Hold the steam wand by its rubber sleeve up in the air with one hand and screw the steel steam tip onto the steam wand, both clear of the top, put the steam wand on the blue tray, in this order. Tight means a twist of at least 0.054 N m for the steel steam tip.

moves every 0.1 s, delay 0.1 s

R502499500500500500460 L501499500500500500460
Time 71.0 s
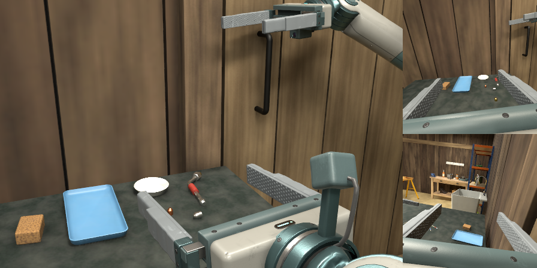C519 R519519469413507451451502587128e653550487 L498556366456507590590496544128e599510282

R502499500500500500460 L501502508498499493460
R502499500500500500460 L501507520496497483460
R501499501500500500460 L501512533493494472460
R501499501500500500460 L501516541491490465460
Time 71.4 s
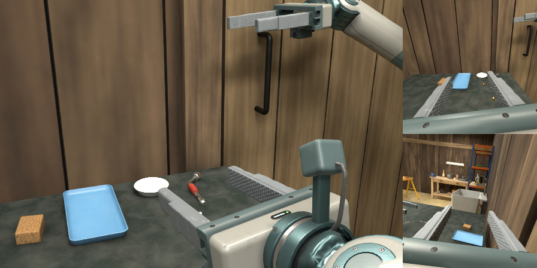C519 R519519469413507451451502587055e653550487 L498558371455517588587484547051e595505278

R501499501500500500474 L501518544490487462477
L502519545490485462500
L503517540490484466500
L503515532491485471500e424467509
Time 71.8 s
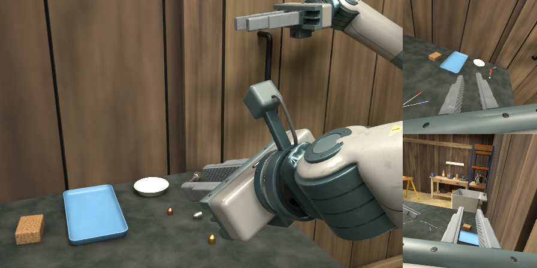C519 R519519469413507451451502587029e653550487 L498564386456545578566457562028e570490275

L503513525491486476500
L503512522492487479500
L502511524492486479500
L502512526492485479500
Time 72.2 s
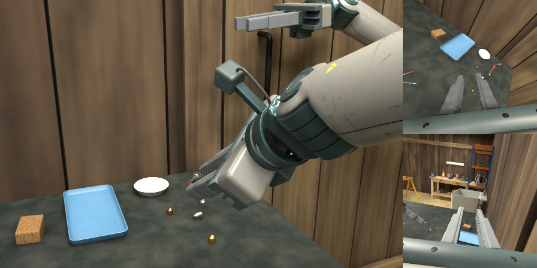C519 R519519469413507451451502587029e653550487 L499569395458563565542450576028e553486280

L501512529492483478500
L502515534490480476500
L502517540488476474500
L503519545486472474500
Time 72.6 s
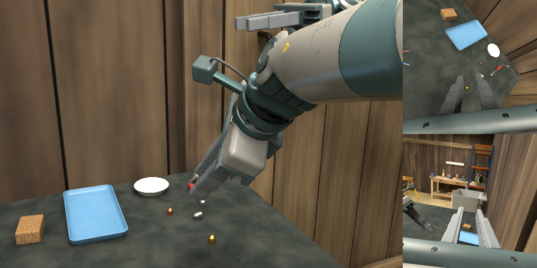C519 R519519469413507451451502587029e653550487 L498574405464580549510451587028e543497293

L503520546485469475500
L503521546484467477500
L503521546483466479500
L503521545482466481500
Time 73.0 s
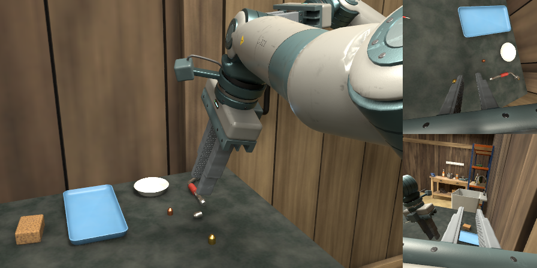C519 R519519469413507451451502587029e653550487 L499581420475594522467470589028e536518323

L502521543481466484500
L503521538482470488500
L503520531484475491500
R502499500 L503514520490483495500
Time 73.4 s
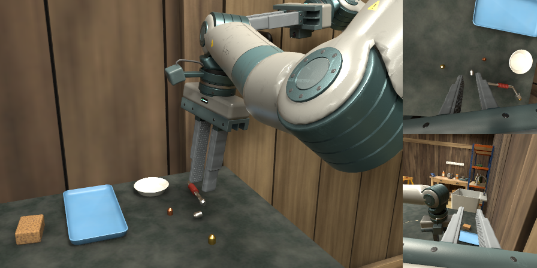C519 R519519469413507451451502587029e653550486 L500589433488599496434495575028e533527355

L502507510
hold
hold
hold
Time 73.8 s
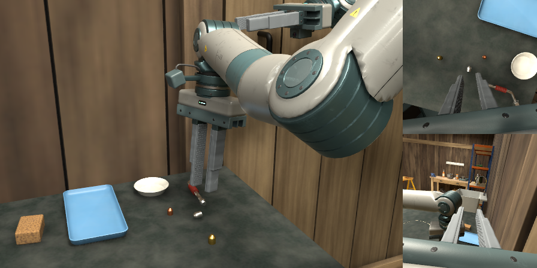C519 R519519469413507451451502587029e653550487 L500590436491599490429500570028e533528362

hold
hold
hold
R502499500
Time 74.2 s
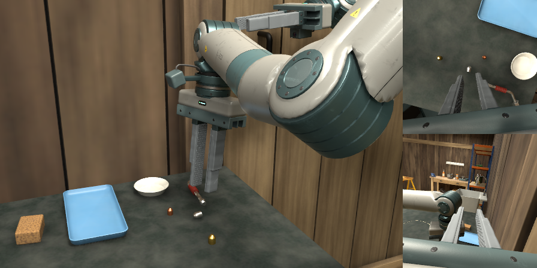C519 R519519469413507451451502587029e653550487 L500591436490599491429500570028e533528362

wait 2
L500507498499508500500
L499516496499515500500
L499526495499520500500
L500530495500520500500
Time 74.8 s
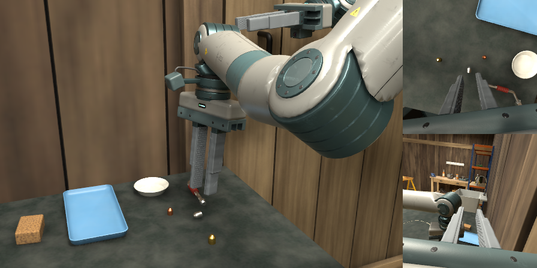C519 R520519469413507451451502587029e653550487 L500594435490599491436501577028e533528360

L502530497500515500500
L503525499
L503516500
L503508500
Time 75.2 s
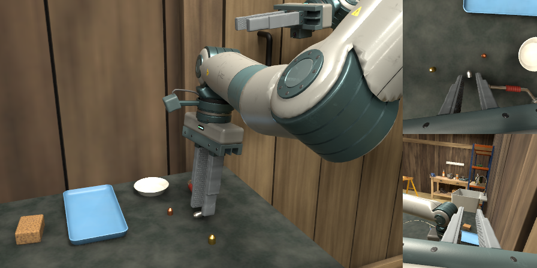C519 R519519469413507451451502587029e653550487 L500603434488599492449501586028e534529359

hold
hold
L502499500
hold
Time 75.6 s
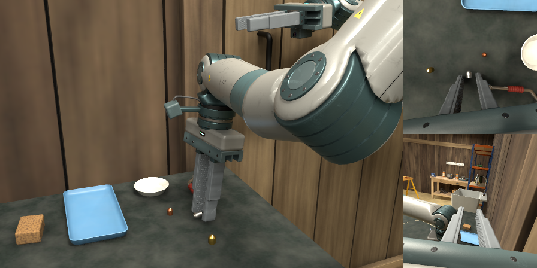C519 R519519469413507451451502587029e653550487 L500604434488599492449500586028e534529359

L503499501
hold
R502498500
hold
hold
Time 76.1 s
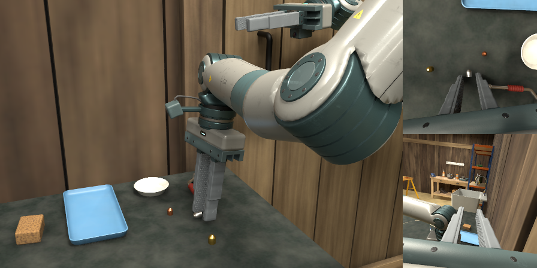C519 R520518469413507451451502587029e653550487 L501604435488599492449501586028e534529359

hold
hold
hold
hold
L502499499
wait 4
L501499500500500500472
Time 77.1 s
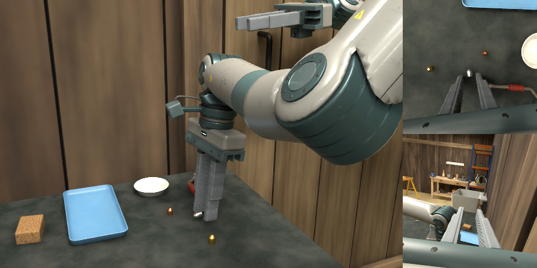C519 R520518469413507451451502587029e653550487 L501604434488599492449501586028e534529359

Le502502502
hold
hold
hold
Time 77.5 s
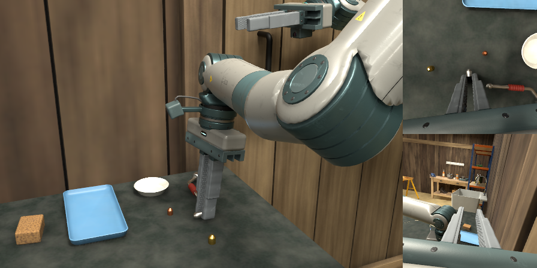C519 R520518469413507451451502587029e653550487 L501604434488599492449501586012e535529359

hold
R504503496508500505500 L502484500507493502500
R507507493516500511500 L504470500514485503500
R511512489524500516500 L507462499522477503500
R513513487528500518500 L510464499526472502500
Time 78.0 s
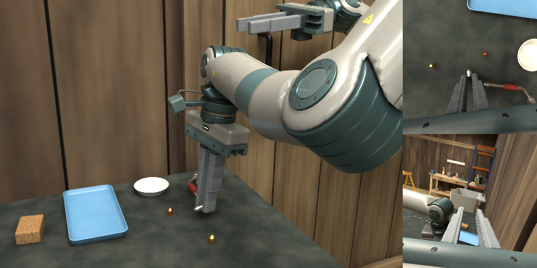C519 R521520468413506452451485586029e657551487 L502597435486599503438489578012e537530352

R514514487530500519500 L511469498528470500500
R513514487531500519500 L511472499529469498500
R512516488532500519500 L510475500530469496500e545513461
R512516487532500519500 L510476500530468494500
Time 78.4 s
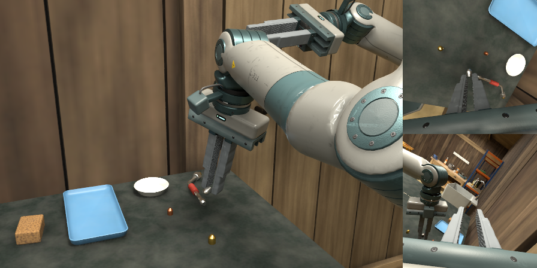C519 R525525463411505454459447574029e665550490 L505588434483594529416471546012e548533336

R512515487532501518500 L511477499530469491500
R513515486532501518500 L511477499530470489500
R512515486532501518500 L511478499530471486500
R512515486532500518500 L511479499530472484500e554512484
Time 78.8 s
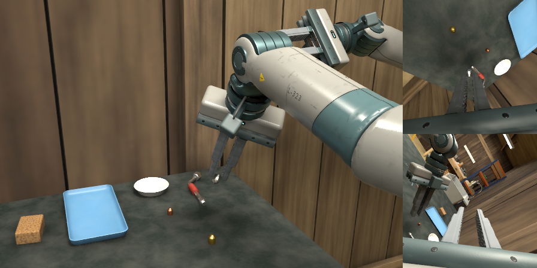C519 R528531459410504457473417548029e671549494 L508581434480583552404474504012e565537326

R511515487532500518500 L511480499529473482500
R511514487532500517500 L511480499529474480500
R511514487533501517500 L511480499528475478500
R510515486533501517500 L511480499528477477500
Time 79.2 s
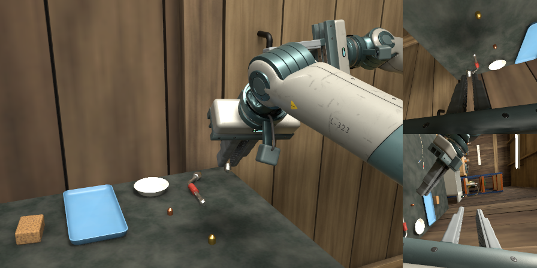C519 R531536454409503458491401513029e675547499 L512574434479567571405501470012e582541323

R510515485533501517500 L512480499527478475500e543506502
R509515485533501516500 L512480498527480473500e541506505
R509515486533501516500 L512481499526481471500
R509515485533501516500 L512481499526483470500
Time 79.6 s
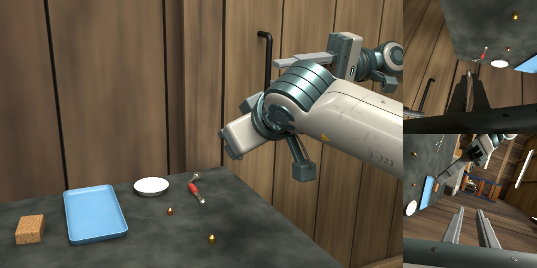C519 R534541449408502460509404475029e677547500 L515568433478551583421540455012e595543323

R508515485533502516500 L512481499525484469500
R508515484533502516500 L512481498525485468500
R507514484533502516500 L512481498524486467500
R506515484533501515500 L513482498523488466500
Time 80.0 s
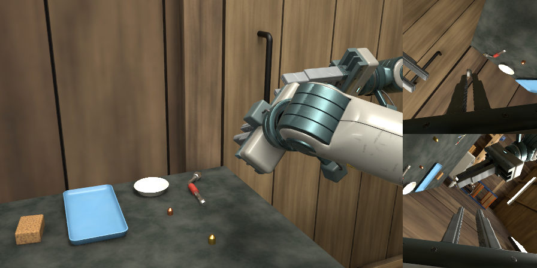C519 R536546444407500463524423441029e679547497 L519562432478535591451577459012e605544326

R504515484533502515500 L513482499521490465500e522503512
R502515483533502514500 L512483499520491466500
R499514482532502514500 L510484499517493469500
R496512482530502513500 L509487499514495474500
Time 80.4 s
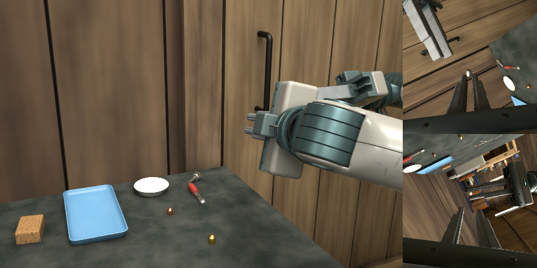C519 R536551439406499465532455417029e679549491 L522557432479522595490596475012e612544329

R490510482525502511500 L507491499509497483500
R486508484519501508500
R488504489512501504500
R493502495
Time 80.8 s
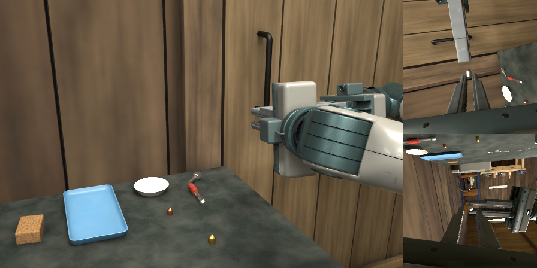C519 R532554434406498466534481408029e676550485 L524555432480518596505598482012e614544329

hold
R501500500500500500500
hold
hold
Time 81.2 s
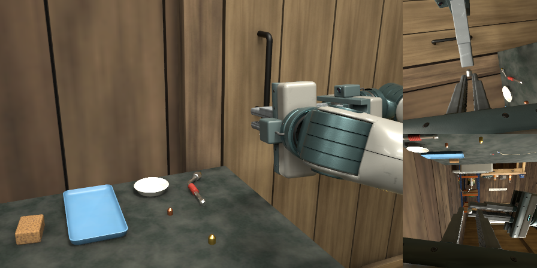C519 R531555433406499466534482408029e675550484 L524555432480518596505598482012e614544329

R501499500
R497499499
R491498497499500500500
R487497495
R489498495
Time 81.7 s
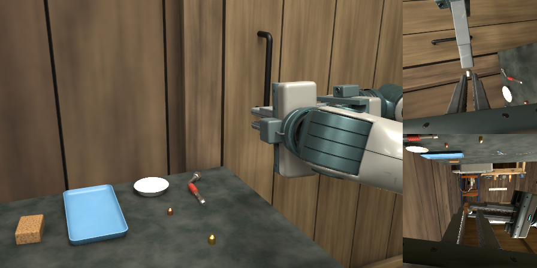C519 R530555433406499466534482408029e672551484 L524555432480518596505598482012e614544329

R493498496
hold
hold
hold
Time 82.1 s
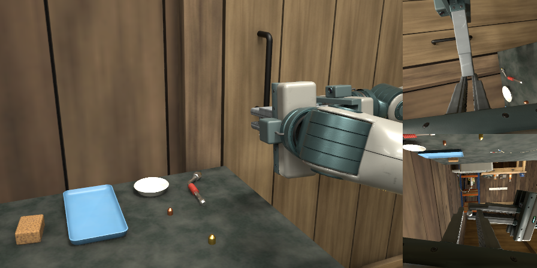C519 R527554432406499466534481408029e670551483 L524555432480518596505598482012e614544329

R501499501500500500472
hold
hold
hold
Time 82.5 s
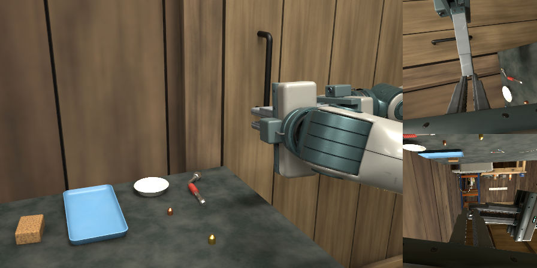C519 R527554432406499466534481408012e670551483 L524555432480518596505598482012e614544329

R502499500
hold
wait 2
L501499500500500500522
hold
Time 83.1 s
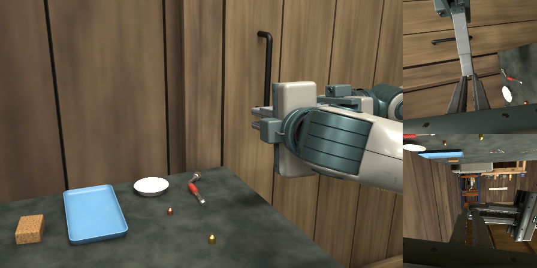C519 R527554432406499466534481408012e670551483 L524555432480518596505598482013e614544329

hold
hold
L493502500500499496500
L479507500500497488500
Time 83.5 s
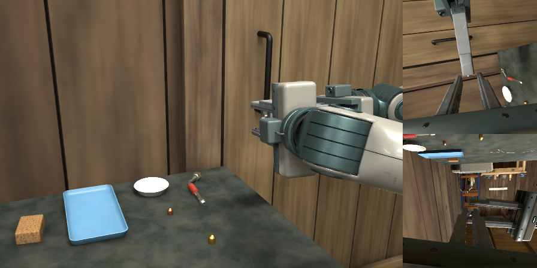C519 R527554432406499466534481408012e670551483 L523555432480519596506598482034e613544329

L469513503500494477500
L466518508499491468500
L470522514498489463500e470508519
L474523518497487461500
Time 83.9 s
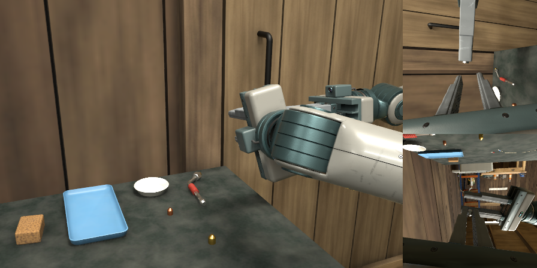C519 R527554432406499466534481408012e671551483 L513560434479526594537591483034e603546333

R503499501507500503500 L478525520497485461500
R504500502520500508500 L480526520496483461500
R505501502534500514500 L482527521496482462500
R506501503543500517500 L483527522495480463500
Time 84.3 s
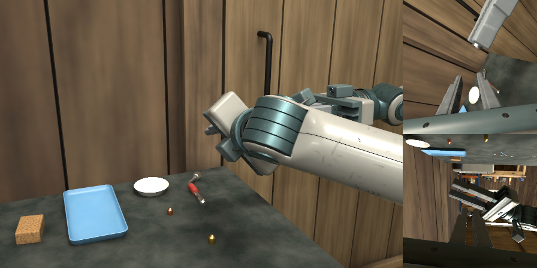C519 R527554432406499466534500406012e671551483 L506569441478540589575565489034e597549343

R507501503547500519500 L483528523495479463500
R507501503549500520500 L484529523494477464500e490507558
R507501503550500520500 L485531523494476466500
R507501503550500520500 L487532523493475468500
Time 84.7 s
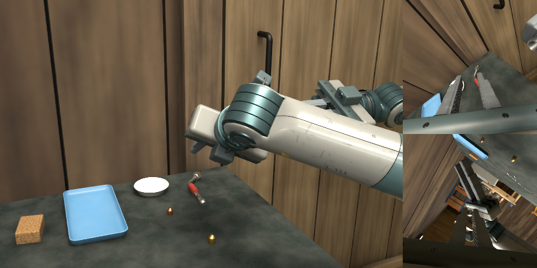C519 R529555433406498465528556422012e672551486 L500579448477555580595529507034e593552361

R507501504550501520500 L489533522493477471500
R507501504550501521500 L491533519493480476500
R507501503550501521500 L494527513494485484500
R507501502550500521500 L497516506496491491500
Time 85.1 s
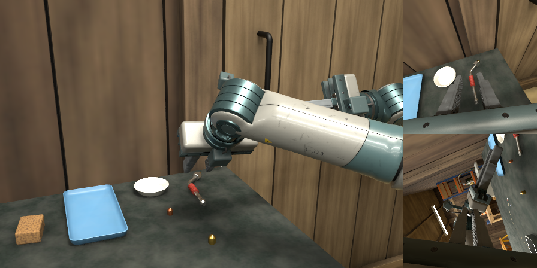C519 R531556434406498465511594467012e674550487 L497590455477568570596502529034e591551378

R507501502550500520500
R507501502550500520500
R507501503549501520500
R507501503549500521500 L501499500
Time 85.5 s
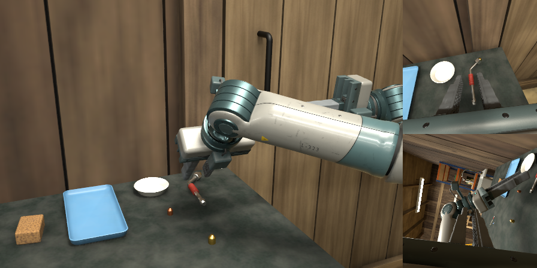C519 R533556435407499464489596524012e676550488 L496592456477570568595500532034e591551380

R507501503548500520500
R506501503547500520500 L501499500
R506501502542501517500
R505501502535501515500
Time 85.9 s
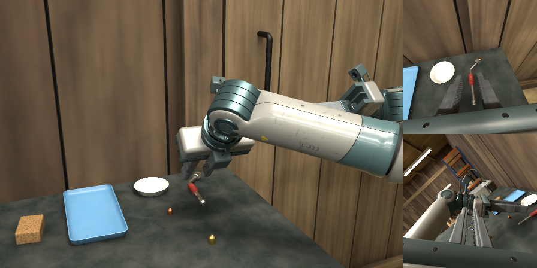C519 R535557436407498464472566570012e679550485 L497592456477570568595500532034e591551380

R504500501525500511500
R502500500514500506500
R501500500
hold
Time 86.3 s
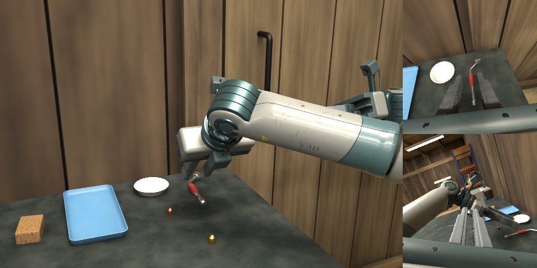C519 R536557436407498464467546583012e681550481 L497592456477570568595500532034e591551380

hold
hold
L500508505
L498517510
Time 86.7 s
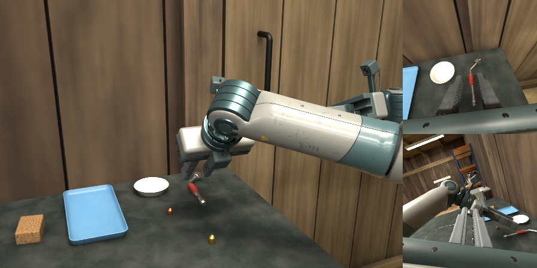C519 R536557437407498464467546583012e681550481 L496592456477570568595500532034e591551380

L497524514
R501499500 L496524514
L497521511501500501500
L498516508
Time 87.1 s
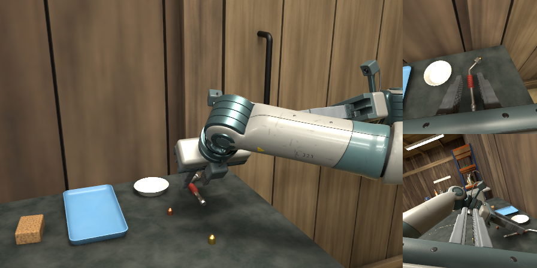C519 R536557437407498464467546583012e681550481 L495600461477570568595500532034e589551383

L499510503
hold
hold
hold
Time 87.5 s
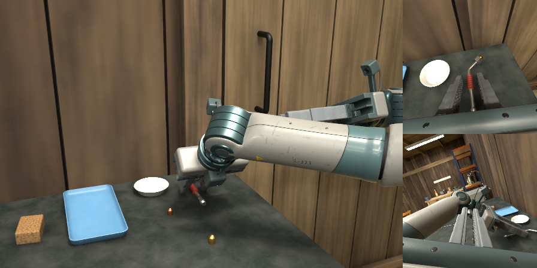C519 R536557437407498464467546583012e681550481 L495603462477569569595500532034e589550383

hold
L500500500499500500466
hold
L500499499
hold
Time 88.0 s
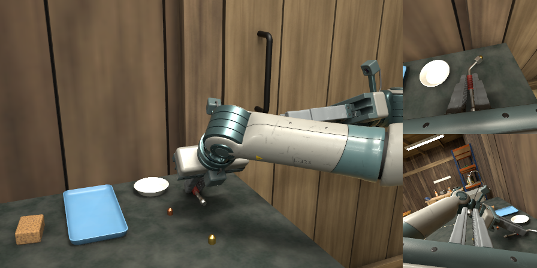C519 R536557437407498464467546582012e681550481 L495603462477569568595500532013e589550384

hold
hold
hold
hold
L501488498497507507500
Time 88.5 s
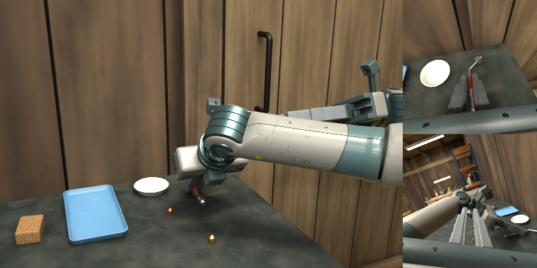C519 R536557437407498464467546583012e681550481 L495603462477569568595500532013e589550383

R500500500500501500500 L501477496495514515500
R500500501 L501471494492522523500
R500501501500502500500 L502473493491526527500
R500501501 L502477492490528530500e487501459
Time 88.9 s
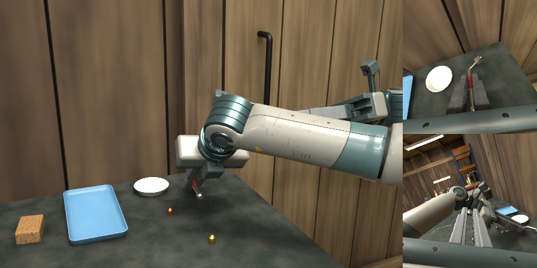C519 R536558437407498464468546583012e681550480 L495596460476569568597518516013e587551376

R499501501500502500500 L503481492490528531500e486499457
R499501501 L503483492489528531500
R499501501500502499500 L503484493489528531500
R500501502 L502485492488528531500
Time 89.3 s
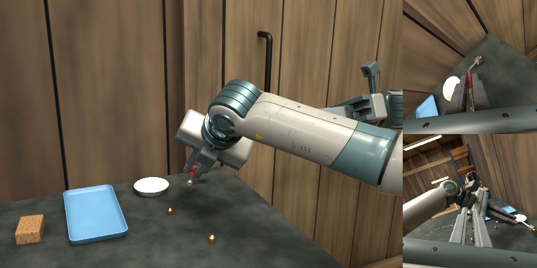C519 R535558437406498466469546583012e681550478 L495590458473568568584551482013e583551363

R500501503500502500500 L502486492488527531500
R500501502500502500500 L502486492488527531500
R500501501 L503487492488527531500
R499501502501502500500 L504486492487526532500
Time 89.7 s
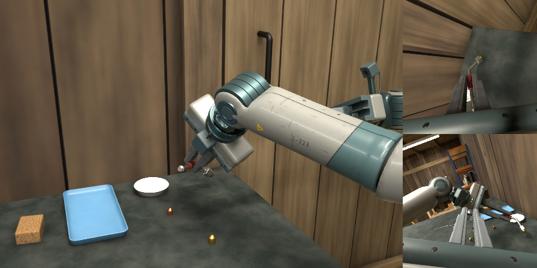C519 R535559438405499468471546584012e682550477 L495586455469567568551571452013e577548350

L504487492487526532500
R499501503500502499500 L503487493486525532500
R500501503500502499500 L503488492485525532500
R500501503 L503488492485524532500
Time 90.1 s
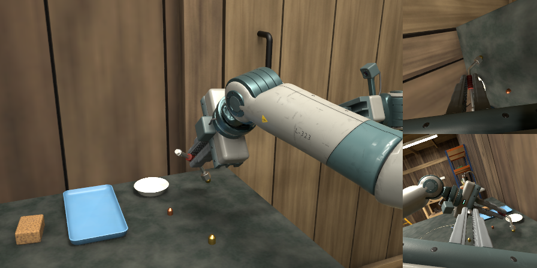C519 R534559439405500470473546585012e681550478 L496582453465565567507574433013e571544339

R500501502500502500500 L504488492485524532500
R500501501 L504488492484523532500
R500501501500502500500 L504488492483523533500
R500501502 L504488492483522533500
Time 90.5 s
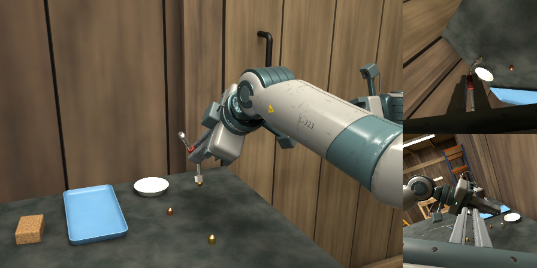C519 R534560439404500472475546585012e681550475 L497579450459562567462555426013e566540330

R500501502500502500500 L504488492482522533500
R500501503 L504489492481521533500
R500501502500502500500 L505489492481520533500e488487482
R500501502 L505489491480519533500
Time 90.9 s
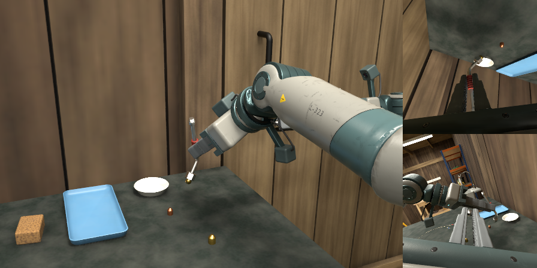C519 R533561440404500474477546586012e682550473 L498575447452558566429519432013e562535324

R500501502500502499500 L506488492480518533500
L505489492478517533500
R500500503 L506489492478516533500
R501501502500501500500 L506489492477515533500
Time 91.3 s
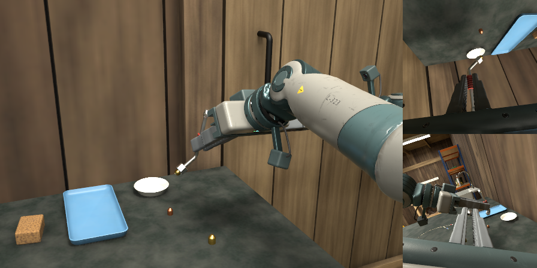C519 R533561440403501475479546586012e681551475 L499572444444553564418475449013e560532320

R500500502 L507489491476515533500
R501500501500502500500 L507489491475514533500
R501500501 L507489491475512533500e496495496
R501501502 L508489492474511532500e498497498
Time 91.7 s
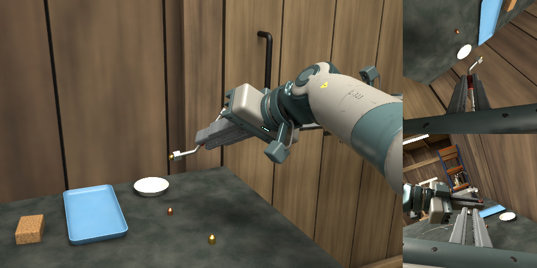C519 R533561441403501477480546586012e681551473 L500569441436547560429435475013e559530317

R500501502500501500500 L509488493473510532500e499499500
R500500502500501500500 L511489492472508532500e502502502
R500500501 L512489492472507532500
R501500501500501500500 L514490493474505529500
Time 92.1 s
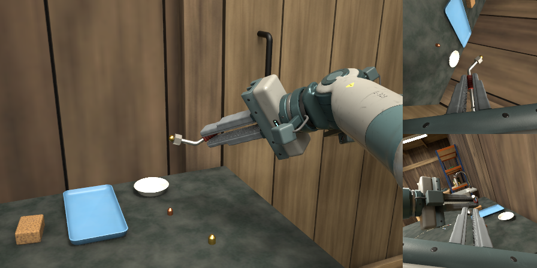C519 R532562442402502478481546587012e681550471 L503565438426538555457410505013e559530317

L516490495476504526500
L519492498480502521500
L520493500485501515500
L516496501491501509500
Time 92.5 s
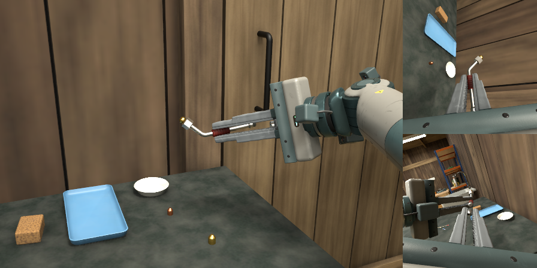C519 R532562442402502479482546587012e682550470 L508563436419529550485406531013e562533319

hold
R501499500
hold
hold
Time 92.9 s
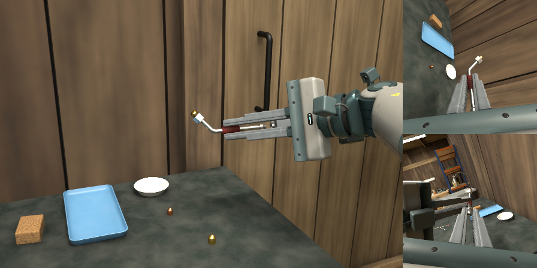C519 R532562442402502479482546587012e682550470 L511562437417527549491407536013e563534320

hold
R499499499
R496499498
R495499498
R495499498
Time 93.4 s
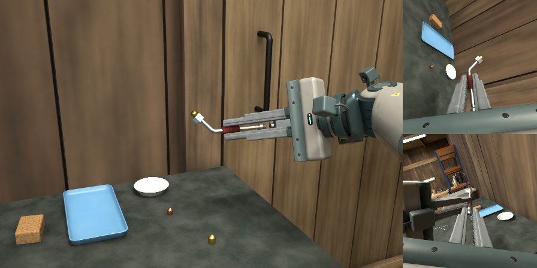C519 R531562441402502479482546587012e680551470 L511562437417528549491407536013e563534320

R497500499
R498500500
R499500500
R498499500
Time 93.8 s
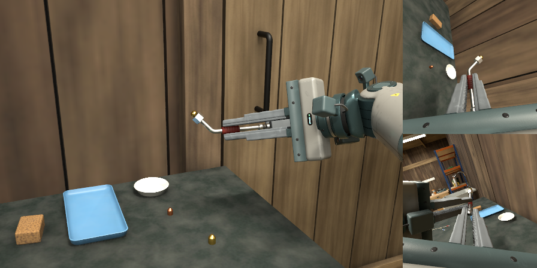C519 R530562441402502479482546587012e679551470 L511562437417528549491407536013e563534320

R498499499
R498499499
hold
R499499500
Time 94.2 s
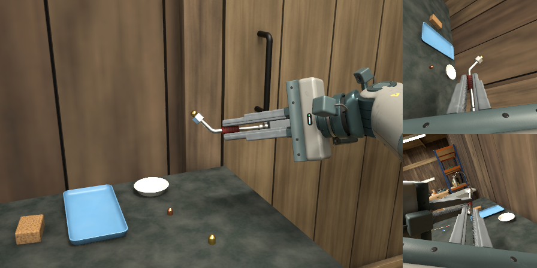C519 R529562441402502479482546587012e678551471 L510562436417527549491407536013e563534320

hold
hold
R500500500492501498500
R501500500482501496500
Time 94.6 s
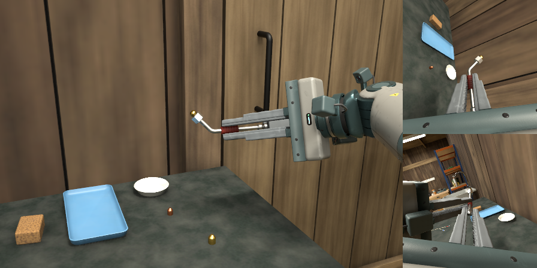C519 R529562441402502479482546587012e678551471 L510562436417527549491407536013e563534320

R501499500469501492500
R501499500459501490500
R501499500448501487500
R500499500439501485500
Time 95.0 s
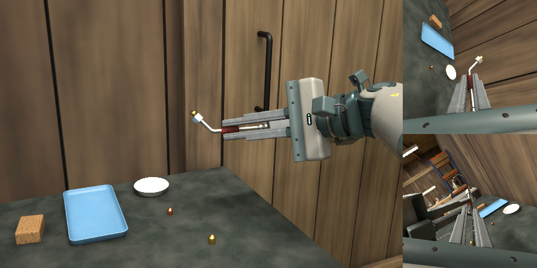C519 R529562441402502479487574566012e678551472 L510562436417527549491407536013e563534320

R500499500433501484500
R500499500431501483500
R500499500430501483500
R500499500430501483500
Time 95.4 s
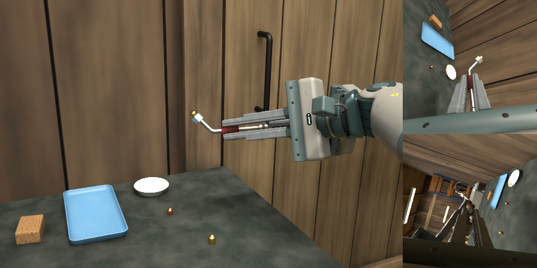C519 R529562441402502479502600497012e677551473 L510562436417527549491407536013e563534320

R501499500430502483500
R501500500430502483500
R501500500430501483500
R500500500430501483500
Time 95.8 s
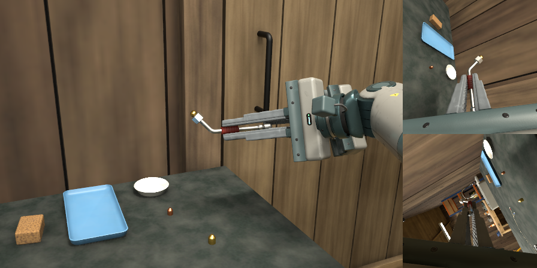C519 R529562441402501479516566426012e678551472 L511562436417528549491407536013e563534320

R500500501430501483500
R500500501431501483500
R500499501431501483500
R500500500431501483500
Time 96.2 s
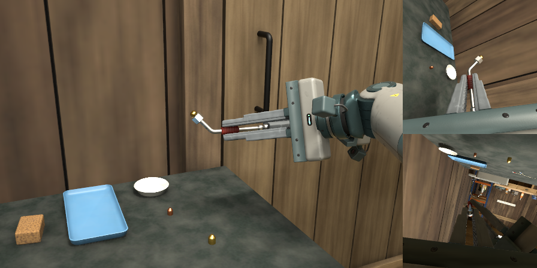C519 R529562441402501479521490403012e678551472 L510562436417527549491407537013e563534320

R500500500430501483500
R500500500430501483500
R500500500430501483500
R501500500430501483500
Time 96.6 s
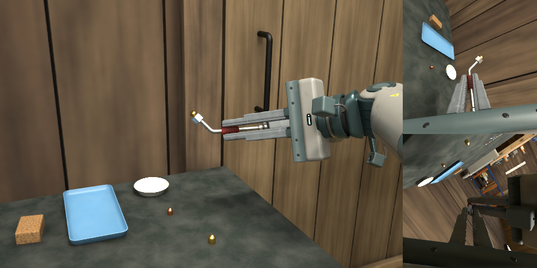C519 R529562441402502479512421440012e677551473 L510562436417527549491407537013e563534320

R501500500430501483500
R501500500430501483500
R500500499430501483500
R500500499430501483500
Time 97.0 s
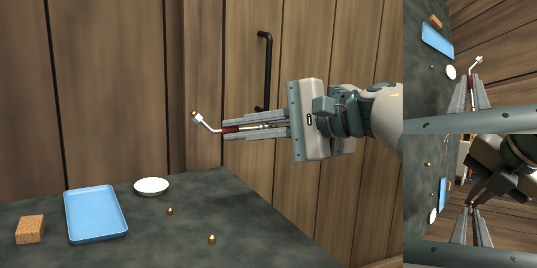C519 R529562441402502479495401515012e677551473 L511562436417528549491407536013e563534320

R500500499431501483500
R501499499431501484500
R501499499431501484500
R501499499431501484500
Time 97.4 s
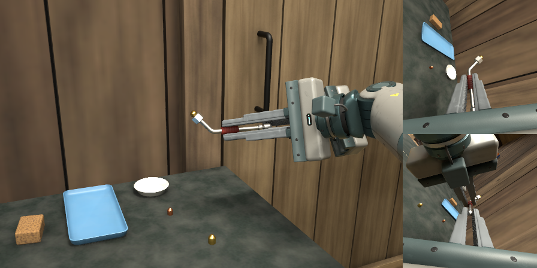C519 R529562441402502479482443580012e677551475 L510562436417528549491407536013e563534320

R500499499435501484500e499500496
R500499500440501485500
R500499500442501486500e504501478
R501499499439501486500
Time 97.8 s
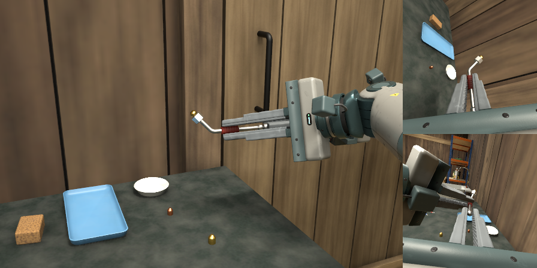C519 R529562441402502479479515597012e677551473 L510562437417527549491407536013e563534320

R502499499444501487500
R505499501462501491500
R506499502
hold
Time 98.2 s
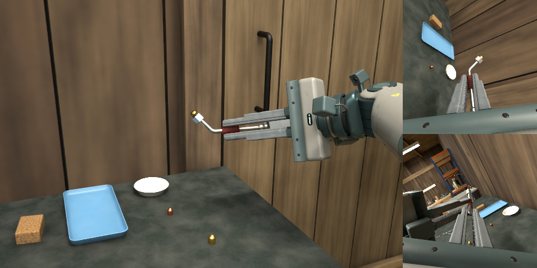C519 R529562441402502479485567573012e678551471 L511562437417528549491407536013e563534320

hold
hold
hold
R503499501500500500512
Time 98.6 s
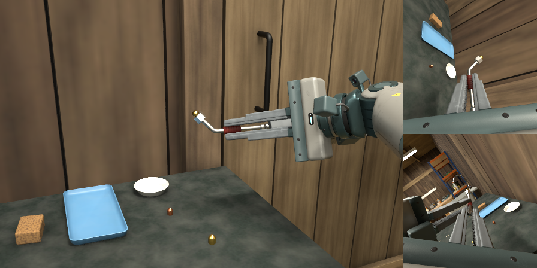C519 R530562441402502479486569571012e678551472 L511562437417528549490407536013e564534320

hold
hold
R501499500
R500499499504500501500
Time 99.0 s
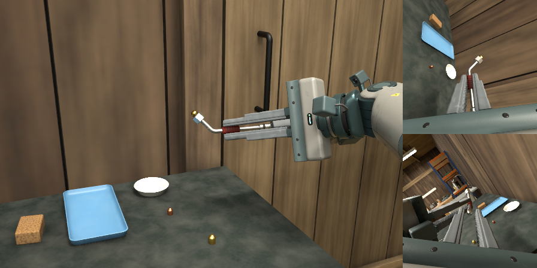C519 R530562441402502479486569571024e679551472 L511562437417528549491407536013e563534320

R497499499511500503500
R495499499524500506500
R496500499542499510500e495501495
R499499500554499513500e500500485
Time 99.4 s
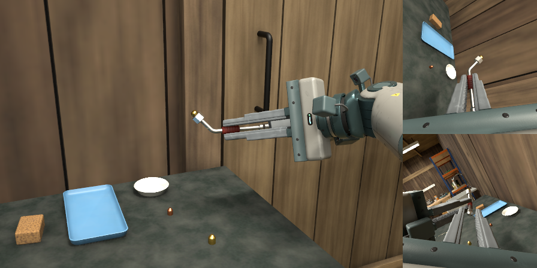C519 R529562441402502479483550585024e677551471 L511562436417528549491407536013e563534320

R501499500557499514500e504499473
R502499499553499513500e500500499
R502499500554499513500e495500521
R501500501560499514500e494501527
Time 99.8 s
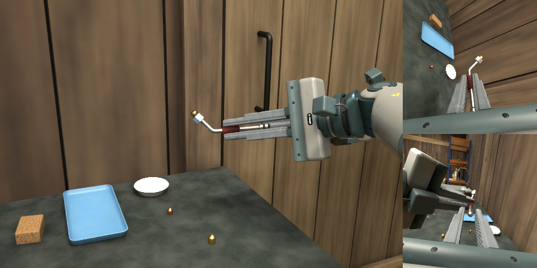C519 R528562440402502479479487597024e678551470 L511562436417527549491407536013e563534320

R501500502565499516500e497500513
R501499501567498516500
R502499499568498516500
R502499499568499516500
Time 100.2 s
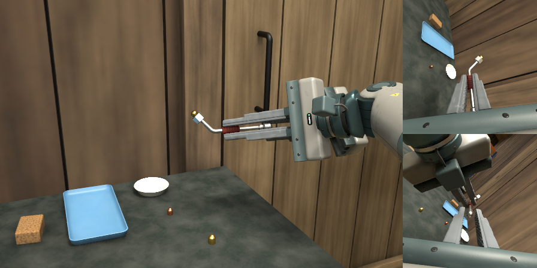C519 R528562441402502479485422560024e677551472 L511562437417528549491407536013e563534320

R502500500569499517500
R501500501569499517500
R501499501569499517500
R501499501568499516500
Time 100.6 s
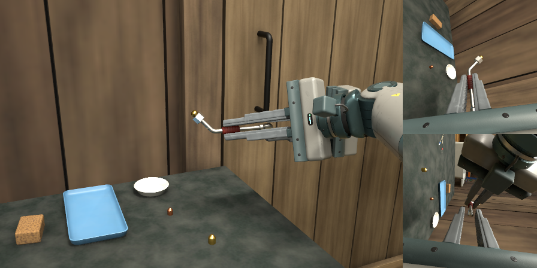C519 R528562441402501479502401485024e677551473 L511562437417528549491407536013e563534320

R502499500568499516500
R502499500568499516500
R502499500568499516500
R501499500569499516500
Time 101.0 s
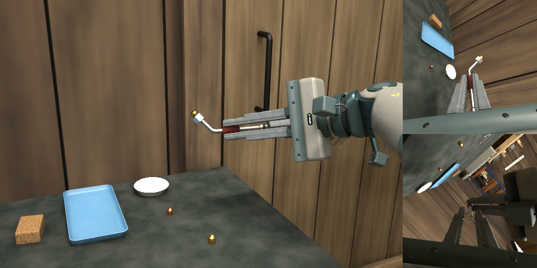C519 R529562441402502479516442420024e677551472 L511562436417527549491407536013e563534320

R501499500569499516500
R501499500569498517500
R501499501568498517500
R501499501568499517500
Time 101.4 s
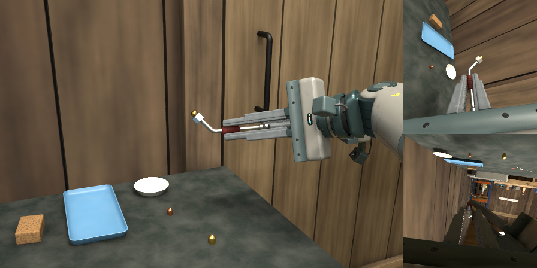C519 R528562441402502479521519404024e677551473 L511562436417528549491407536013e563534320

R501499500554499513500
R502499500533500508500
R502499500514500503500
hold
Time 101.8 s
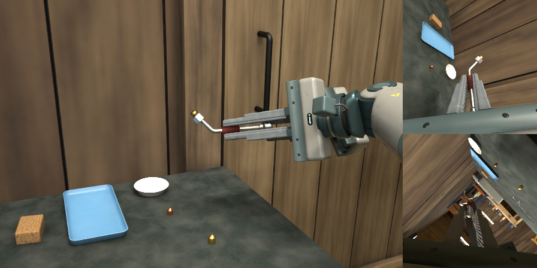C519 R529562441402502479517564425024e677551473 L511562436417528549491407536013e563534320

hold
R501499500500500500476
hold
hold
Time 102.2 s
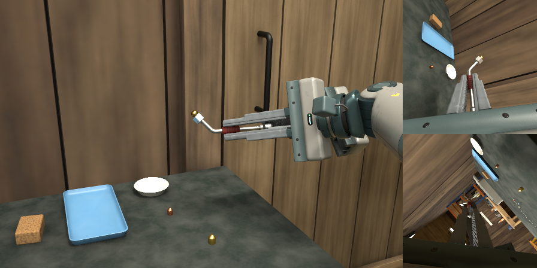C519 R529562441402502479517564425013e677551472 L511562436417527549491407536013e563534320

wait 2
R501499500486500497500
R501499500464500492500
R501499500444501487500
R501499500433501484500
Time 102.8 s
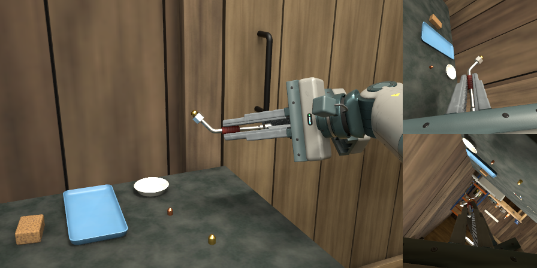C519 R528562441402501479520537409013e677551472 L511562436417528549491407536013e563534320

R501499500430501483500
R501499500429501483500
R501500501429501483500
R501500501429501483500
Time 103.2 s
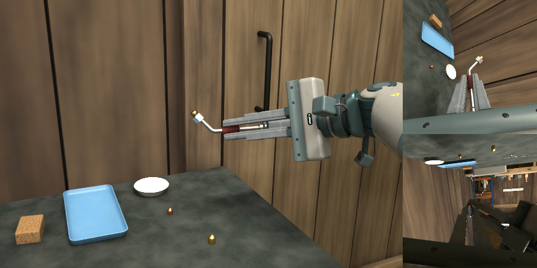C519 R528562440402501479518456412013e677551472 L511562437417528549490407536013e563534320

R501500501430501483500
R501499501430501483500
R501499500430501483500
R501499500429501483500
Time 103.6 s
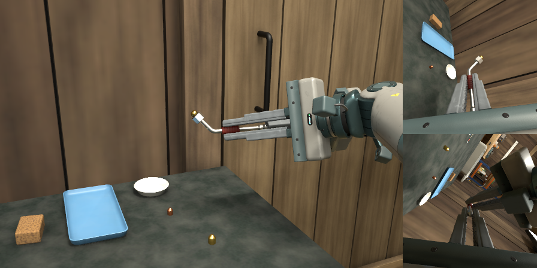C519 R528562441402502479505404472013e677551473 L511562437417528549490407536013e563534320

R501500500429501483500
R502500501429501483500
R502500501429501483500
R502500501430501483500
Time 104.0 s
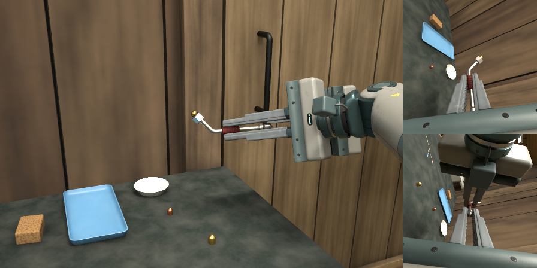C519 R528562441402501479488415551013e677551474 L511562437417528549490407536013e564534320

R501500500434501484500
R501500500442501485500
R501500500448501487500e506499467
R501500500447501487500e510497437
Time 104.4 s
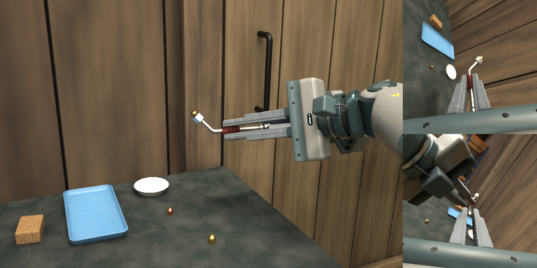C519 R528562441402502479479471593013e677551473 L511562437417528549491407536013e564534320

R502500500441501486500e508495431
R502500500434501484500e504494443
R502501500431502483500
R501501501444501486500
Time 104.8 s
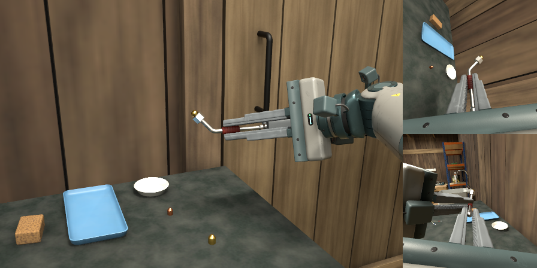C519 R528562440402501478481542589013e679550454 L511562436417527549491407536013e564534320

R501501501465501491500
hold
R502500500
hold
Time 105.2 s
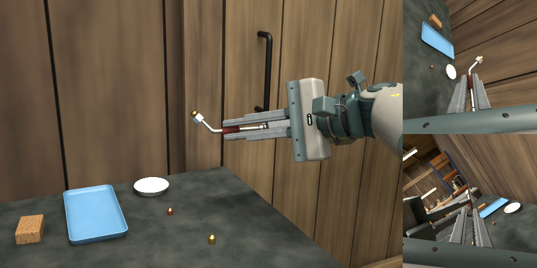C519 R528562441402501479486569571013e679549451 L511562437417528549491407537013e563534320

hold
R501500500501500500512
hold
hold
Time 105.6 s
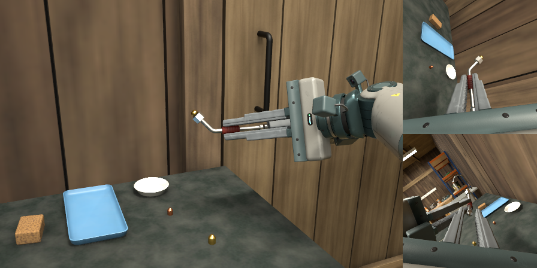C519 R528562441402502479486568572025e679549451 L511562437417527549491407536013e563534320

R501499500500500500500
R502499500505500501500
R502499500524499506500
R502499501546499511500
R501499501563499515500
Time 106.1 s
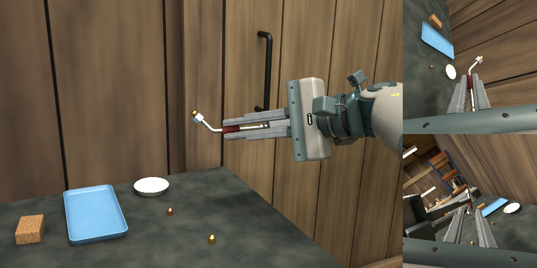C519 R528562440402502479484558580025e679550453 L511562436417527549491407536013e563534320

R501499501569499517500e500503519
R501498500571498517500
R501499500571498517500e499502518
R502499500571498517500e499502517
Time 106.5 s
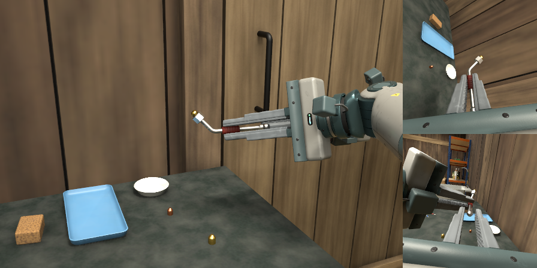C519 R528562441402502479479482596025e679550459 L511562437417528549491407536013e563534320

R502499500570499517500e499501515
R501499500564499516500
R501499501558499514500e491502546
R501500501554498513500e492502541
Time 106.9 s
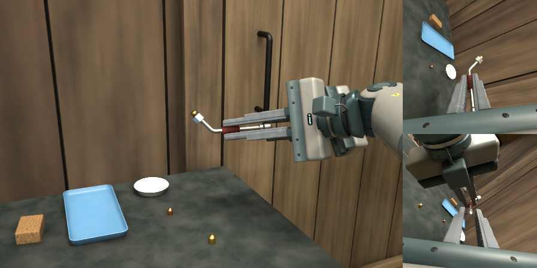C519 R528562440402502479487417555025e678551467 L511562436417527549491407536013e563534320

R502500502556498514500e495501525
R502500500559498514500
R502499499564499516500
R502499499567499516500
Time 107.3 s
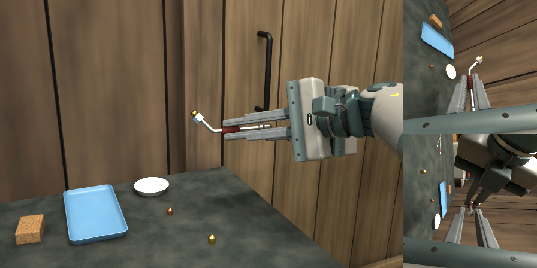C519 R528562441402502479500400493025e677551472 L511562437417528549491407536013e563534320

R501499501570499517500
R501499501570499517500
R501499501571499517500
R502500500570499517500
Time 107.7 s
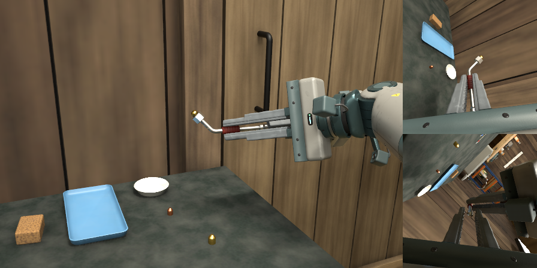C519 R528562441402502479515437424025e677551473 L511562436417528549491407536013e563534320

R502499500570499517500
R502499500570499517500
R501499500571499517500
R501499500567499516500
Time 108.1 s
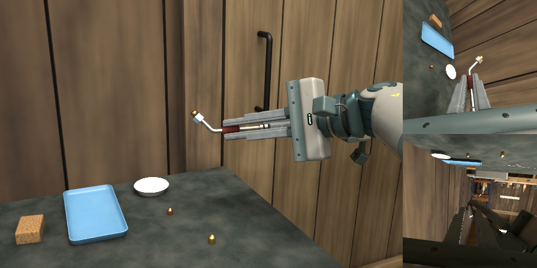C519 R529562441402501479521515403025e677551473 L511562436417527549491407536013e563534320

R501499500548499512500
R501499501526500506500
R501499501509500502500
hold
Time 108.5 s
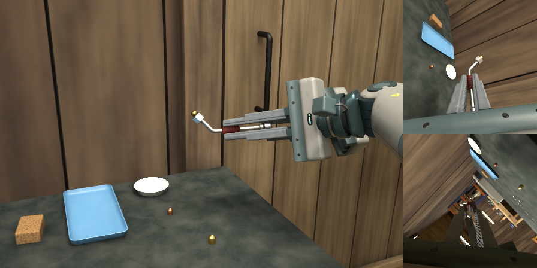C519 R528562441402502479517564425025e677551472 L511562437417528549491407536013e563534320

hold
R502499500500500500476
hold
hold
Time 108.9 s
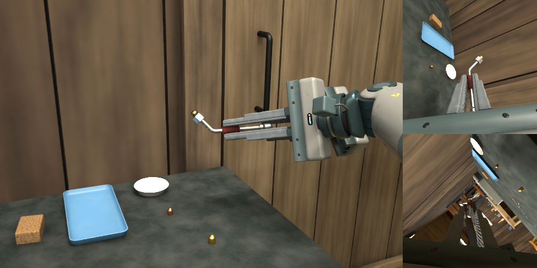C519 R528562441402502479517564425013e677551472 L511562436417528549491407536013e563534320

hold
R501499500496500500500
R501499500477500495500
R501499500456501490500
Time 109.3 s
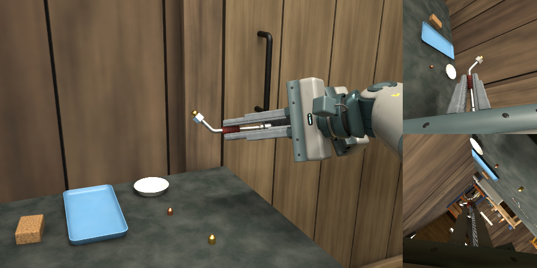C519 R528562441402502479518559422012e677551472 L511562436417527549491407536013e563534320

R501499500439501485500
R502499500432501484500
R502499500429501483500
R502499501429501483500
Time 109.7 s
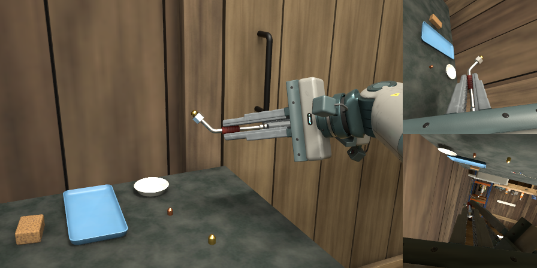C519 R528562440402501479520489403012e677551472 L511562436417528549490407536013e563534320

R501500501429501483500
R501500501429501483500
R501500501429501483500
R501499501430501483500
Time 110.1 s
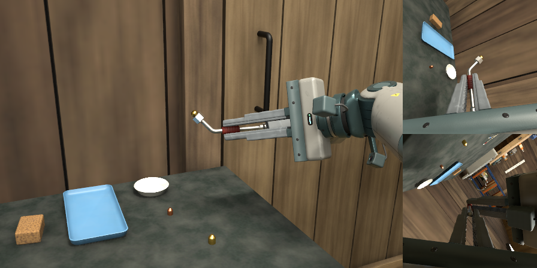C519 R528562441402501479511418443012e677551473 L511562437417528549490407536013e564534320

R502499501430501483500
R502499501431501483500e499499502
R502500500436501484500e499499502
R501500501442501486500
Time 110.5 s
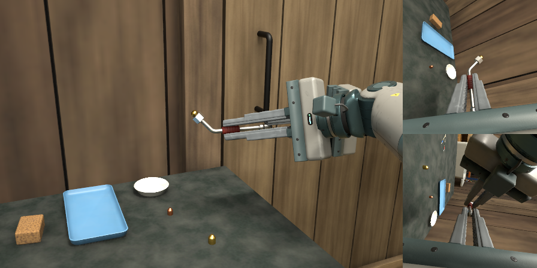C519 R528562440402502479494402519012e677551473 L511562437417528549490407536013e564534320

R501501501446501487500
R502500501446502487500
R502501500445502487500
R502501500441501485500
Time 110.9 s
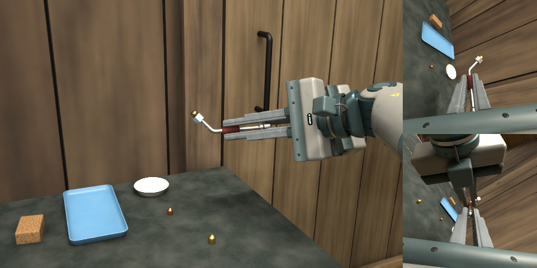C519 R528562440402501479483433573012e678551470 L511562436417528549491407536013e564534320

R501501501437501484500
R502500501433501483500
R502500501431501483500
R502500500430501483500
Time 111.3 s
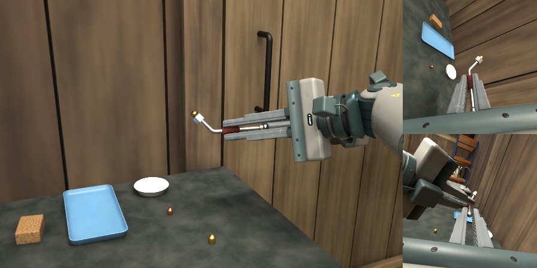C519 R528562441402502479479504598012e677551472 L511562437417528549491407536013e563534320

R502500500430501483500
R502500500445501487500
R502500500467501492500
hold
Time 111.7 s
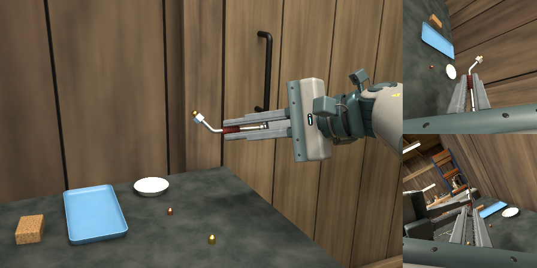C519 R528562441402501479485566573012e677551472 L511562436417528549491407537013e564534320

hold
hold
R502500500501500500512
hold
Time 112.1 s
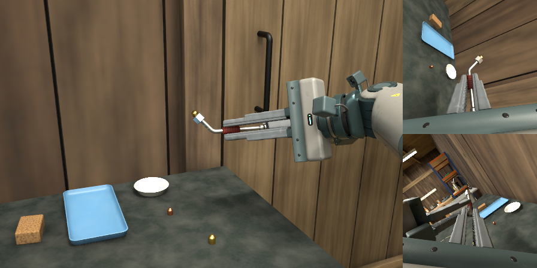C519 R528562441402501479486569571023e677551471 L511562436417527549491407536013e563533319

hold
R501498500
R501498500501499500500
R501498500516499504500
R501499501538499509500
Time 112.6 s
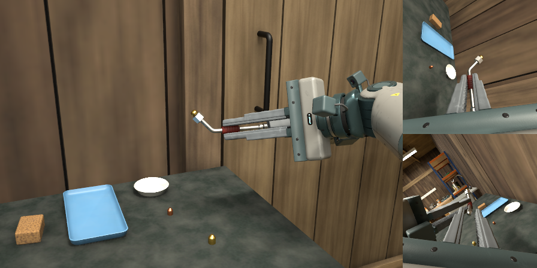C519 R529562441402502479486568572024e677551473 L511562436417527549491407536013e563534320

R501499500558499514500
R501499500568499516500
R501499500570499517500
R501499500571499517500
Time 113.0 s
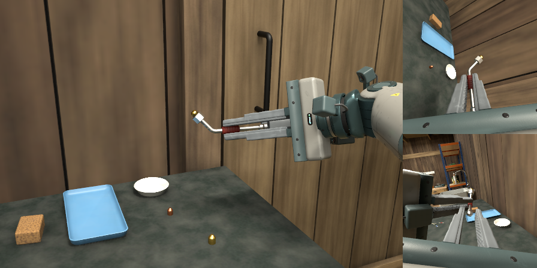C519 R528562441402502479479511597024e677551473 L511562437417528549491407536013e563534320

R502499500570499517500
R502499500571498517500
R502500500567498516500e498500509
R501499501563498515500e497500508
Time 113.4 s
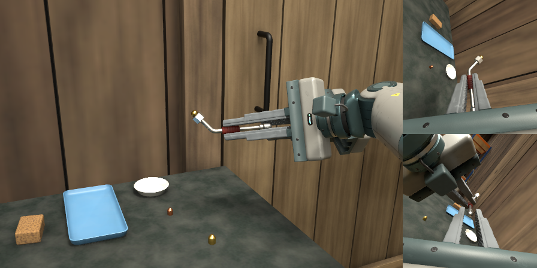C519 R529562440402502479483433573024e677551474 L511562436417528549491407536013e563534320

R501499500560499515500e500500499
R501499500563499516500 L501498500
R502499500566499516500
R501499500569499517500
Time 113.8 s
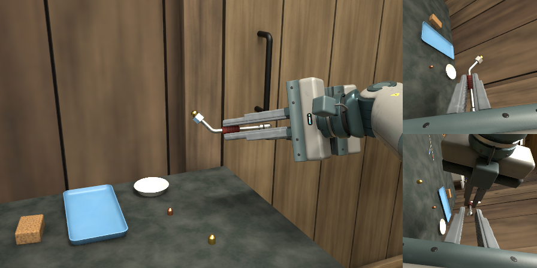C519 R528562440402502479496401510024e677551474 L511562436417528549491407536013e563534320

R501499501570499517500
R501500500571499517500
R502500500571499517500
R502499500570499517500
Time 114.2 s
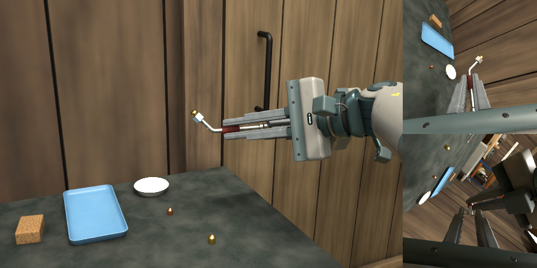C519 R528562441402501479513425435024e677551473 L511562436417528549491407536013e563534320

R502499500570499517500
R501499500570499517500
R501499500564499515500
R501499500544499510500
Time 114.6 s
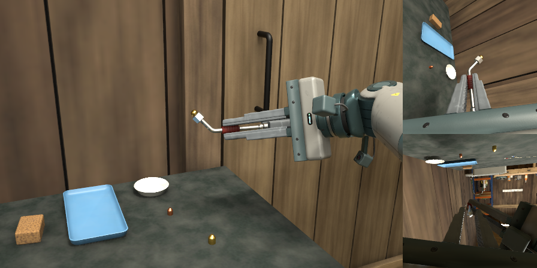C519 R528562441402501479521498402024e677551473 L511562436417527549491407536013e563534320

hold
R501499501507500502500
hold
hold
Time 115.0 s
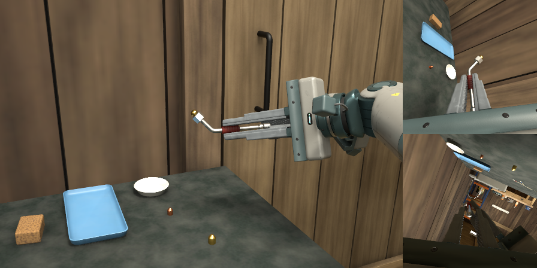C519 R528562441402502479521528406024e677551473 L511562436417528549491407536013e563534320

R502499500500500500476
hold
hold
hold
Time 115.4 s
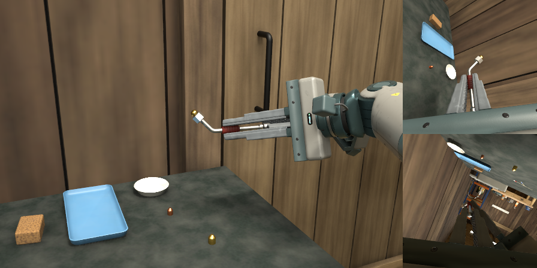C519 R528562441402502479521528406013e677551473 L511562436417528549491407536013e563534319

R501499500499500500500
R501499500483500496500
R501499500462501491500
R501499500442501486500
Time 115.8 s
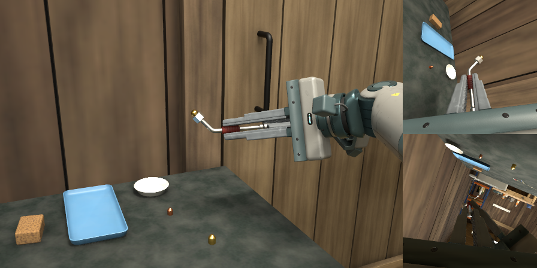C519 R528562441402502479521512403012e677551473 L511562436417528549491407536013e563534319

R501499500433501484500
R501499501430501483500
R501500501430501483500
R502499501429501483500
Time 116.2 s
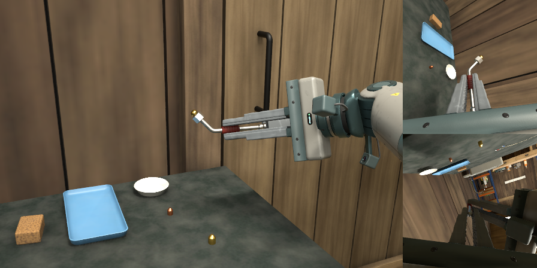C519 R528562440402502479516437424012e677551473 L511562437417528549490407536013e563534320

R502499501429502483500
R502500501429502483500
R501500501430502483500
R501500500434501484500e498500506
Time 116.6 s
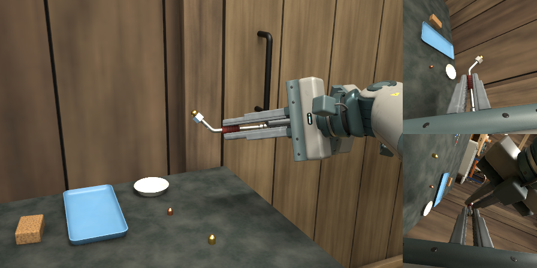C519 R528562440402501479500400494012e677551473 L511562437417528549491407536013e563534320

R501500501440501485500e502500492
R502500501446501487500
R502500501447501487500e503500488
R502501500446501487500e501500494
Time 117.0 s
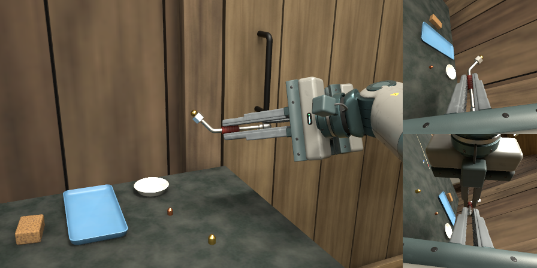C519 R528562441402502479486419557012e677551471 L511562437417528549490407536013e563534320

R502501500442501486500
R501501501437501485500
R501501501433501484500
R502501501431501483500
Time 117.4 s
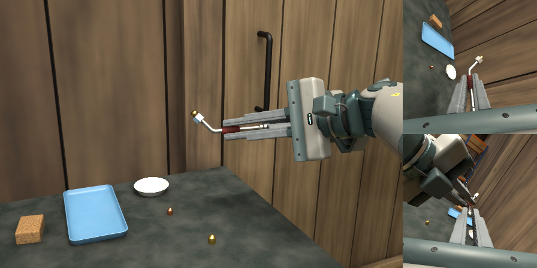C519 R528562441402501479479478595012e677551470 L511562436417528549491407537013e564534320

R502501500430501482500
R502501500430501482500
R502500500440501485500
R502500500461501490500
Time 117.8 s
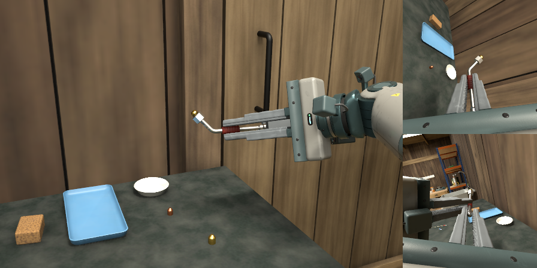C519 R528562441402501479483555582012e677551472 L511562436417527549491407537013e563533319

hold
hold
hold
hold
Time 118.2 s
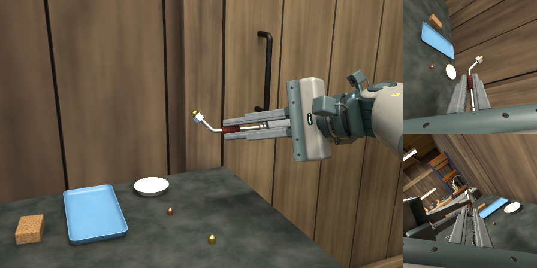C519 R528562441402501479486569571012e677551472 L511562436417528549491407536013e563533319

R502501500500499500512
hold
hold
hold
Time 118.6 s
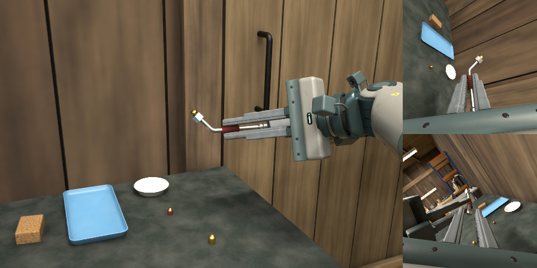C519 R529562441402501479485569571024e677551472 L511562437417527549491407536013e563533320

R501498500504500501500
R500498500511500503500
R499499500524500506500
R499499500542500510500
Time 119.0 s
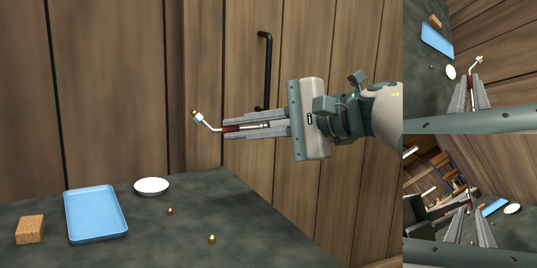C519 R528562441402501479484560578024e677551472 L511562436417527549491407536013e563533320

R500499500557499514500
R501499500565499516500
R502499500568499516500
R502500500568499516500
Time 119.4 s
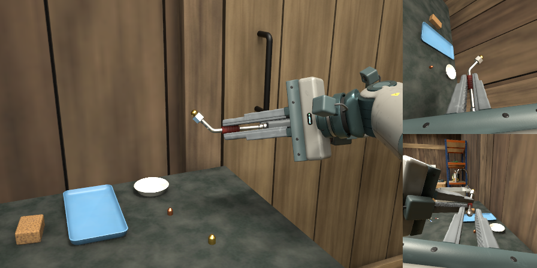C519 R528562441402502479479495598024e677551471 L511562436417528549491407536013e563533320

R501499500568499516500e500500500
R501499501568498516500e500500498
R501499500568498516500e500500498
R502499500569499517500e500500500
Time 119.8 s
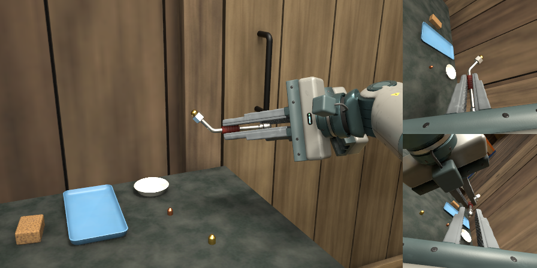C519 R528562441402502479485425564024e677551472 L511562436417527549491407536013e563533320

R502499500568499517500
R501500500566499516500e497501510
R501499501564499515500e496499511
R501500500567499516500e498499504
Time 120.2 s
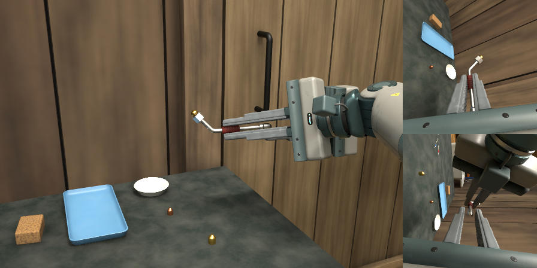C519 R528562440402501479498400501024e676551473 L511562436417527549491407536013e563533320

R501500500576499518500
R501500501582498519500
R501499501577499518500
R502499500571499517500
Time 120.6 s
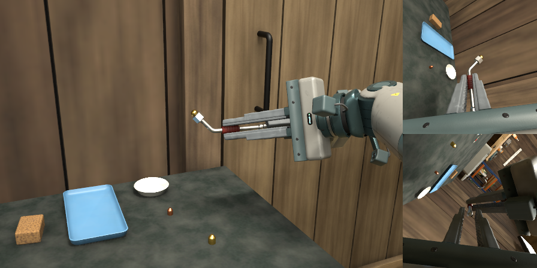C519 R528562441402502479515434426024e676551473 L511562436417528549491407536013e563533320

R502500500569499517500
R502500500569499516500
R501500500562499515500
R501499500542499510500
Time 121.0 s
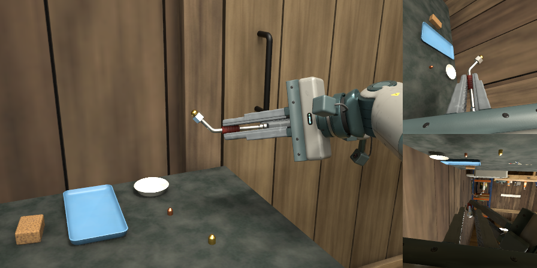C519 R528562440402502479521509403024e677551472 L511562436417528549491407536013e563533320

hold
R501499501507500502500
hold
hold
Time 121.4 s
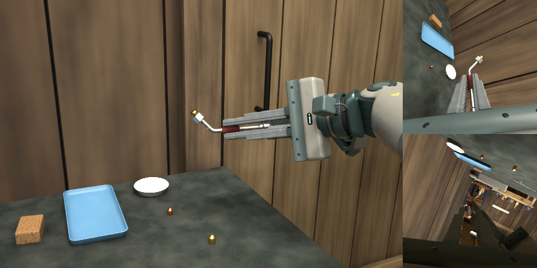C519 R528562441402502479521528406024e676551473 L511562436417528549491407536013e563533320

R502499500499500500476
hold
hold
R502499500500500500500
hold
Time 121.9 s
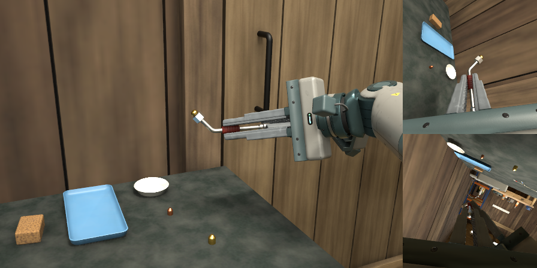C519 R528562441402502479521528406013e677551473 L511562436417528549491407536013e563533319

R501499500484500496500
R501499500462500491500
R501499500442501486500
R502499500433501484500
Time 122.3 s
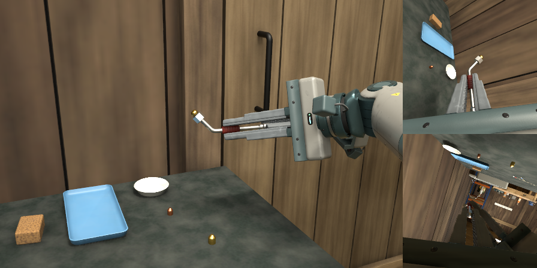C519 R528562440402502479521504402013e676551473 L511562436417528549490407536013e563533320

R502499500430501483500
R502499500429501483500
R501499501429501483500
R501499501429501483500
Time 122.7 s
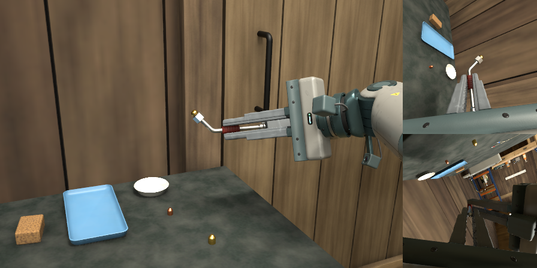C519 R528562440402502479514429431013e676551473 L511562436417528549490407536013e563534320

R501500501430501483500
R501500501430501483500e500500500
R502500501430502483500e500500498
R502500501429502483500e501500497
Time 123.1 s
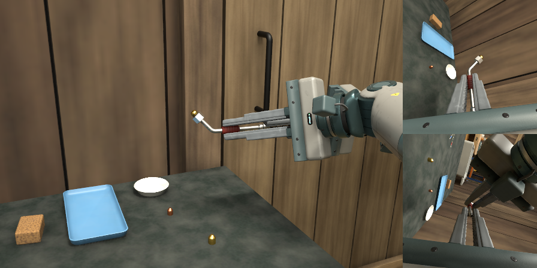C519 R528562440402502478498400504013e676551474 L511562437417528549490407536013e564534320

R502500501429502483500
R502501501429501483500
R502501501429501483500
R502501501430501483500
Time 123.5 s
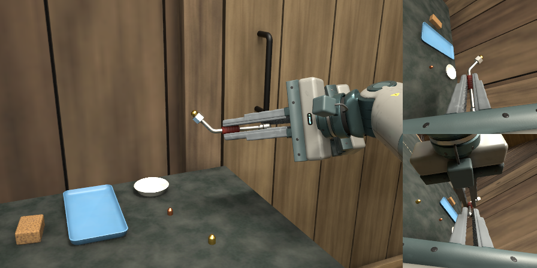C519 R528562440402501479483436575013e677551471 L511562436417528549491407536013e563534320

R502501500434501483500
R502501500440501485500
R502501500446501486500
R502501500448501487500e505499474
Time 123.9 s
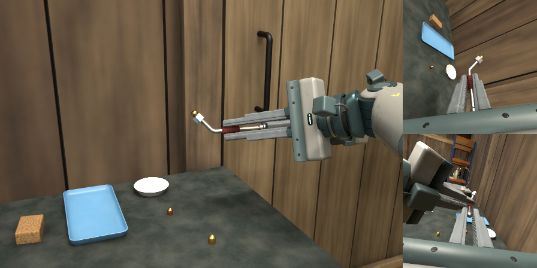C519 R528562441402501479479508597013e677551472 L511562436417528549491407537013e563534319

R502500500449501487500e507497451
R502501499451501487500e508495440
R502503499458500489500
Re505496456
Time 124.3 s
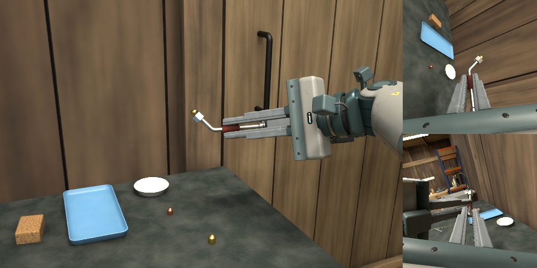C519 R528561441402500479482550585013e678551463 L511562437417527549490407536013e563533319

R503504499482500494500
R502502500
hold
hold
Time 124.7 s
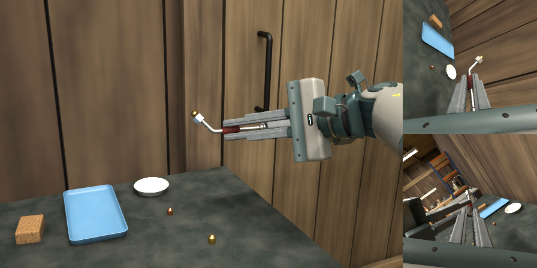C519 R528562440402501479486569571013e678550456 L511562436417528549491407537013e563533319

hold
R502501499501500500512
hold
R502500500
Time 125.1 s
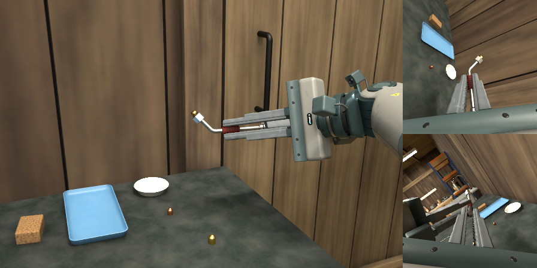C519 R528562440402501479486569571025e678550456 L511562436417527549491407536013e563533320

R501499501516500504500
R501499501538499509500
R501499501558499514500
R502499501567499516500
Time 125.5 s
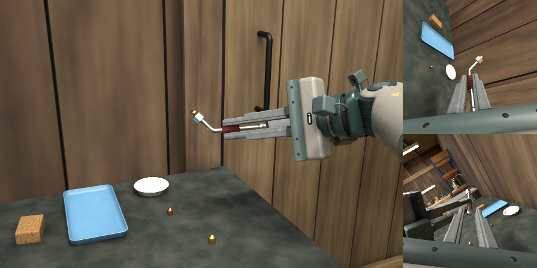C519 R528562440402502479483549585025e678550459 L511562436417527549491407536013e563534320

R502499500566499516500e498502522
R501499500562499515500e493502544
R501499500559499514500
R501500501562498515500
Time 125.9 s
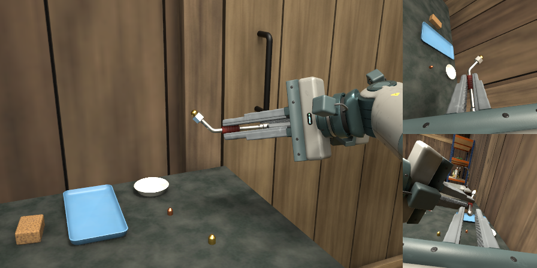C519 R528562440402502479480475595025e677551470 L511562436417527549491407536013e563534320

R502499501566498516500
R502499501569498517500
R502499500570499517500
R501499500570499517500
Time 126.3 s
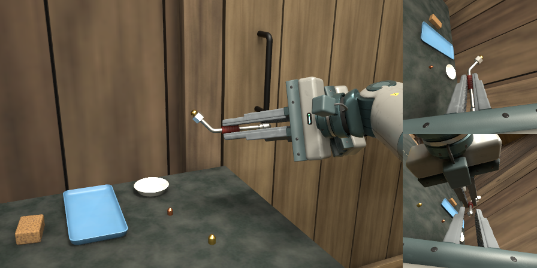C519 R528562441402501479488415551025e676551474 L511562437417528549491407536013e563534320

R501499500571499517500
R501499500571499517500
R502499500571499517500
R502499500570499517500
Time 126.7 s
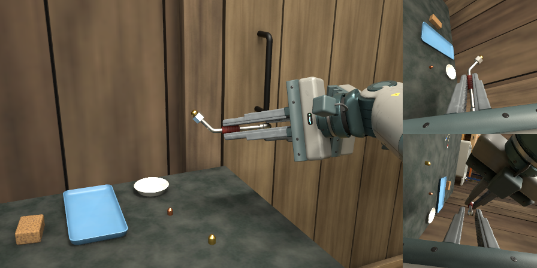C519 R528562441402501479505404472025e676551473 L511562436417528549491407536013e563534319

R502499500570499517500
R501499500570499517500
R501500500571499517500
R501500501571499517500
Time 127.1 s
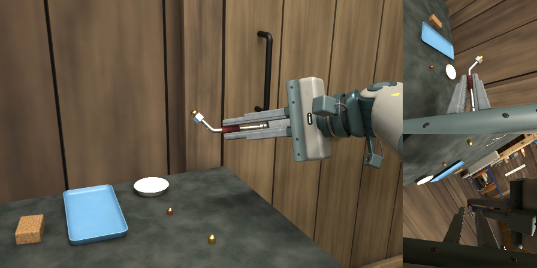C519 R528562440402501479519456412025e677551473 L511562436417528549491407536013e563534320

R501499501566499515500
R501499501546499511500
R501499500524500506500
hold
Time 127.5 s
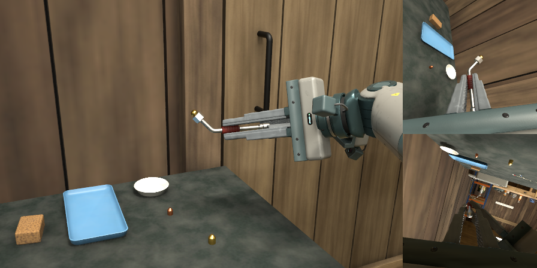C519 R528562441402502479521524405025e676551473 L511562436417528549491407536013e563534320

hold
hold
R502499500500500500476
hold
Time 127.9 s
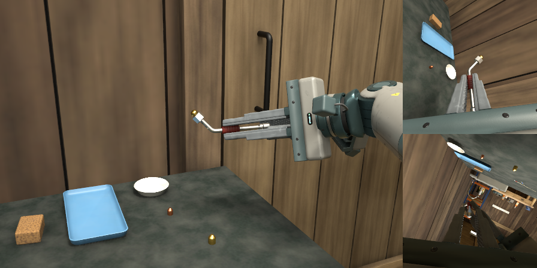C519 R528562440402501479521528406025e677551472 L511562436417528549491407536013e563534320

hold
hold
R501499501499500500500
R501499501485500497500
R501499501464500491500
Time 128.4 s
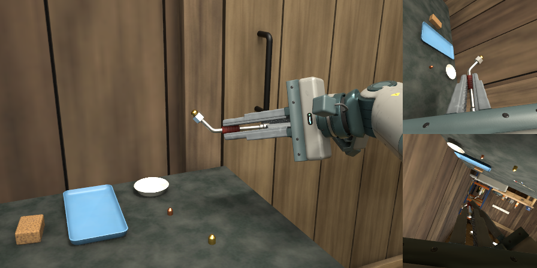C519 R528562440402502479521527406013e677551472 L511562436417528549491407536013e563534320

R502499500444501487500
R502499500434501484500
R502499500430501483500
R501499501429501483500
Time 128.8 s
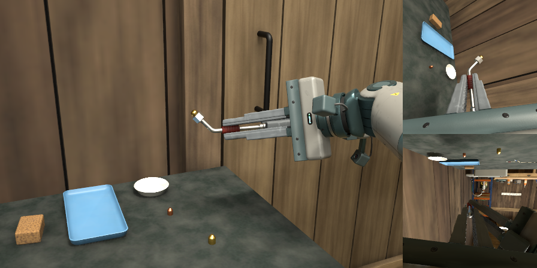C519 R528562440402501479519466408013e677551472 L511562437417528549490407536013e563534320

R501499501429501483500
R501499501429501483500
R502500501430501483500
R502500501430501483500
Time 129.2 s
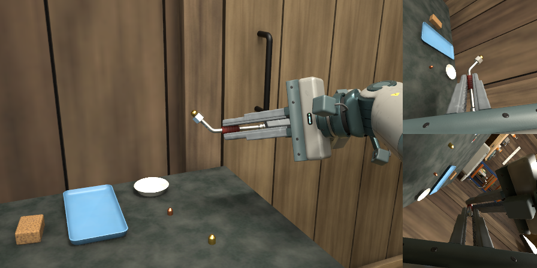C519 R528562440402501479507407463012e676551473 L511562437417528549490407536013e564534320

R502500501430501483500
R501500501429501482500
R501500501429501482500
R501500501429501482500
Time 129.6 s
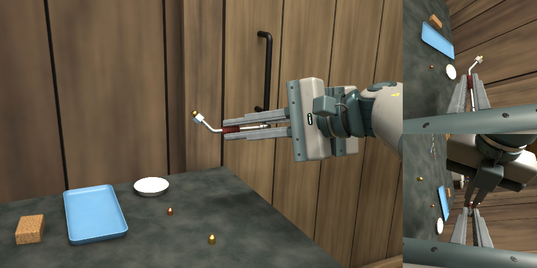C519 R528562440402501478490410542012e676551474 L511562436417528549491407536013e564534320

R502500501430502483500e501500498
R502500501430502483500e499500506
R502501501433502484500e495499520
R502501501438501485500e492498528
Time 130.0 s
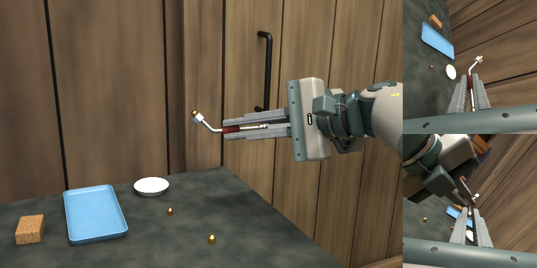C519 R528561440402501479480471593012e676551475 L511562436417528549491407536013e563534319

R502501501443501486500e491498529
R502501500441500486500e493498522
R502501500440500485500
R502501499452500488500e500500500
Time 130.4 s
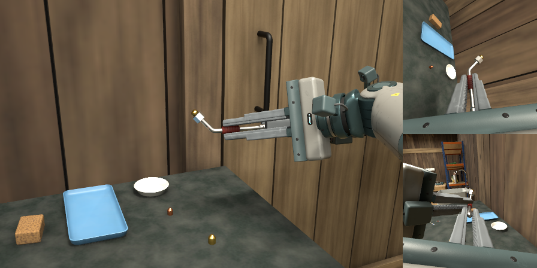C519 R528562441402501479481538590012e674551482 L511562437417528549491407537013e563533319

R502501499470500492500
hold
hold
hold
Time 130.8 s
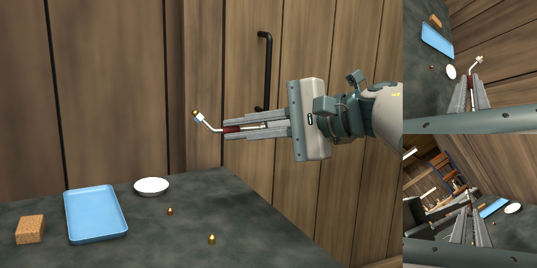C519 R528562441402502479486568571012e674551481 L511562436417528549491407536013e563533319

hold
R502501500500500500512
hold
hold
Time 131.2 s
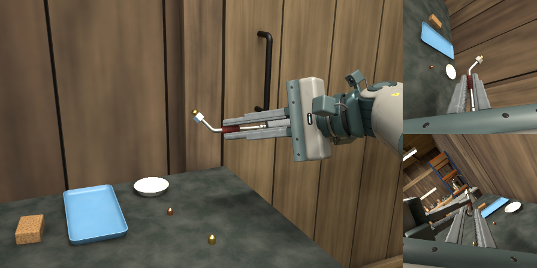C519 R528562440402502479486569571024e674551481 L511562436417527549491407536013e563533319

hold
R501499500508500502500e502501492
R501499500526500507500e507501475
R501499500545499511500
R502500500560499514500
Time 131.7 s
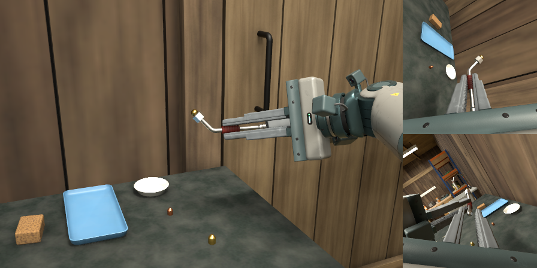C519 R528562441402501479484558580024e676551476 L511562437417528549491407536013e563533320

R502500501568499516500
R501499501569499517500
R501499501569499517500
R501499501569499517500
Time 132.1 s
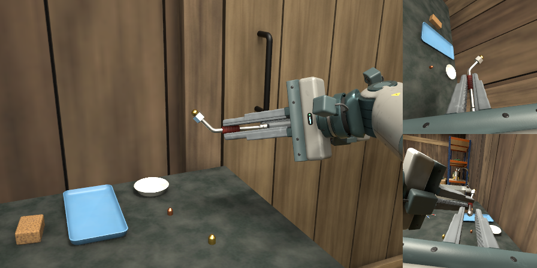C519 R528562440402502479479484596024e676551473 L511562436417528549491407536013e563533319

R501499500569499517500
R502499500569499517500
R502499500569499516500
R502499500569499516500
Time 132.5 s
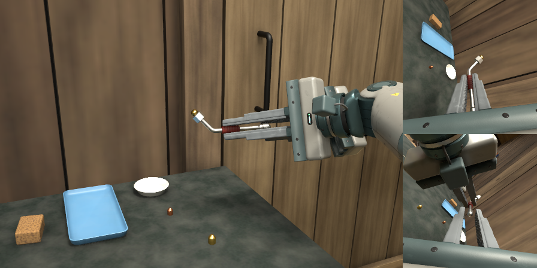C519 R528562441402501479487417554024e677551473 L511562436417528549491407536013e563533320

R501499500569499516500
R501499500569499517500
R501499500569499517500
R501499500569498517500
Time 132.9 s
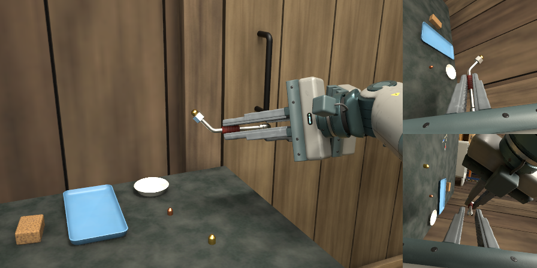C519 R528562440402501479503402478024e677551472 L511562436417528549491407536013e563533320

R501499500569499516500
R501499501569499516500
R502499501568499516500
R502499501568499516500
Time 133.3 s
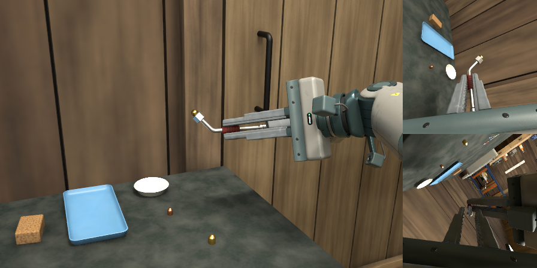C519 R528562440402502479517449416024e677551472 L511562436417528549491407536013e563533320

R502499500564499515500
R501499500545499511500
hold
hold
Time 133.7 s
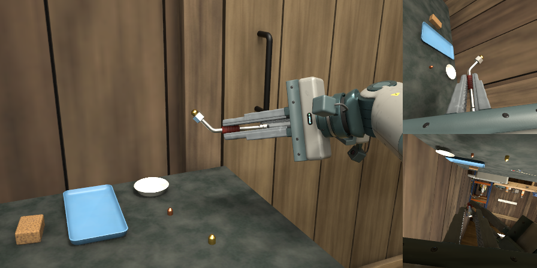C519 R528562440402502479521514403024e677551473 L511562436417528549491407536013e563533320

hold
hold
R501499500500500500476
hold
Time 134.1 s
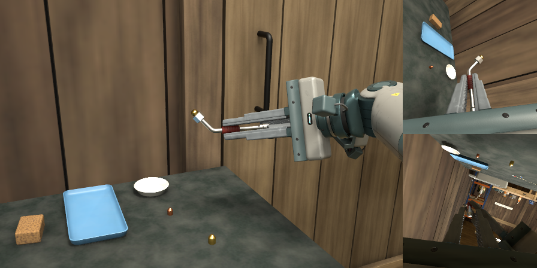C519 R528562441402502479521518404014e677551473 L511562436417528549491407536013e563533320

hold
hold
R502499500495500499500
R502499500476501495500
R502499500454501490500
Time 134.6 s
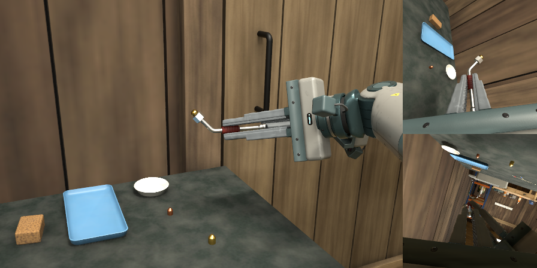C519 R528562441402502479521515403013e677551473 L511562436417527549491407536013e563533319

R501499500439501486500
R501499500433501484500
R501499501431501483500
R501499501431501483500
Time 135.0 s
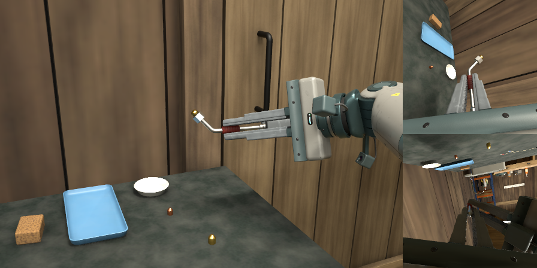C519 R528562440402502479517449416013e677551472 L511562436417528549491407536013e563533319

R501500501431501483500
R501500500431501484500
R502500500431502484500
R502500500431502483500
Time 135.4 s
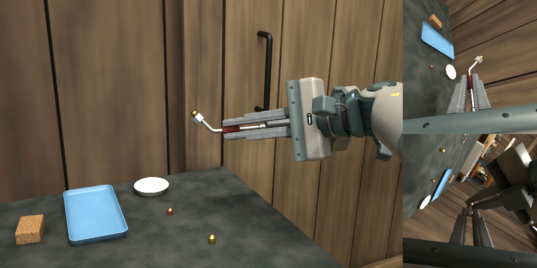C519 R528562440402501479504402478013e676551473 L511562437417528549491407536013e563534320

R502500500431501483500
R501500500432501483500
R501500501432501483500
R501500501431501483500
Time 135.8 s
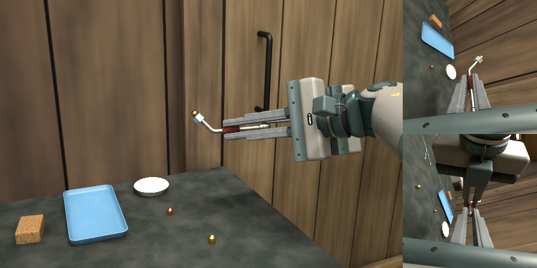C519 R528562440402501479487417554013e676551472 L511562436417528549491407536013e563534320

R502500500431501483500
R502500500431501484500
R502500500431501483500
R502500500431501483500
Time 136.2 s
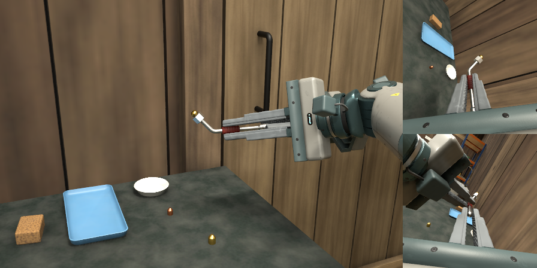C519 R528562440402501479479483596013e676551473 L511562436417528549491407537013e563533320

R502499500431501483500
R502499500436501485500e498500506
R501499500455501490500
R501499501476501495500
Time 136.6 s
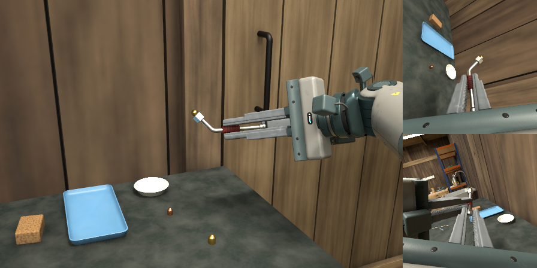C519 R528562440402502479484558580013e676551473 L511562436417528549491407536013e563533319

hold
hold
hold
R502499500500500500518
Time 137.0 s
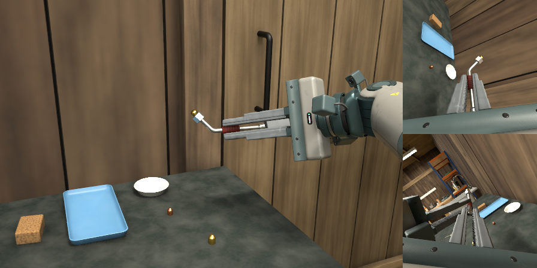C519 R528562441402502479486568572012e676551475 L511562437417528549491407537013e563534320

hold
hold
R509499502e512498482
R523499505e528496471
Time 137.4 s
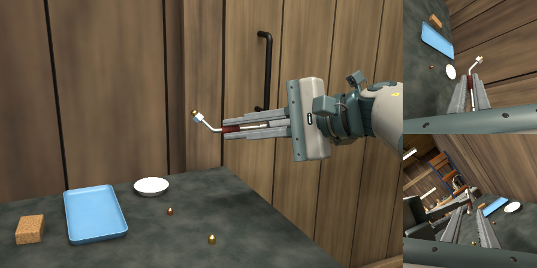C519 R528562441402502479486568572030e677551473 L511562436417527549491407536013e563534319

R535498508e540493467 L497500500498501501500
R541497509 L482503498491504502500
R537497509 L464507497483509503500
R524498507 L448512497474515504500
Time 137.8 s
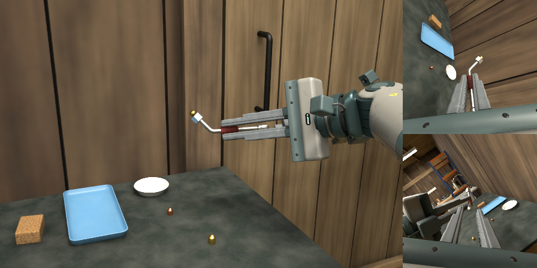C519 R539562443402502479486568572030e690549465 L508563436418529549493409541013e559531319

L440515498468519506500
L439517498466522507500
R501499500 L441519498466524507500
L443520498467526507500
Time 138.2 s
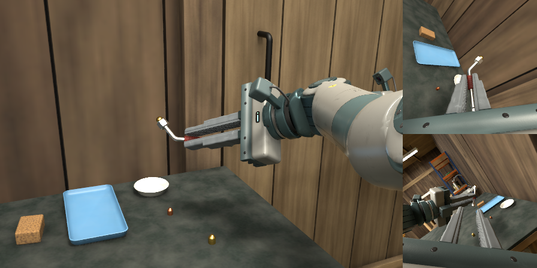C519 R542562444402502479486568572030e692548463 L488568436426541554511429569013e539518318

L445521498467527508500
L445523498469528508500
L445526498470529509500
L445530498471530509500
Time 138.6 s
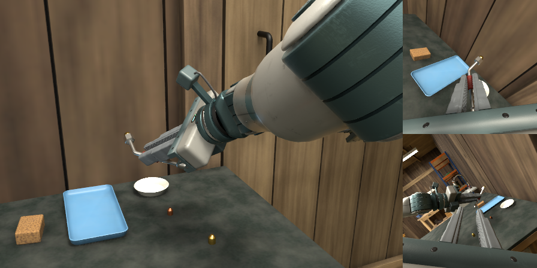C519 R543562444402502479486568572030e693548462 L470576436439554558541459582013e522503322

L447533498473531509500
L450537498476530509500
L456538498480527508500
L467537499485521506500
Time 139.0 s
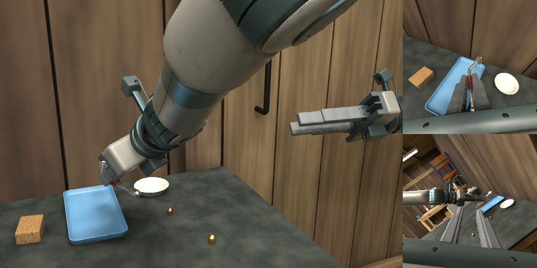C519 R543562444402502479486568572030e693548462 L452589436453565559571488570013e510493336

L478533499489514504500
L489525500
L496517500497503501500
L501509500
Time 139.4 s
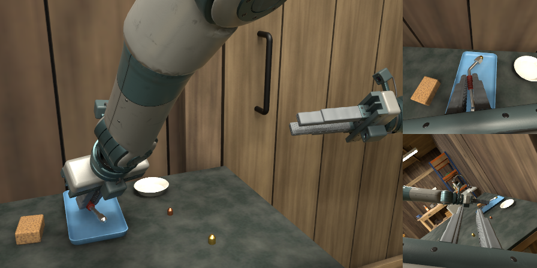C519 R543562444402502479486568572030e693548462 L444599436459570559581499558013e507493347

hold
hold
hold
hold
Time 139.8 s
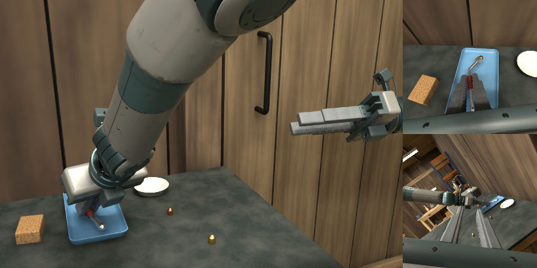C519 R543562444402502479486568572030e693548462 L444601436459570558582500558013e507494347

hold
L501498501
R502500500
L501498501
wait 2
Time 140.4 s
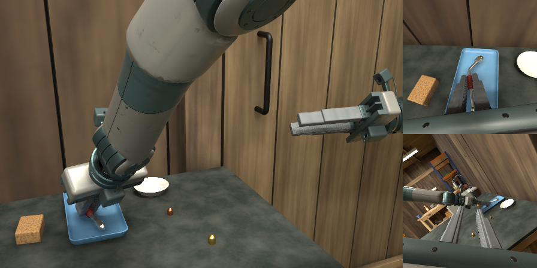C519 R543562444402502479486568572030e693548462 L444601436459570559582499558013e507494347

L501498501500500501511
hold
hold
L502488499
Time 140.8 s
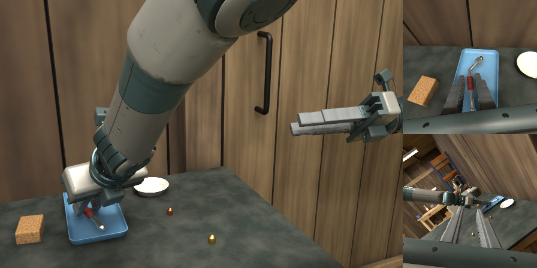C519 R543562444402502479486568572030e693548462 L444601437459570559582500558024e508495347

L504473497
L507458491
L512452485
L515454481
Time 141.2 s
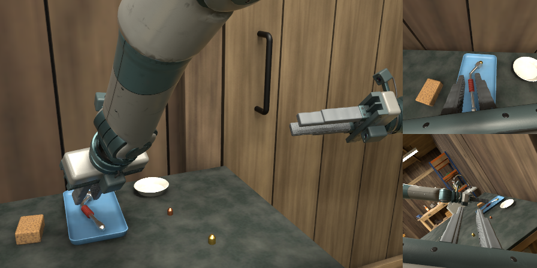C519 R543562444402502479486568572030e693547462 L446591434458570558582500558024e505486341

L516460482
L512472487
L507484493
hold
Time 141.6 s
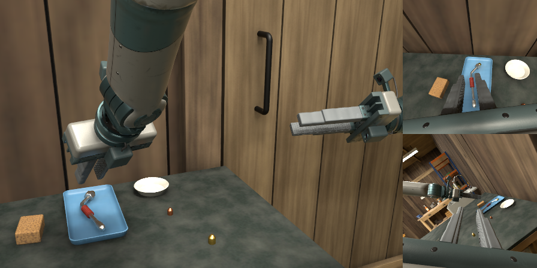C519 R543562444402502479486568572030e693548462 L449580429458570558582500558024e504476332

hold
L502499501
hold
hold
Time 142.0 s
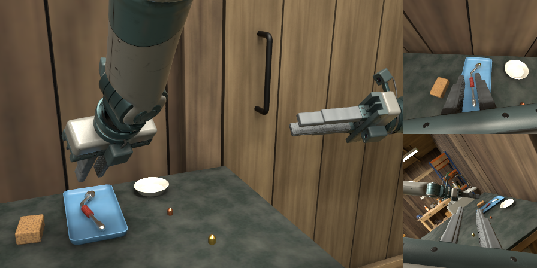C519 R543562444402502479486568572030e693548462 L449580429459570559582500558024e504476332

hold
hold
hold
hold
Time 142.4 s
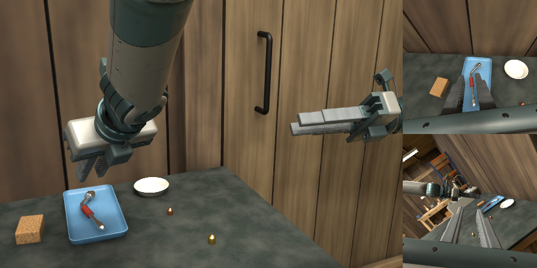C519 R543562444402502479486568572030e693548462 L449580429459570559582500558024e504476332

hold
hold
hold
hold
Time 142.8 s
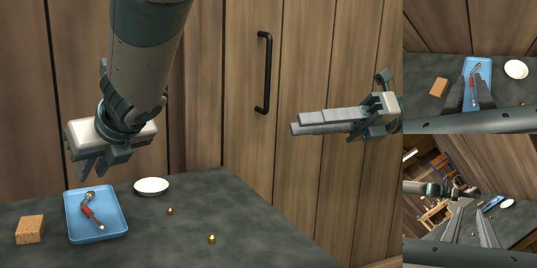C519 R543562444402502479486568572030e693548462 L449580429459570559582500558024e504476332

done
